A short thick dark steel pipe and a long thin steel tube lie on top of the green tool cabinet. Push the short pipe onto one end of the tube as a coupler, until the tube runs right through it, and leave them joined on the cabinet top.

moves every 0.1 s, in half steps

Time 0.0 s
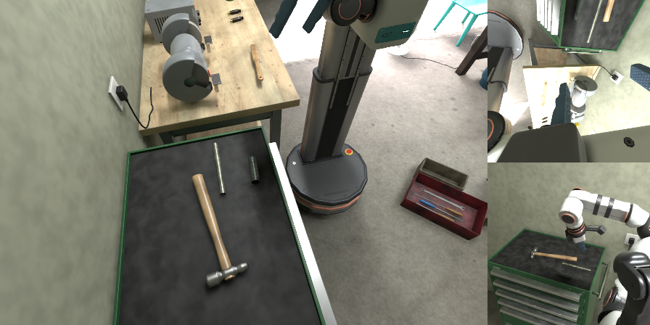C555 R526580395457590506428470438096e521540451

R502500500500500500460
R499502494498502498460
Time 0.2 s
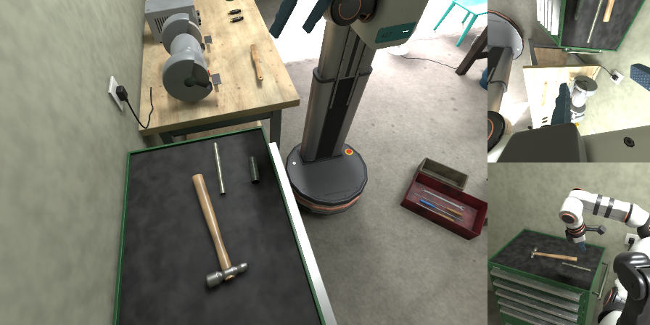C555 R525580395457590506428470438094e521540451

R493506485495506495460
R483512470490510488464
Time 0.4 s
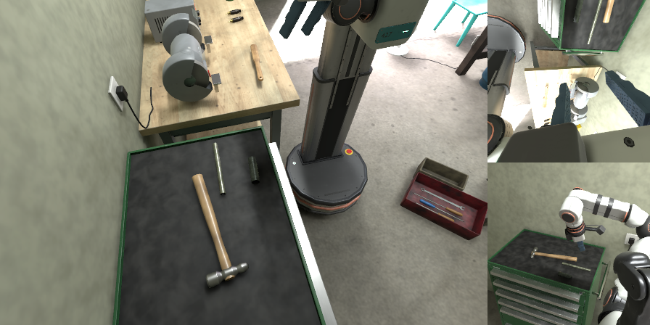C555 R524581393460592505425470441049e520541450

R472518456485514482500
R465520447483516481500
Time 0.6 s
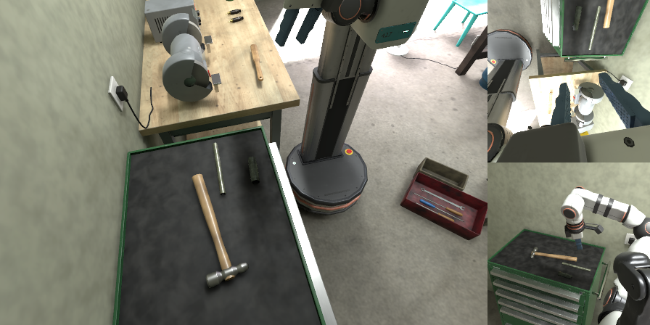C555 R520584388468595501420473447050e515545447

R464522445480518479500
R466522445480518479500
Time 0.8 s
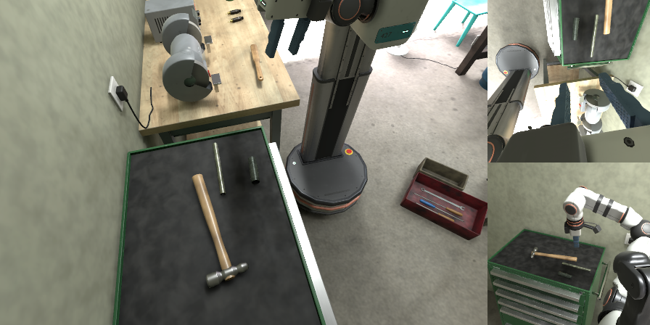C555 R516586382476597496414477455050e510550444

R468520445480518479500
R466518443478520479500
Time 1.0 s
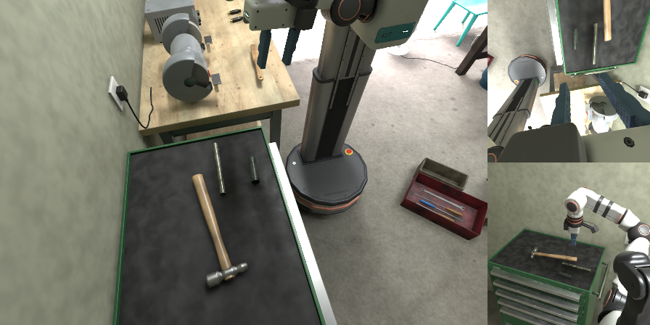C555 R512588375484598490409481463050e507555442

R464518441478520479500
R464520443480518479500
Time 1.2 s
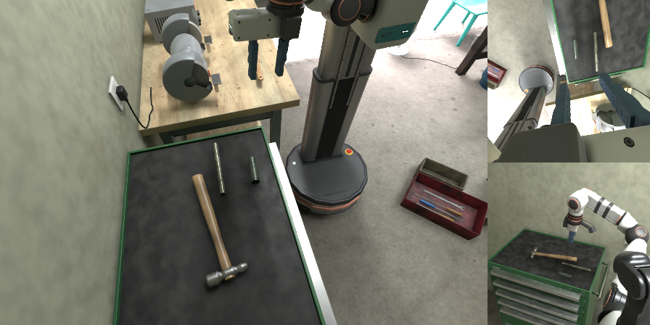C555 R507591369491598483405486471050e504559440

R464520443480518479500
R467516447481518481500
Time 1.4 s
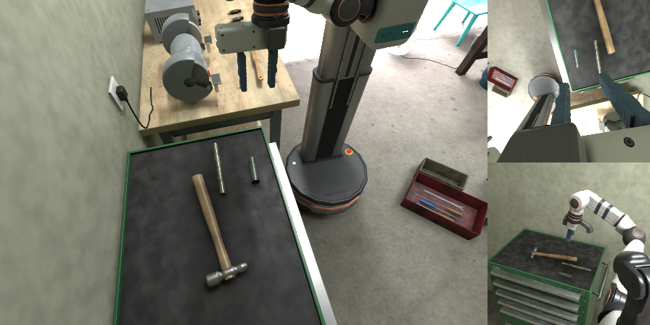C555 R503593363498597477403493479050e503563437

R472512452481516483500
R480510465486512488500
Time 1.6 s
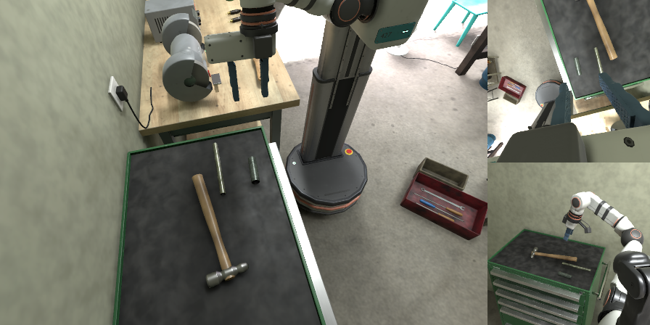C555 R500595358503596471401498484050e502566436

R488506478491508493500
R496500489495504497500
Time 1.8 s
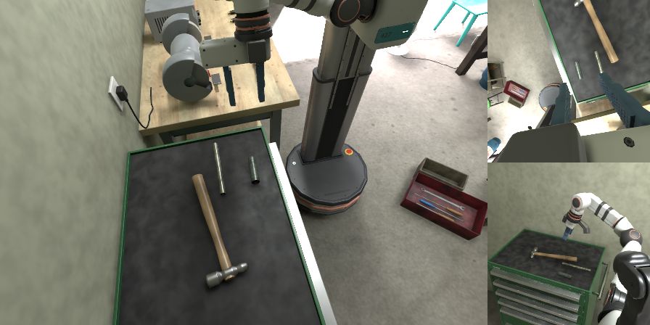C555 R498595356504595469401500487050e501567435

hold
hold
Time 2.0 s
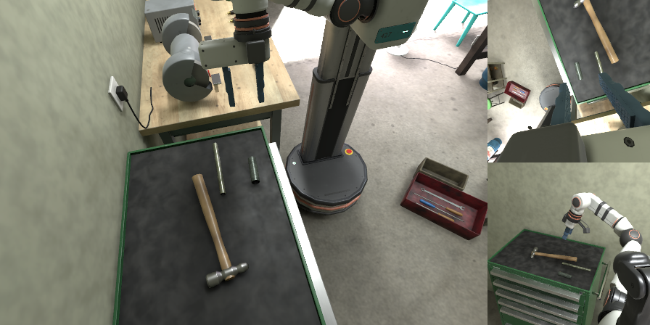C555 R498595356504595468401500487050e501567435

hold
hold
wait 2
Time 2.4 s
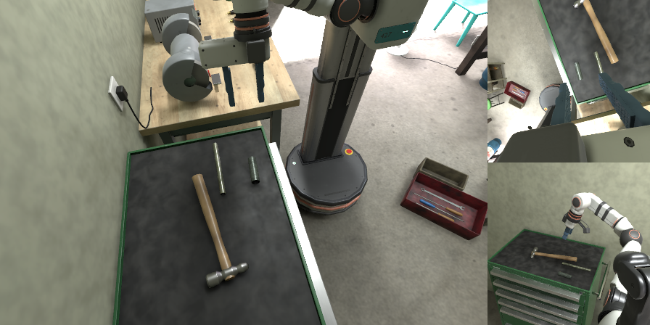C555 R498595356504595468401500487050e501567435

R506500501
hold
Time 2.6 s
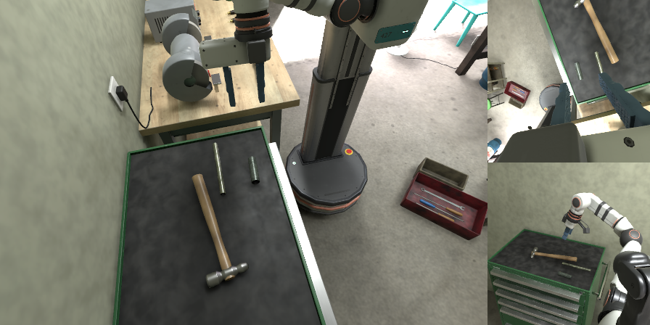C555 R499595356504595468401500487050e501567435

hold
hold
R502502502
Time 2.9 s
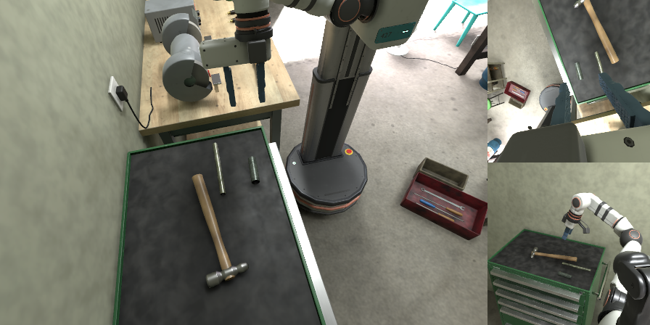C555 R499595356504595468401500487050e501567435

R502508502e498514500
R502518502e500524500
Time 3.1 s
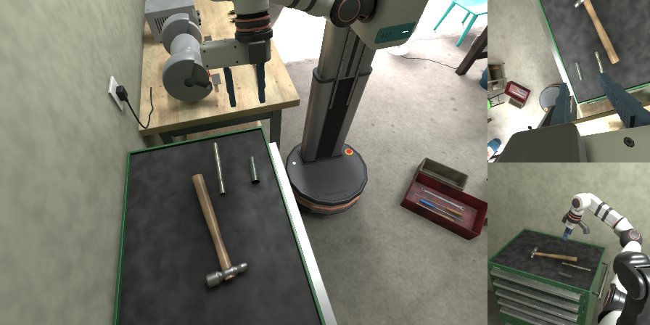C555 R499596356504595468401500487050e501568435

R502530500e500532500
R502538500e498540498
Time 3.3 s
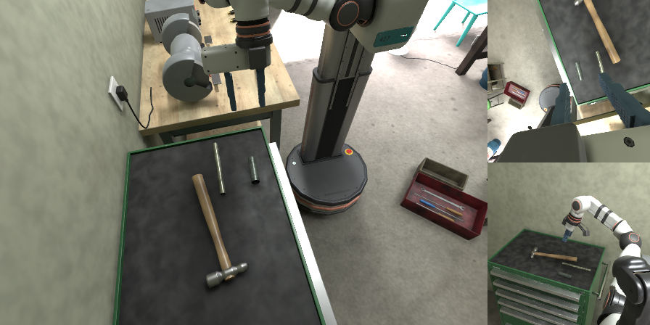C555 R499599356504595468401500487050e501571435

R502546502e494550499
R504542501e496546501
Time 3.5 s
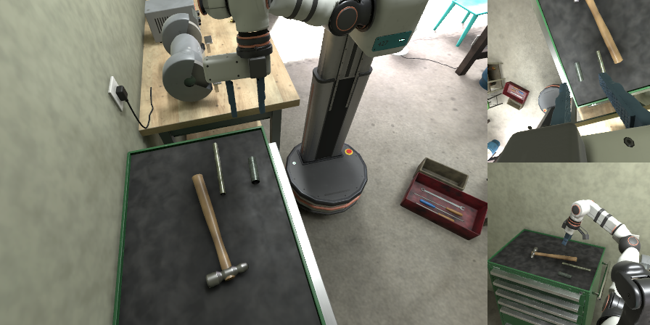C555 R499605356504595468401500487050e501576435

R504534501e500538500
R502532502e502536500
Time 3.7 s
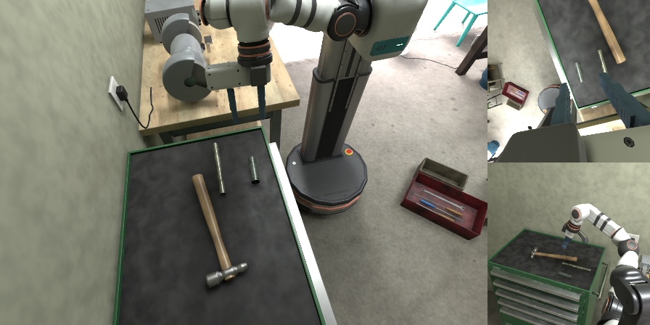C555 R499609356504595468401500487050e500581435

R502536502e500540500
R502540500e498542498
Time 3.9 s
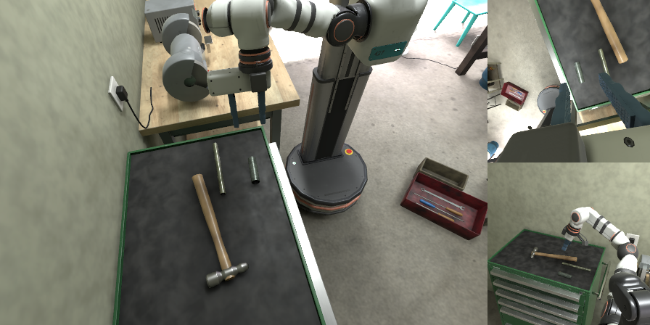C555 R499613356504595468401500487050e501585435

R502534500e500538498
R502532500e502536500
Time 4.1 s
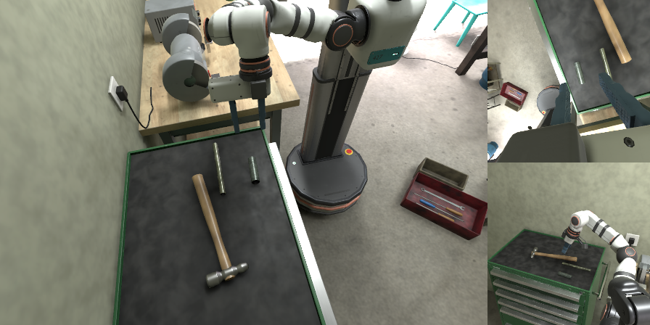C555 R499617356504595468401500487050e500589435

R502536502e500540500
R502538502e498542500
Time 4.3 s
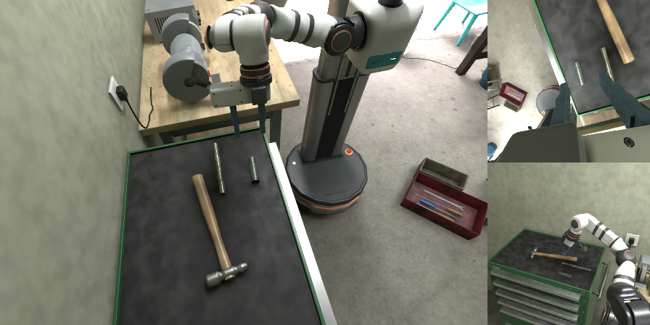C555 R499621356504595468401500487050e501593435

R502532502e500536500
R502532500e502536500
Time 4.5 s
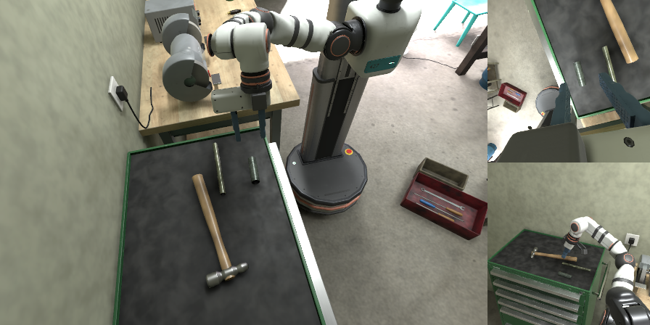C555 R499625356504595468401500487050e501597435

R504536499e500540500
R504538501e498542500
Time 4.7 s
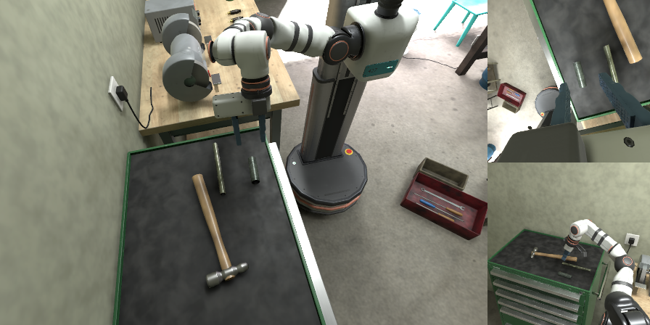C555 R499629356504595468401500487050e501601435

R502534502e500540500
R502536502e500540500
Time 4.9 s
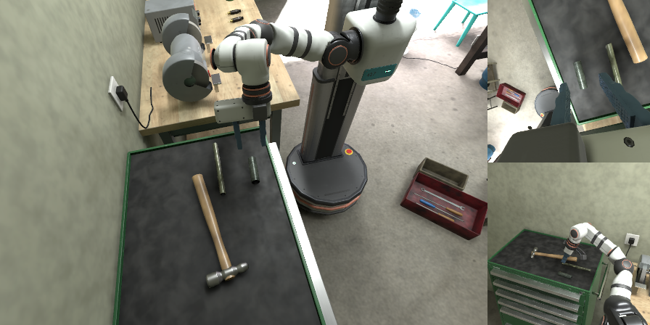C555 R499633356504595468401500487050e501605435

R502538500e500540500
R502536500e500540500
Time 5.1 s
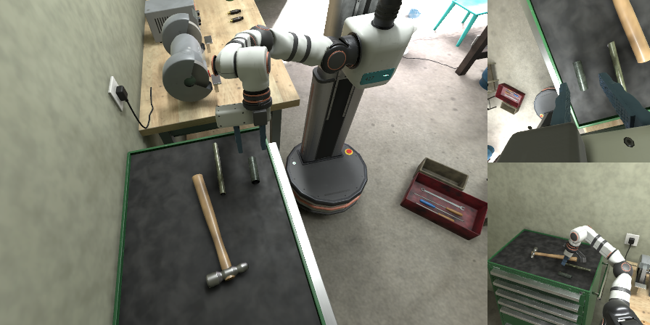C555 R499638356504595468401500487050e501609435

R502536500e500540500
R502536502e500540500
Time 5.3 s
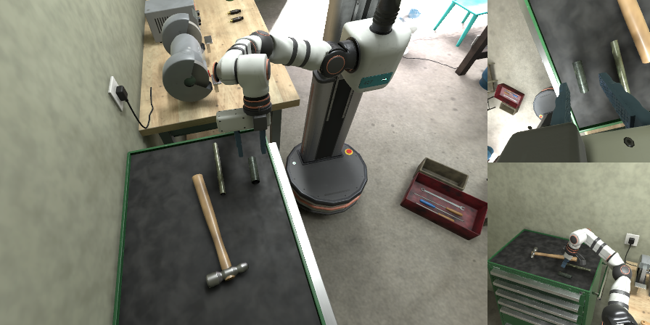C555 R499642356504595468401500487050e501613435

R502536502e500540500
R502536502e500540500
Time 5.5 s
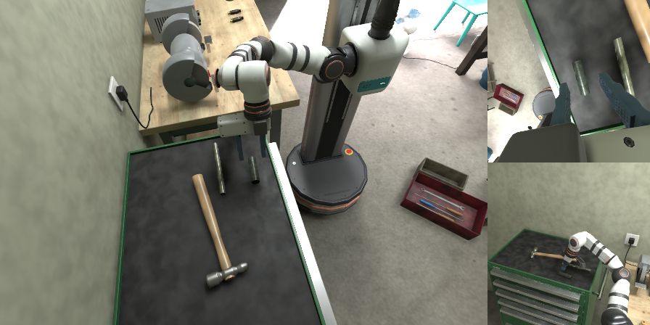C555 R499646356504595468401500487050e501618435

R502532500e502536500
R502522500e504526499
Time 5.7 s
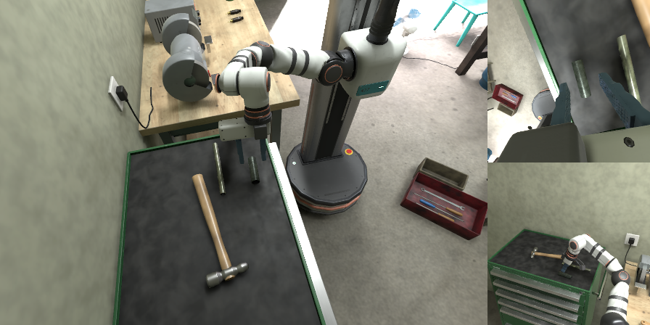C555 R499650356504595468401500487050e501621435

R502510502e504516499
hold
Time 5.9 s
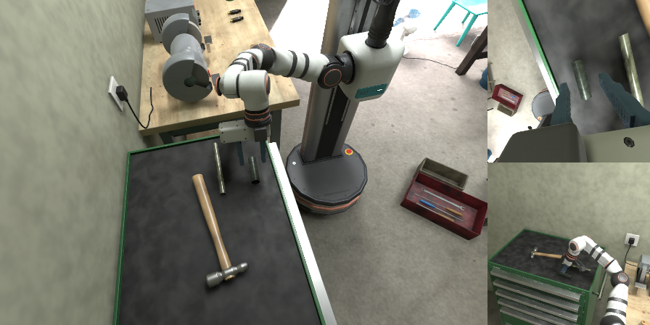C555 R499651356504595468401500487050e501623435

hold
hold
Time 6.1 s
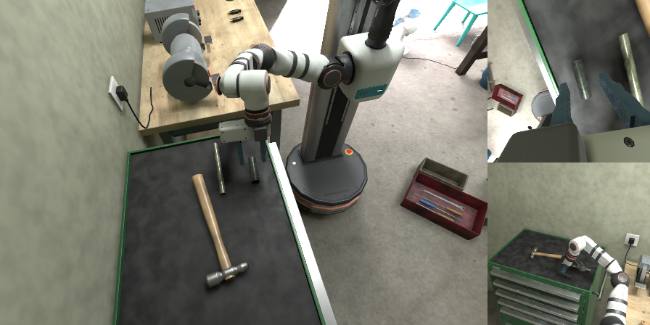C555 R499651356504595468401500487050e502623435

hold
R499522494
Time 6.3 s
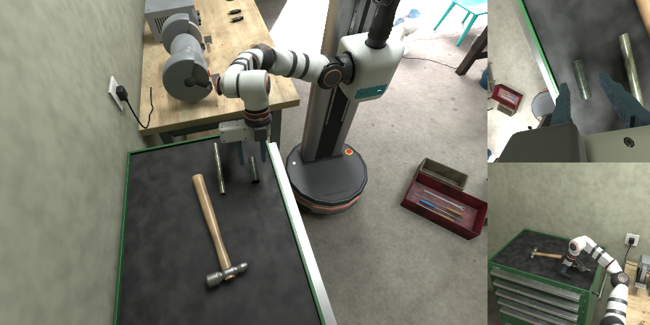C555 R499651356504595468401500487050e501623435

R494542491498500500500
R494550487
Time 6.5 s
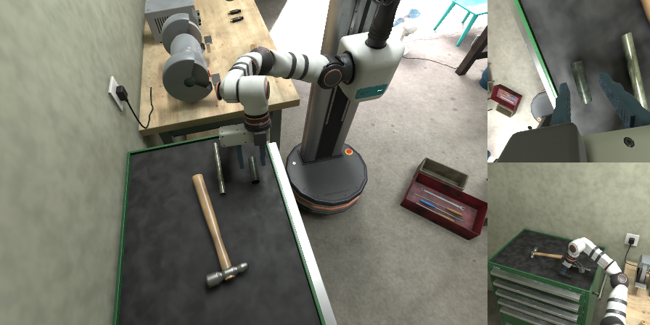C555 R498656355504595468401500487050e500627434

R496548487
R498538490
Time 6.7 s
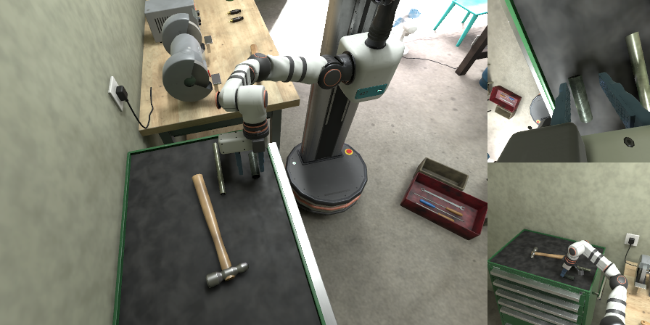C555 R497661353504594467401500487050e499631434

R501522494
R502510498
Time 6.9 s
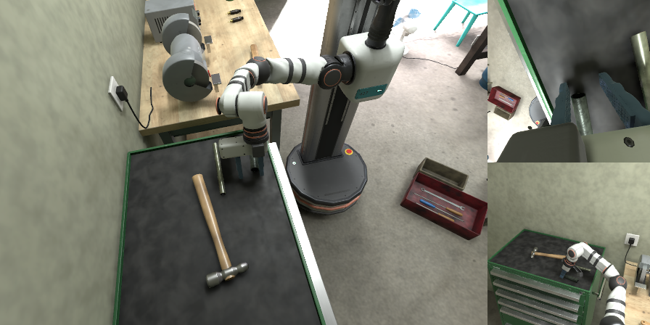C555 R497664353504594467401500487050e498633433

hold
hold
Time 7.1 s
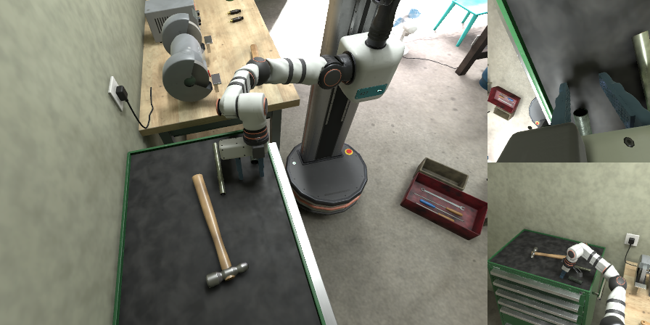C555 R497665352504594467401500487050e498633433

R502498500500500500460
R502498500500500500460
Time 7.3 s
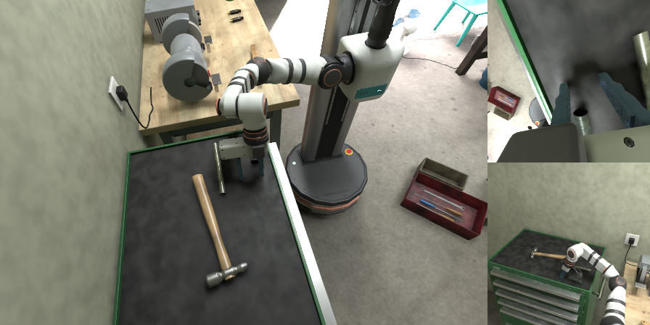C555 R497664352504594467401500487050e498633433

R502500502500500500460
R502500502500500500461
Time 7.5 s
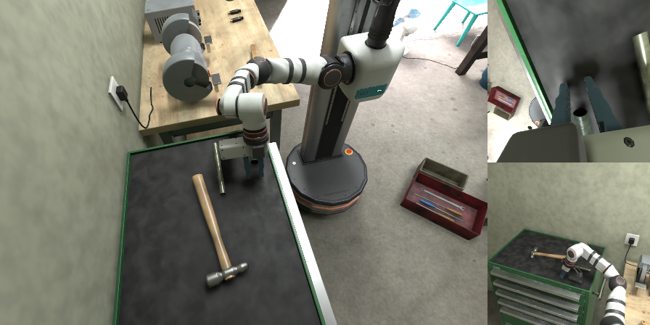C555 R497665352504594467401500487013e498633433

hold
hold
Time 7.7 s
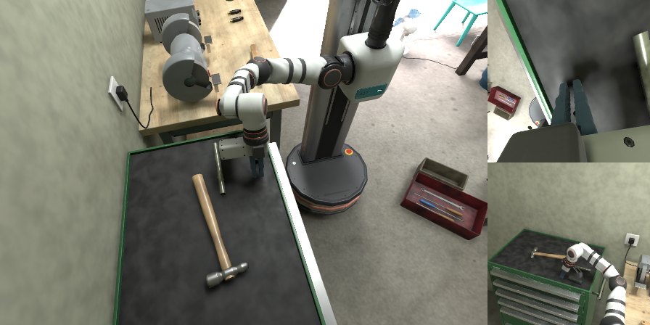C555 R497665352504594468401500487006e498633433

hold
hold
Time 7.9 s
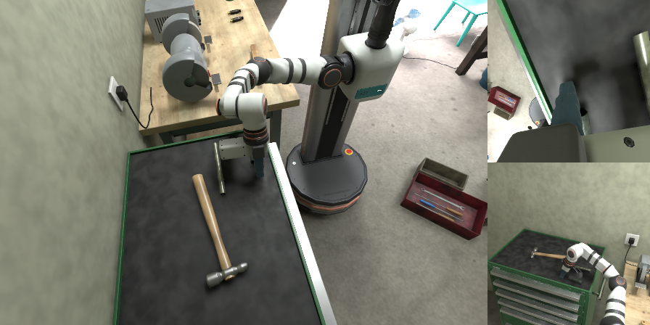C555 R497665352504594468401500487000e498633433

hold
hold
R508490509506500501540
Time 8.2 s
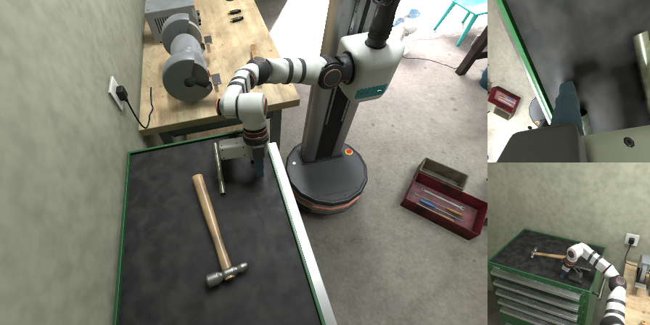C555 R497664353504595468401500487000e498633433

R513482518514498502540
R514480536525496504540
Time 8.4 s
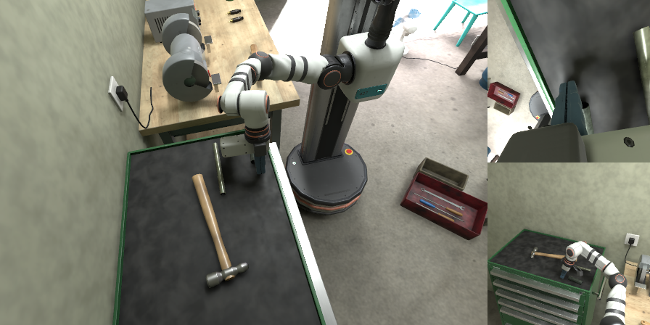C555 R499662355504597475401500486011e500628433

R511484553531496505540
R501496565533496505523
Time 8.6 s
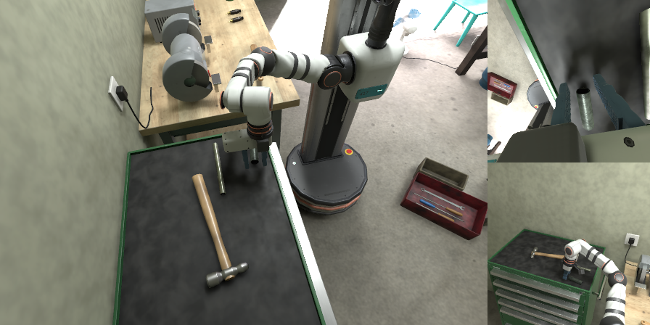C555 R499661362502599487401500485045e502624432

R493508564531498505500
R493520544521498503500
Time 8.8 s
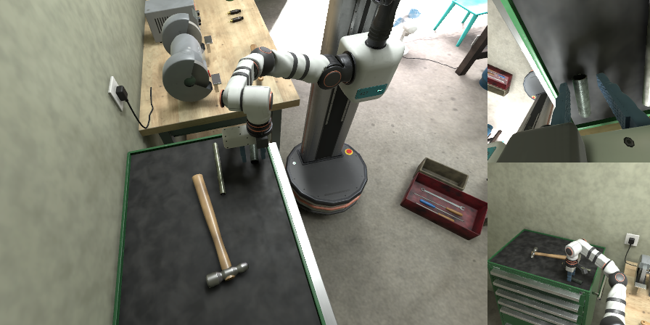C555 R498662368501600498401500484046e502624433

R498524523511498502500
R499516508
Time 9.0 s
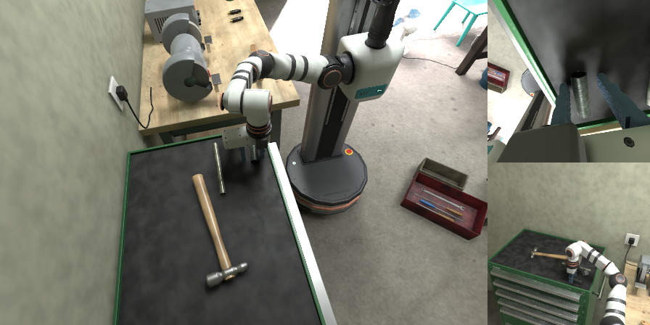C555 R498665370500600500401500484046e500627433

hold
R502500502
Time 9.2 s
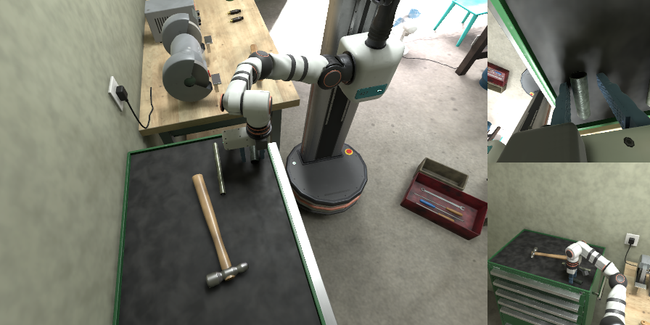C555 R498665370500600501401500483046e500627433

R502500502500500500460
R502500502500500500460
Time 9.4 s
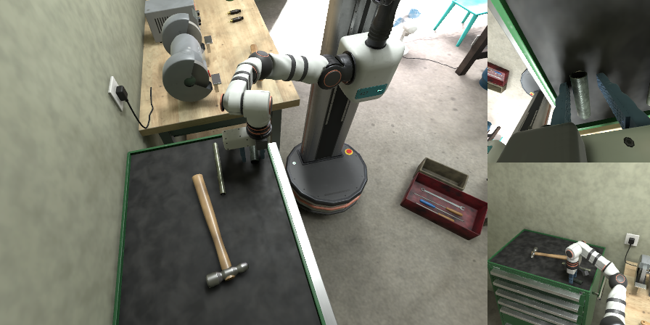C555 R498665370500600501401500483041e500628433

R502500500500500500460
R502498500500500500469
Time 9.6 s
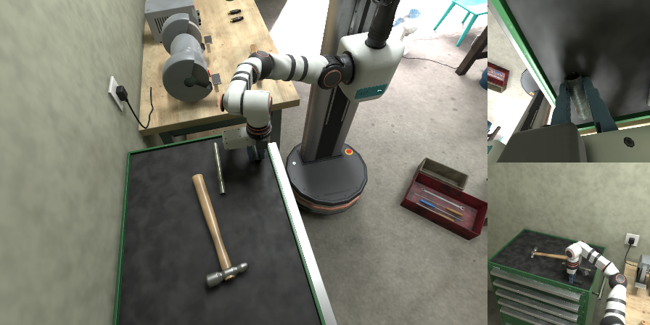C555 R498665370500600501401500483024e500628433

hold
hold
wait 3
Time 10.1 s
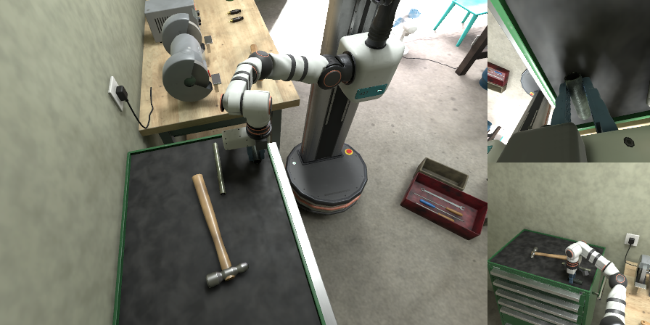C555 R498665370500600501401500483024e500627433

R500482502
R498464498500496500500
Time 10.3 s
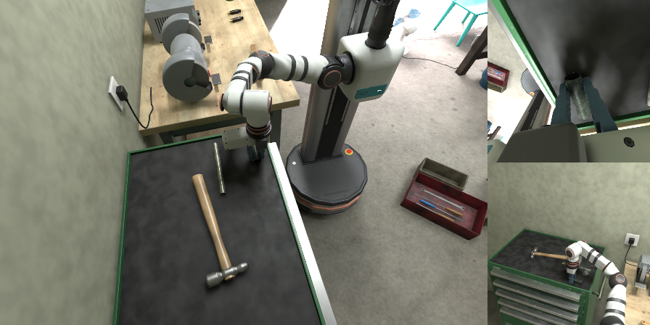C555 R497664370500600501401500483024e501626433

R486458488500484500500
R472462478498472500500
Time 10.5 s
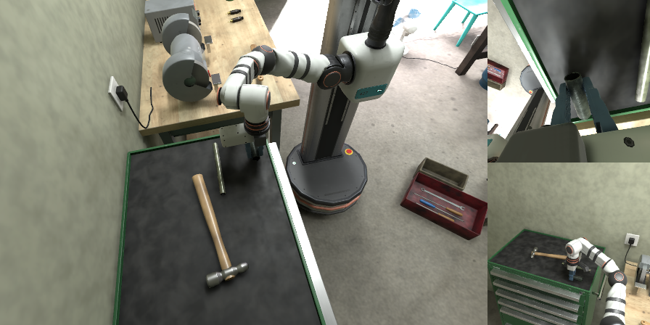C555 R496659369501600501402501478024e503621431

R465478471498466502500
R460492470498464502500
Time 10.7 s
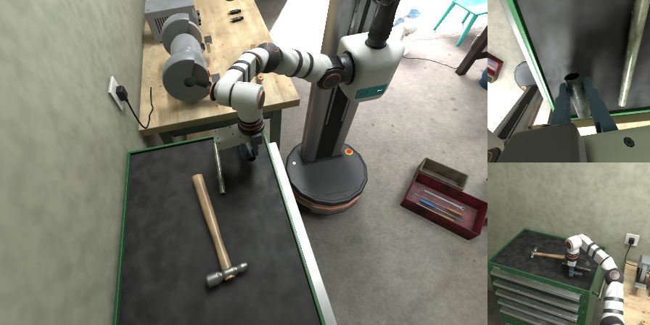C555 R492656366500600501406501465024e507618428

R460504470498464502500
R465514473498466500500
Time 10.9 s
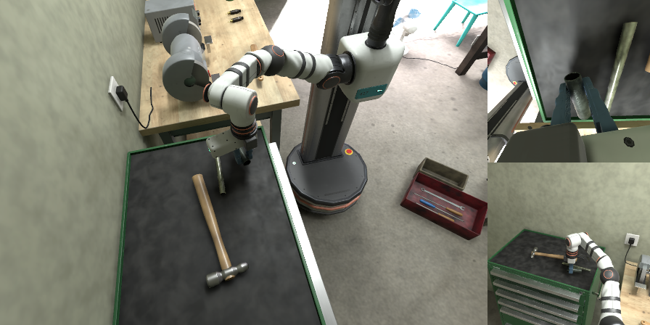C555 R487657362500600501412500453024e509618423

R477530484498478500500
R491540493498492502500
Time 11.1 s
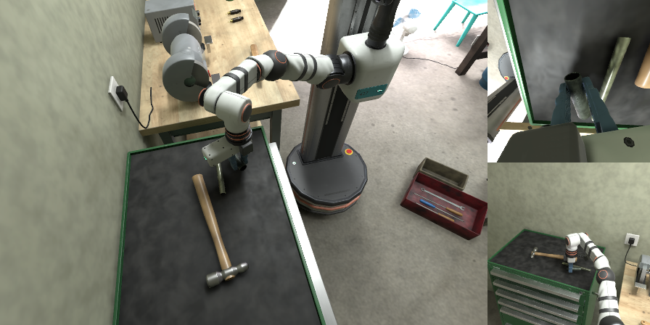C555 R485660360500600500417500444024e509619420

R498532500
R501518504500498500500
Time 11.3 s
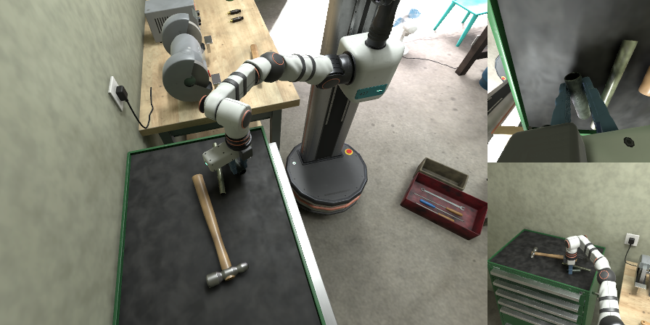C555 R484664360499600500417500444024e508621421

R503508504
R502500502500500500500
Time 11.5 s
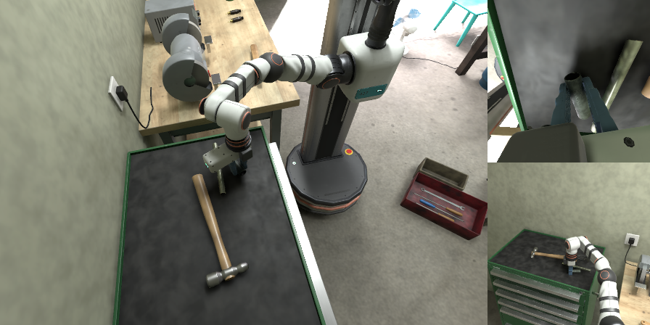C555 R484665360500600500418500443024e508621421

R502498502
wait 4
R503498504
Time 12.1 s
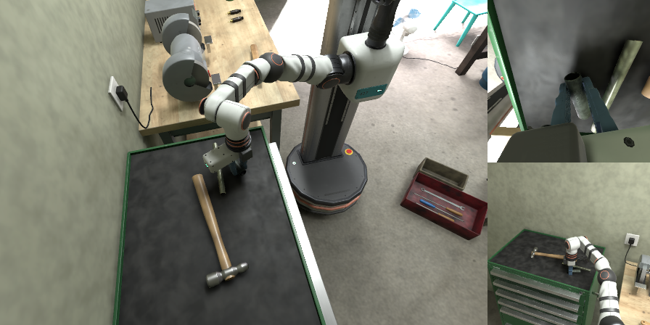C555 R484665360500600500418500443024e508621421

hold
hold
hold
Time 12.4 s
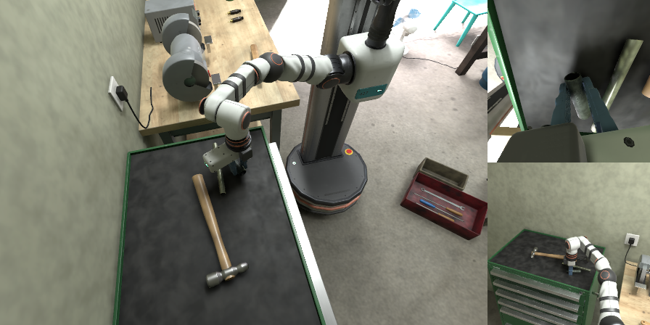C555 R484665360500600500418500443024e508621421

R502498502500500500512
hold
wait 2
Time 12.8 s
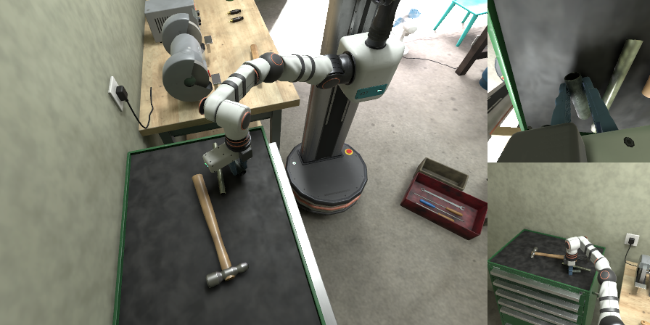C555 R484665360500600500418500443024e508621421

hold
hold
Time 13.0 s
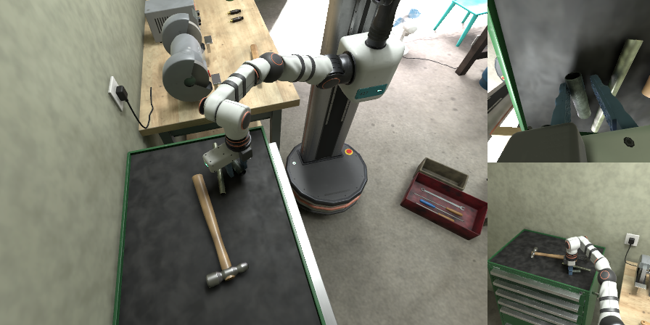C555 R484665360500600500418500443036e508621421

hold
hold
R502492502
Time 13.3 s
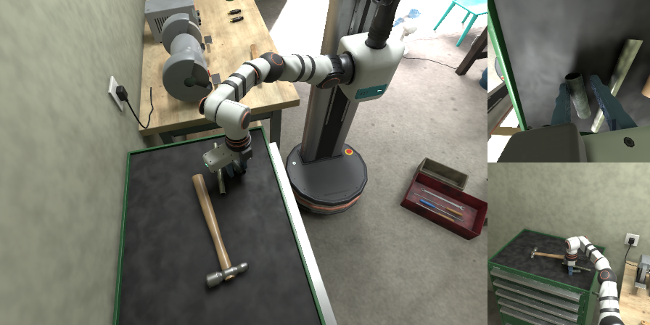C555 R484665360500600500418500443036e508621421

R505478503
R503462504498504500500
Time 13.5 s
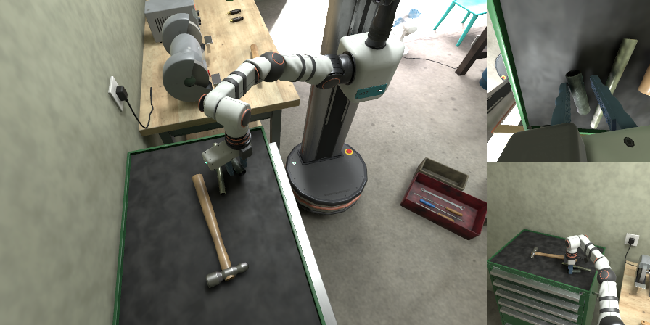C555 R484662360500600500417500444036e508620421

R496446503491508497500
R488452500487514494500
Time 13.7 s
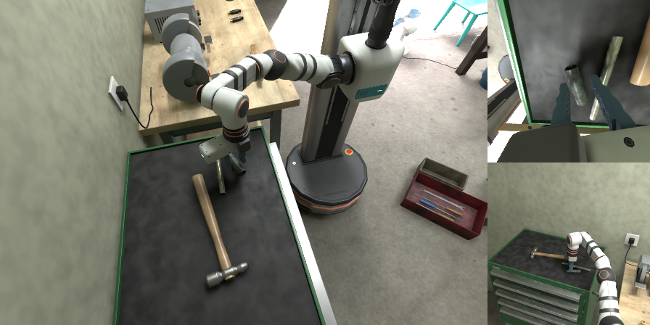C555 R483655360501600496415499447036e509619420

R481476497483520493500
R477496496480522491500
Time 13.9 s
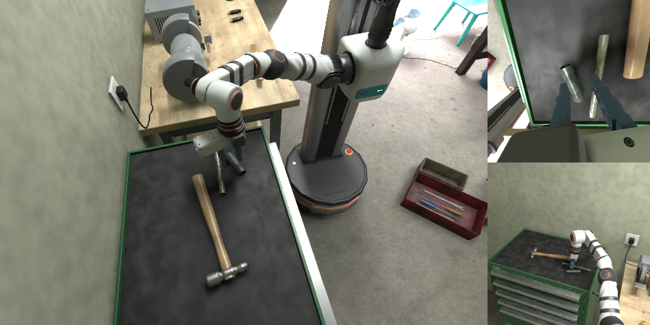C555 R481654359504599489411498454036e509619421

R475502496478524490500
R475500496478524490500
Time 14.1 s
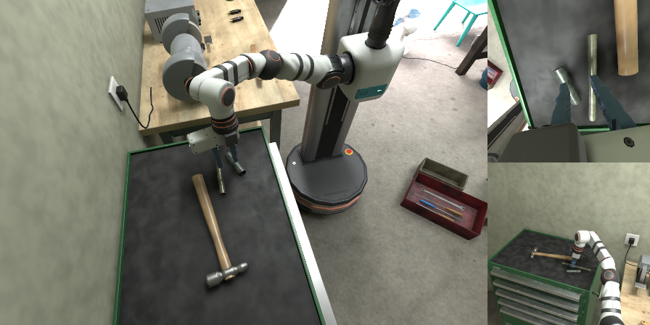C555 R477654359506598480407498463036e506621424

R475498496478522492500
R479498495481522493500
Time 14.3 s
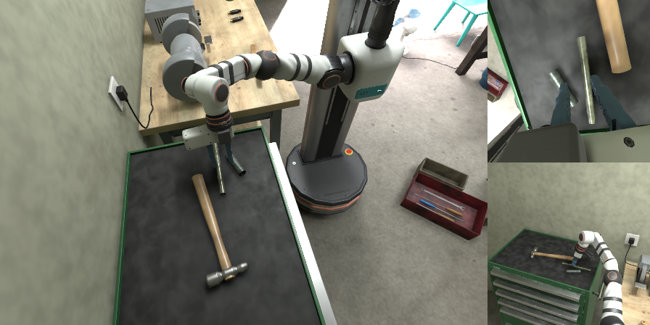C555 R474654358507595471404499471036e504623427

R481500497483518495500
R486500498487514496500
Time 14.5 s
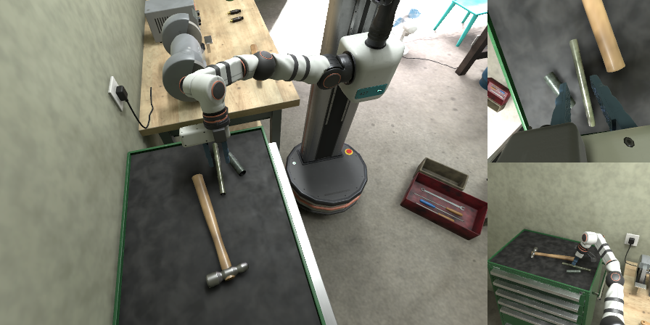C555 R472654358507593465403499478036e502625429

R492500499491510497500
R498500500496504499500
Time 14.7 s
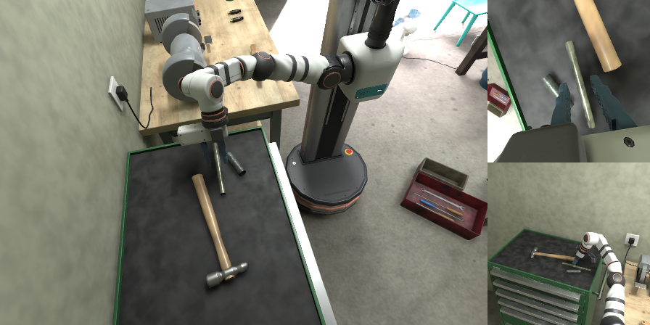C555 R471654358507592462402500481036e501627431

hold
hold
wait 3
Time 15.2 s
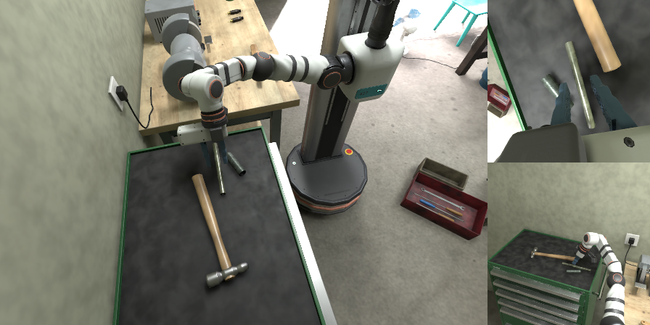C555 R471654358507592462402500481036e501627431

R501516496
R498532490
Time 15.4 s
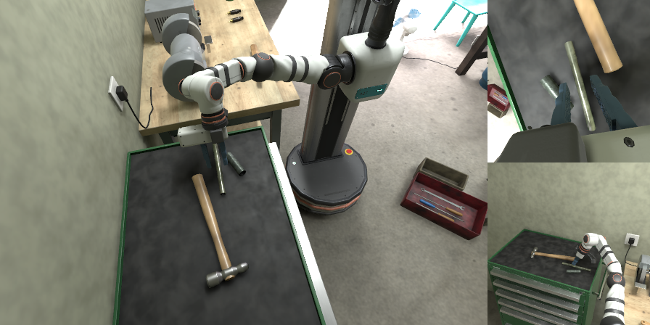C555 R471656357507592462402500481036e501628431

R498540488
R500536488
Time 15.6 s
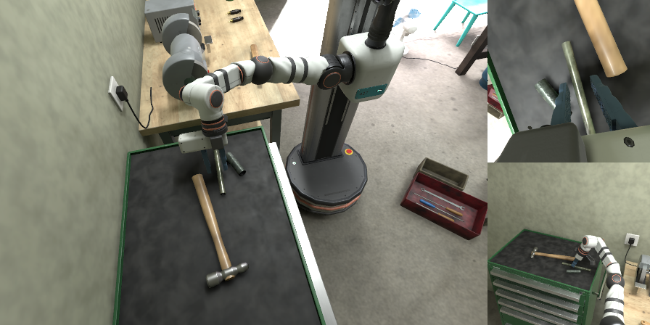C555 R470661355507592462402500481036e500630430

R500526490500500500500
R503518493
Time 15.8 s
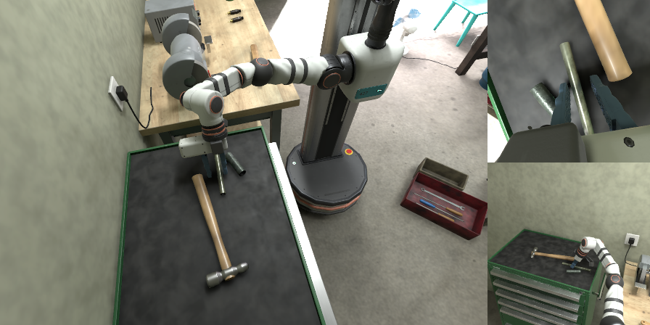C555 R470664354508592462402500480036e500631429

hold
R502502502
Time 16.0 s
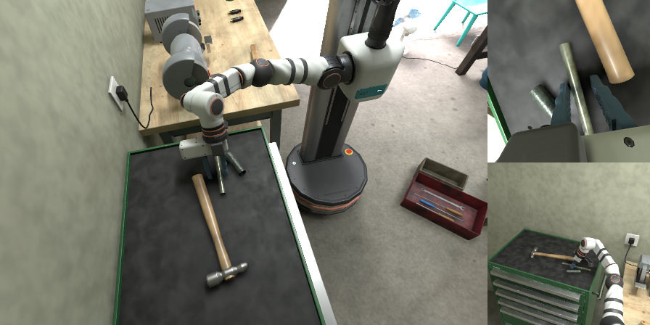C555 R470664354507592462402500480036e500631429

hold
R502498502500500500464
hold
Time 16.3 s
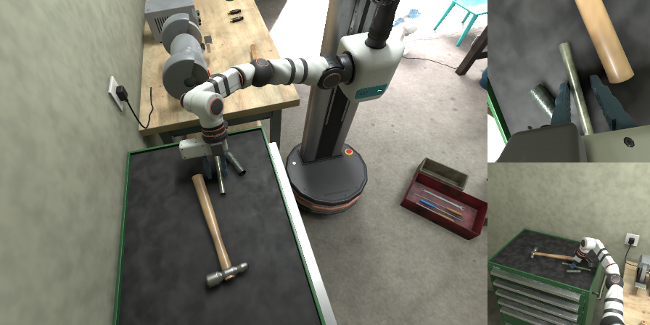C555 R470664354508592462402500480036e500631429

hold
hold
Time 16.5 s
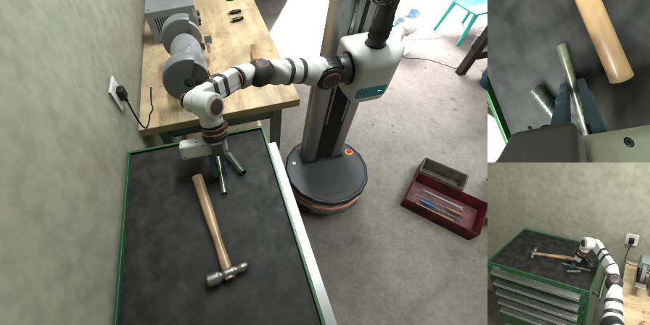C555 R470664354508592462402500480016e500631429

hold
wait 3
R506484501
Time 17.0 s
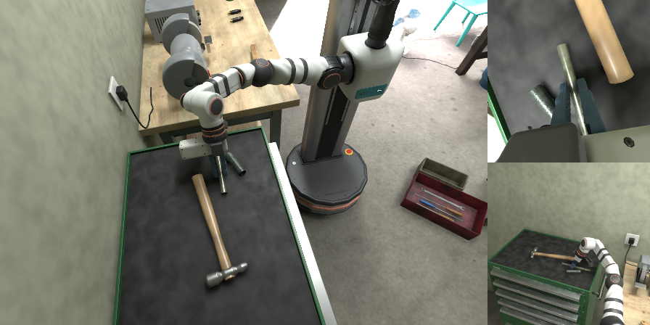C555 R470664354508592462402500480016e500631429

R513468496500498500500
R533456480500490500500
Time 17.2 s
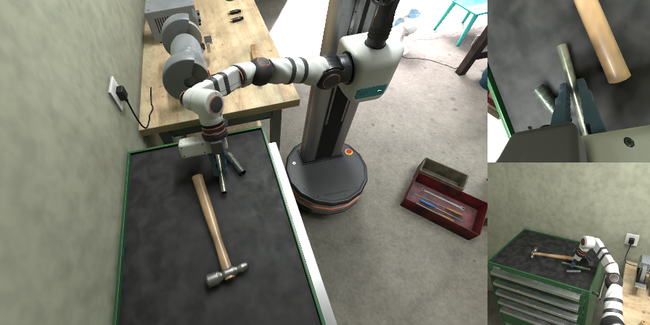C555 R471661353508592462402500480016e501629428

R553454465500484500500
R571470449500478500500
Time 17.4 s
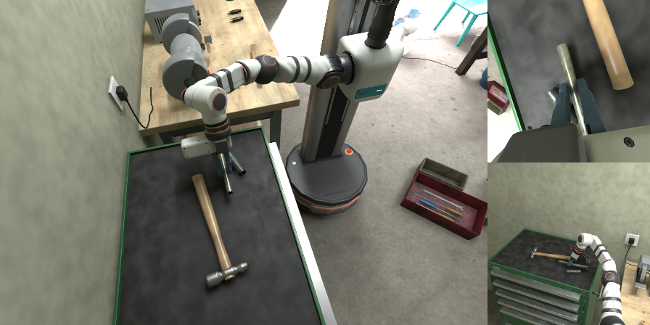C555 R476656349510592463403500474016e505625423

R579492442498476500500
R581502440498474500500
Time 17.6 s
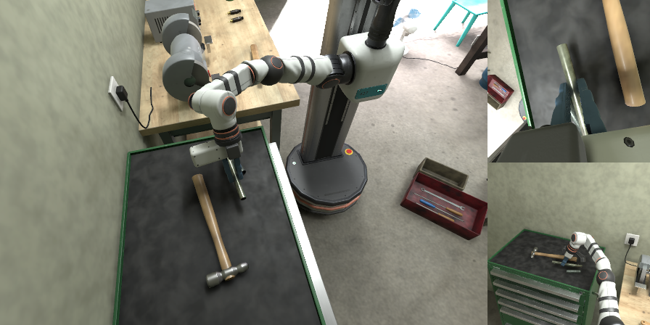C555 R485655343513593465406500465016e508622419

R579500442498474498500
R573500449498478498500
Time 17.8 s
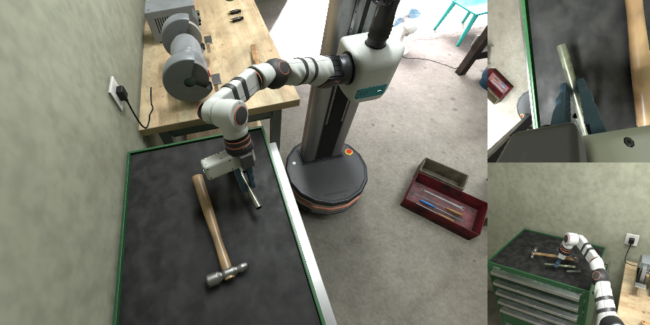C555 R493655336517592466410500456016e513622413

R560500457498482498500
R546502470500486500500
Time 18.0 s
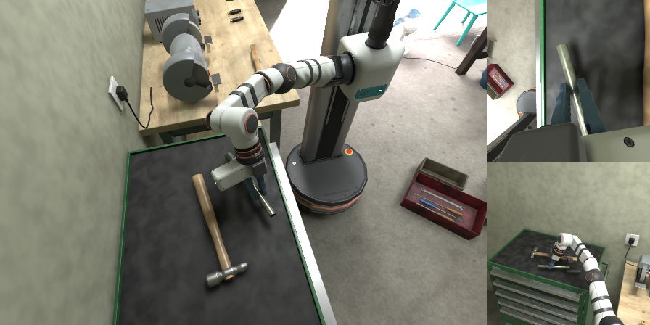C555 R500656331520592467414500449016e516623408

R533508480500490500500
R521518490
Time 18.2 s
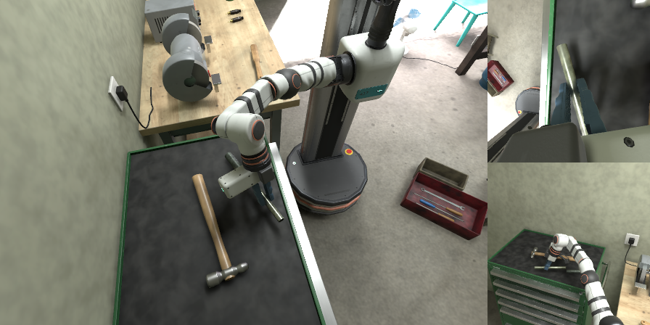C555 R504657328521593468416500446016e519624404

R510526496498498500500
R502528502
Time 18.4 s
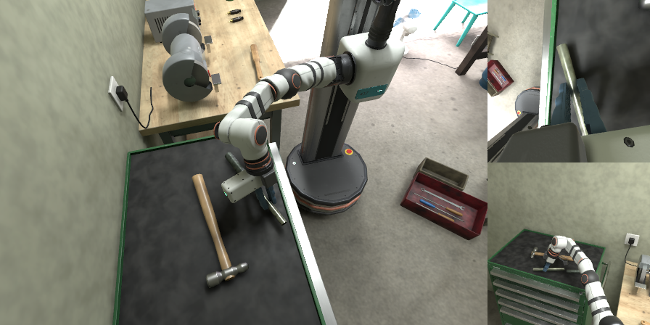C555 R505660327521592468417500445016e518624405

R503524504
R503512504500500500500
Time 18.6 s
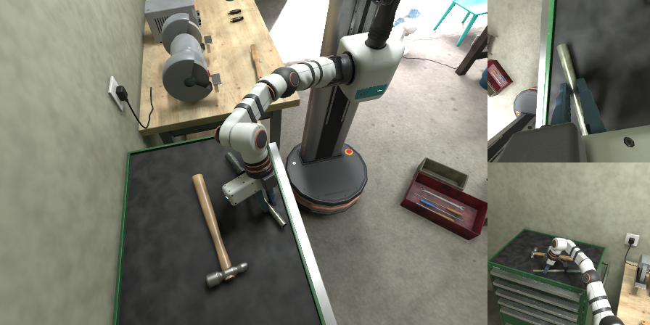C555 R505663327521592468417500445016e517624407

hold
hold
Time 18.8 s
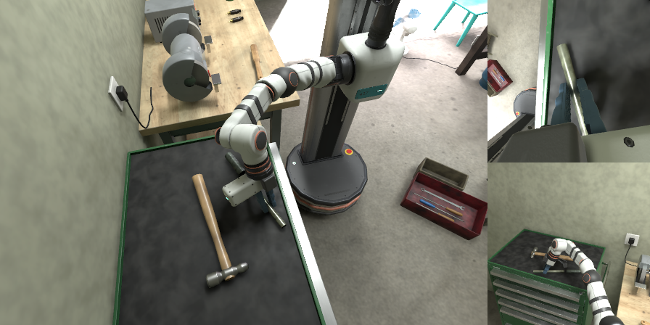C555 R505663327522592468417500445016e517624406

hold
hold
R498498511
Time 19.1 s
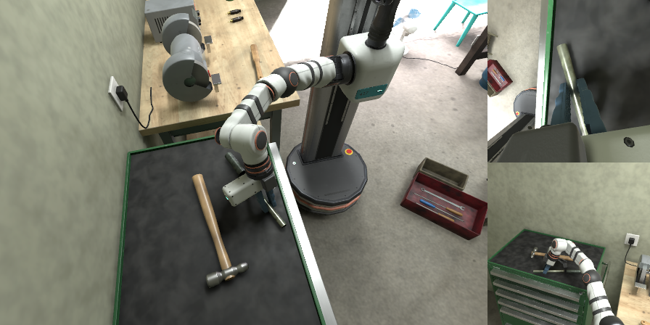C555 R504663327521592468417500445016e517624406

R493496517
R493496519
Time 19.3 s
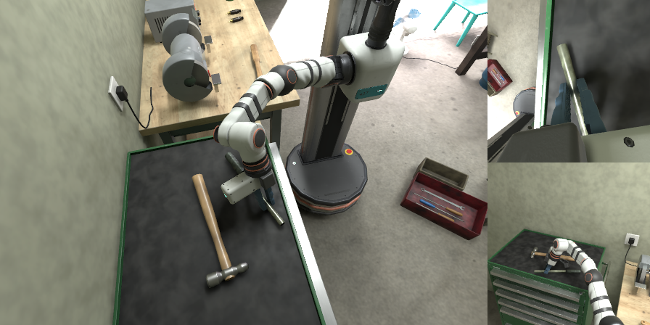C555 R503663329522592468417500445016e516623408

R493498517
R493500517
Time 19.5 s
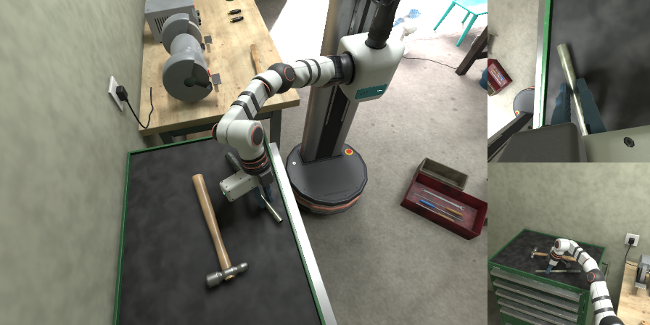C555 R502663330522592468417500445016e514623410

R491500520
R486498527
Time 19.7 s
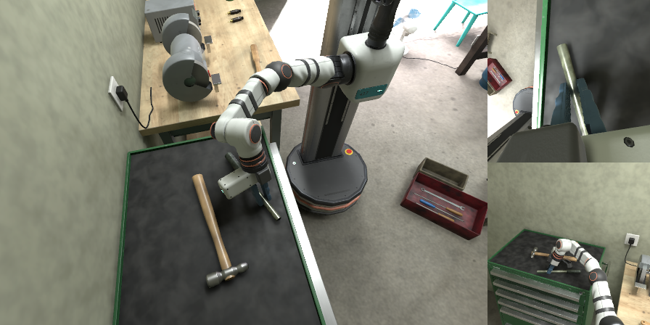C555 R501664332521592468417500445016e513623412

R480496536
R475498543
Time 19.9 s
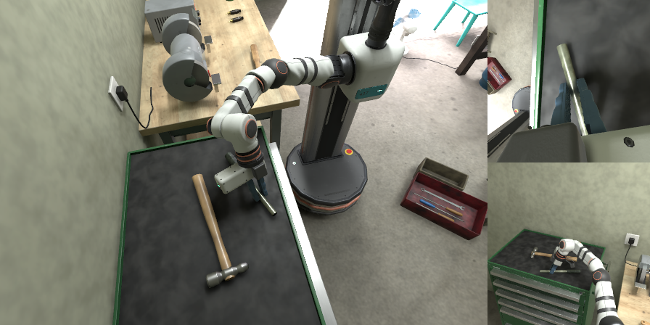C555 R498663336522592468417500445016e510623415

R472498547
R470498550
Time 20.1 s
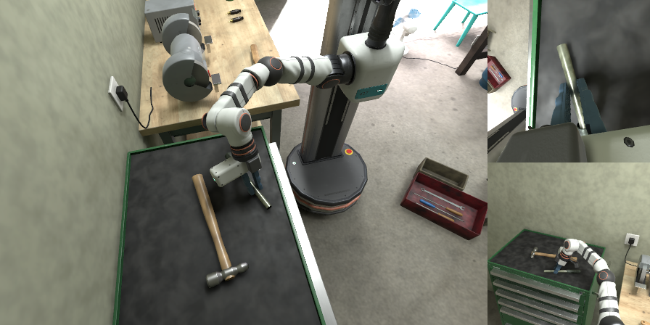C555 R495663341522592467417500445016e507624420

R474500549
R478500540
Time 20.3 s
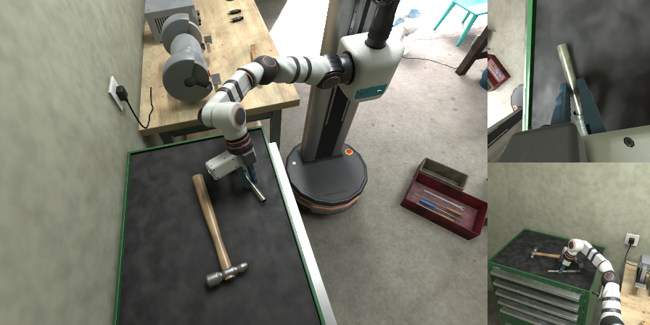C555 R492663346522592467417500445016e504626424

R485498529
R491498520
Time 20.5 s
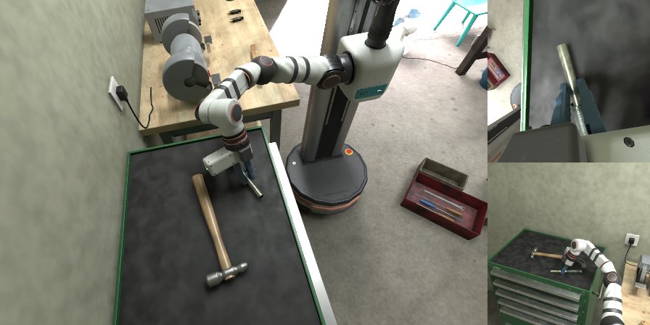C555 R490663349522592467417500445016e502628427

R496500513
hold
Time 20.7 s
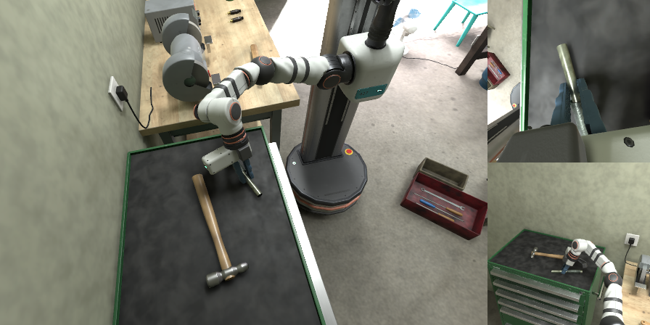C555 R489664350522592468417500445016e502628428

hold
hold
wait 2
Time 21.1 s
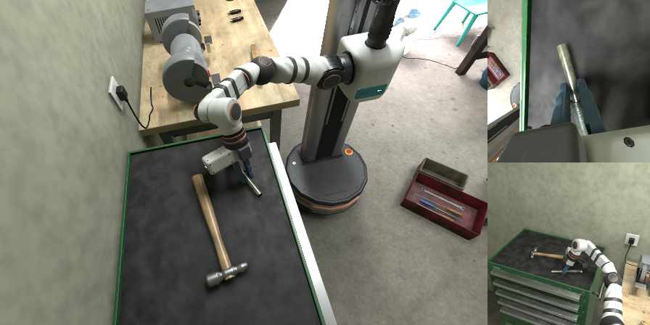C555 R489664350522592468417500445016e501628428

R501488504505500503500
R499480504509500507500
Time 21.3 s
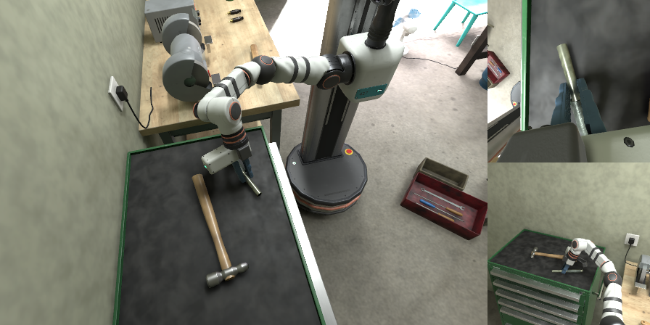C555 R489662350520593470417500445016e502627427

R495480505505504505500
R487486506500510502500
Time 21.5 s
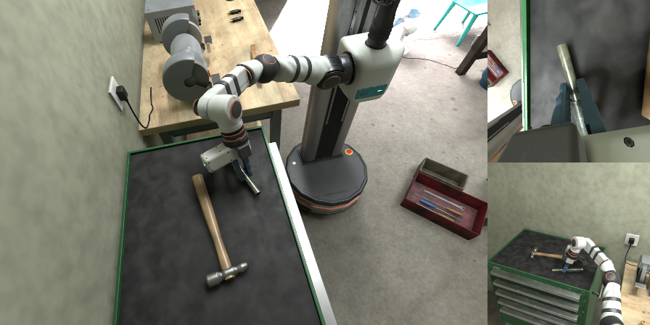C555 R488660350518594471415500447016e504625426

R467492510500520500500
R451498510502528500500
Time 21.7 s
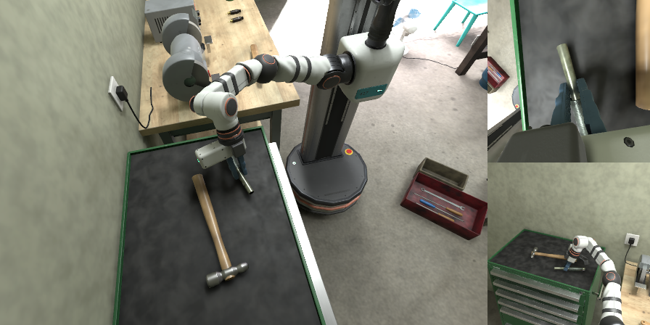C555 R483660351516594470411501454016e503625426

R447500511500530502500
R447498513500530502500
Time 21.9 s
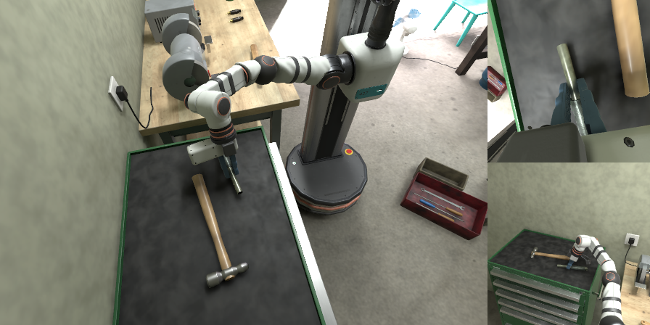C555 R477660352512594468406500465016e503626425

R453498512500528502500
R461500511500522502500
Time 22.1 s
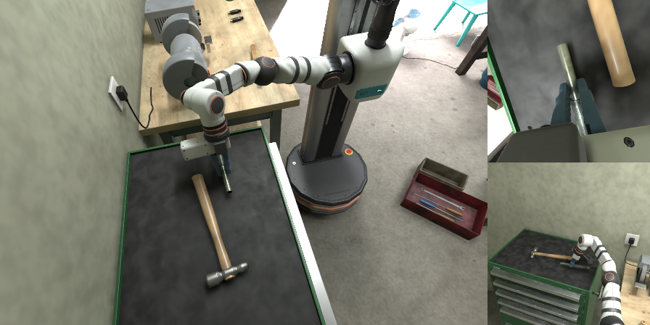C555 R472660353509594467403500475016e503627425

R475504508500516502500
R487506506500510502500
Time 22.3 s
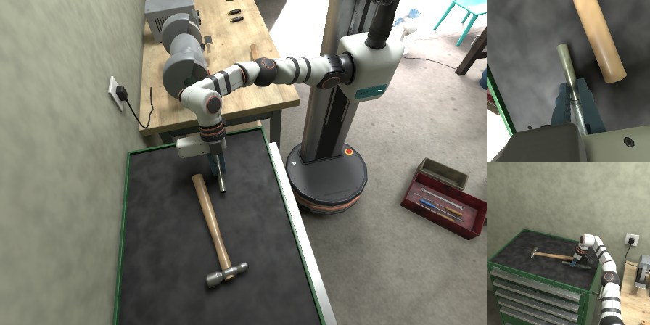C555 R469661354507594466402500480016e503627424

R496510503496504501500
R502512502491500497500
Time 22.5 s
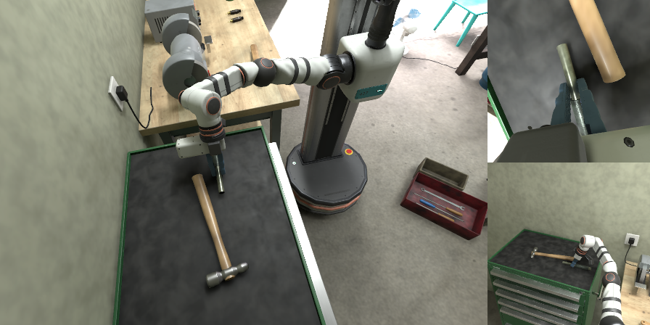C555 R469663354507593464402500481016e502628425

R504508501
R504502501498500500500
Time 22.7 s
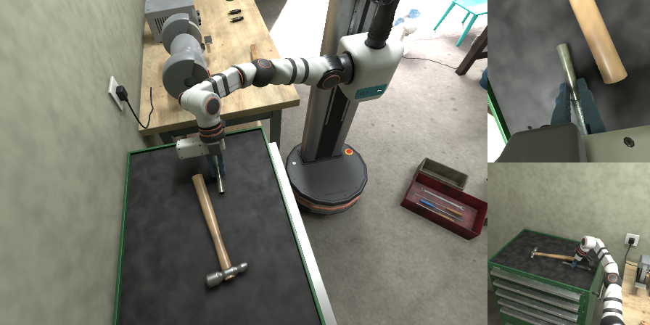C555 R468663354508592463402500481016e501630427

R506498501
hold
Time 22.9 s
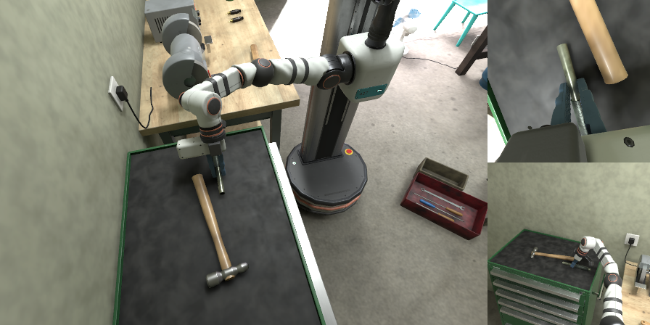C555 R469663353507592462402500481016e501630427

R505500503500500500520
hold
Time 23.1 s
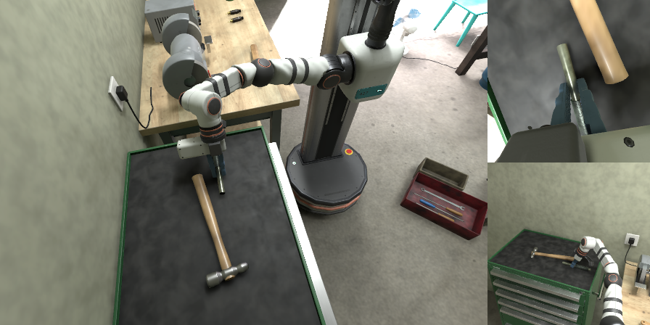C555 R469663354507592462402500481016e501630427

hold
hold
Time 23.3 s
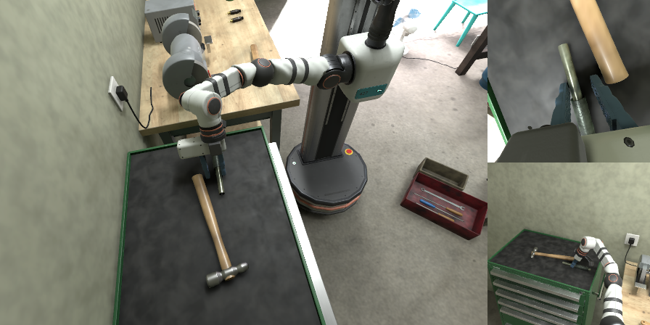C555 R469663354507592462402500481036e501630428

R502498502
R505490505
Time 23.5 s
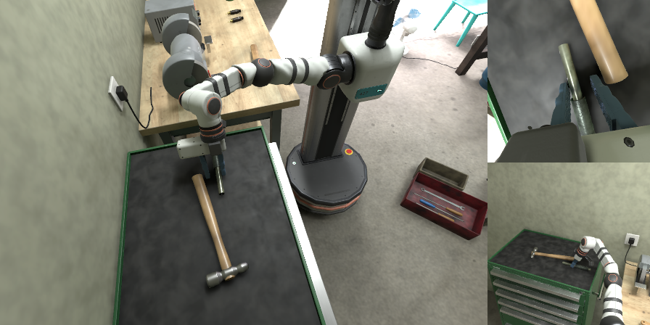C555 R469663354507592462402500481036e501630427

R508476513
R518456523506500501500
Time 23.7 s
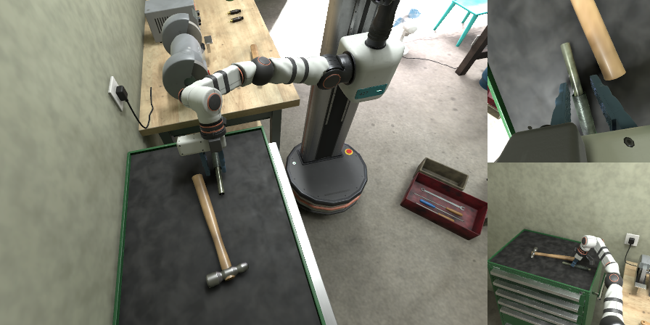C555 R470660355507593463402500481036e501629428

R528440534515500504500
R541442536523500506500
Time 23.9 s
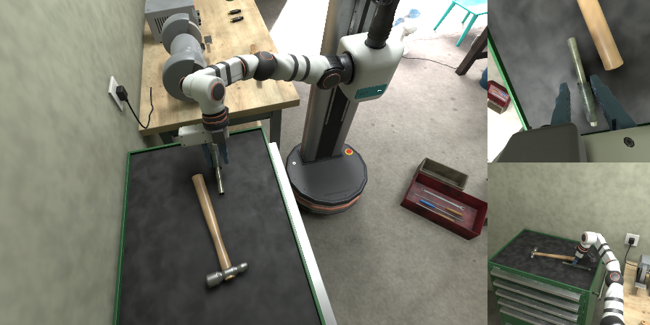C555 R473653359505595469402499481036e502625429

R550454532529500505500
R549464526531498505500
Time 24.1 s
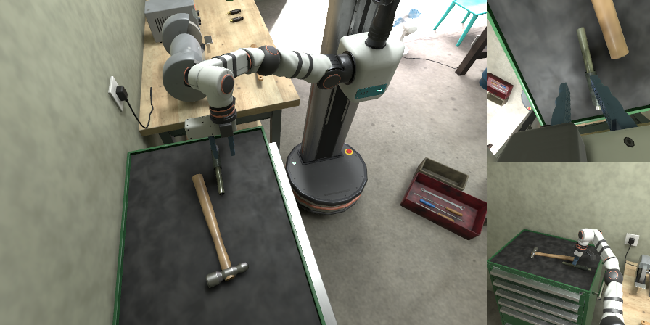C555 R478648362503598480402500481036e505620428

R542470523527498504500
R531478517519500503500
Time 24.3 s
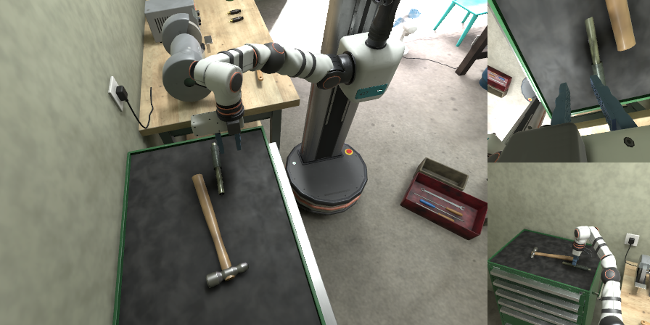C555 R482645364502599489402500480036e509616425

R518486513511500502500
R510494509
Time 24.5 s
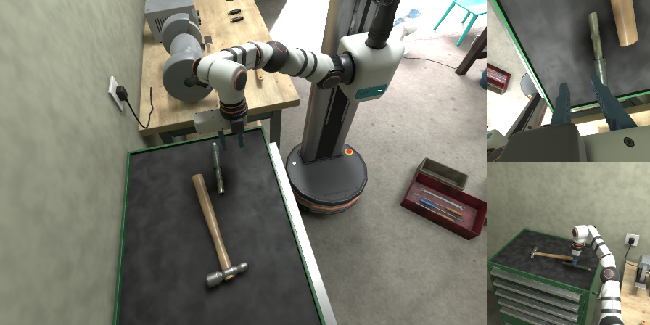C555 R484644365501600492402500480036e510615424

R505498503502500500500
hold
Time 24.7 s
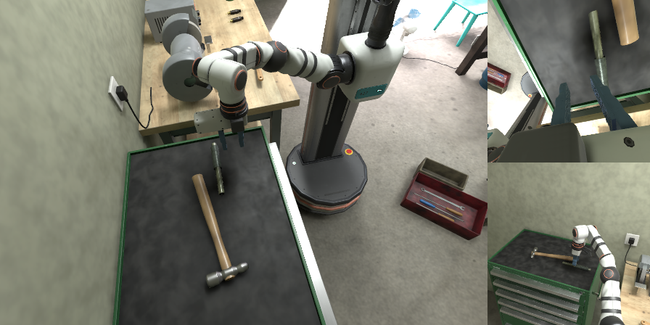C555 R484644365501600493402500481036e510615424

hold
hold
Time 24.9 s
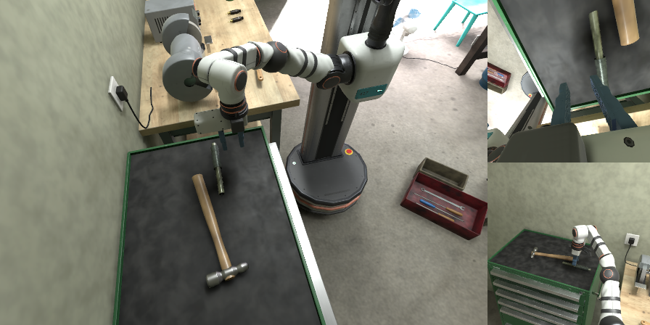C555 R484644365501600493402500481036e510614424

hold
hold
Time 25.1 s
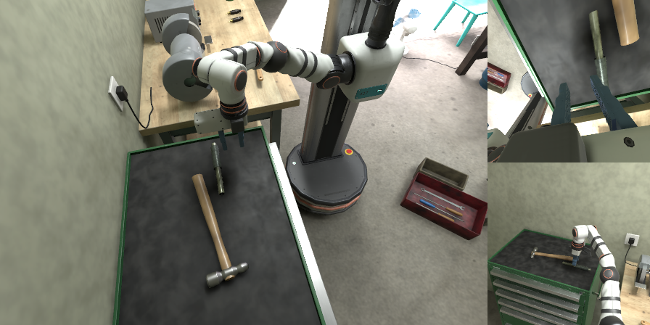C555 R484644365501600493402500481036e510614424

hold
hold
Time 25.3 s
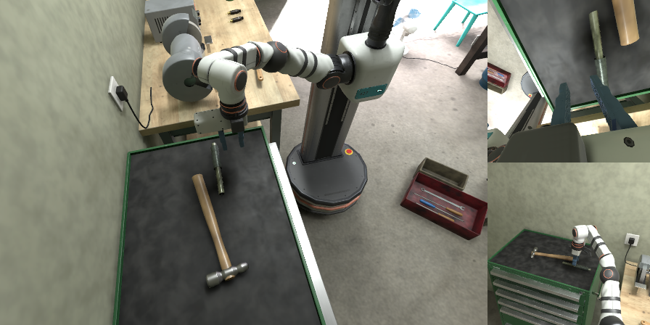C555 R484644365501600493402500481036e510614424

hold
hold
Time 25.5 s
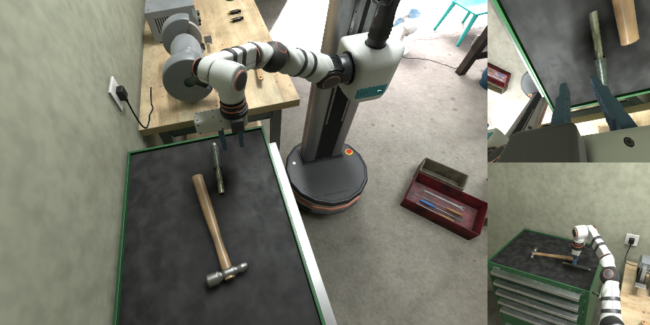C555 R484644365501600493402500481036e510614424

done
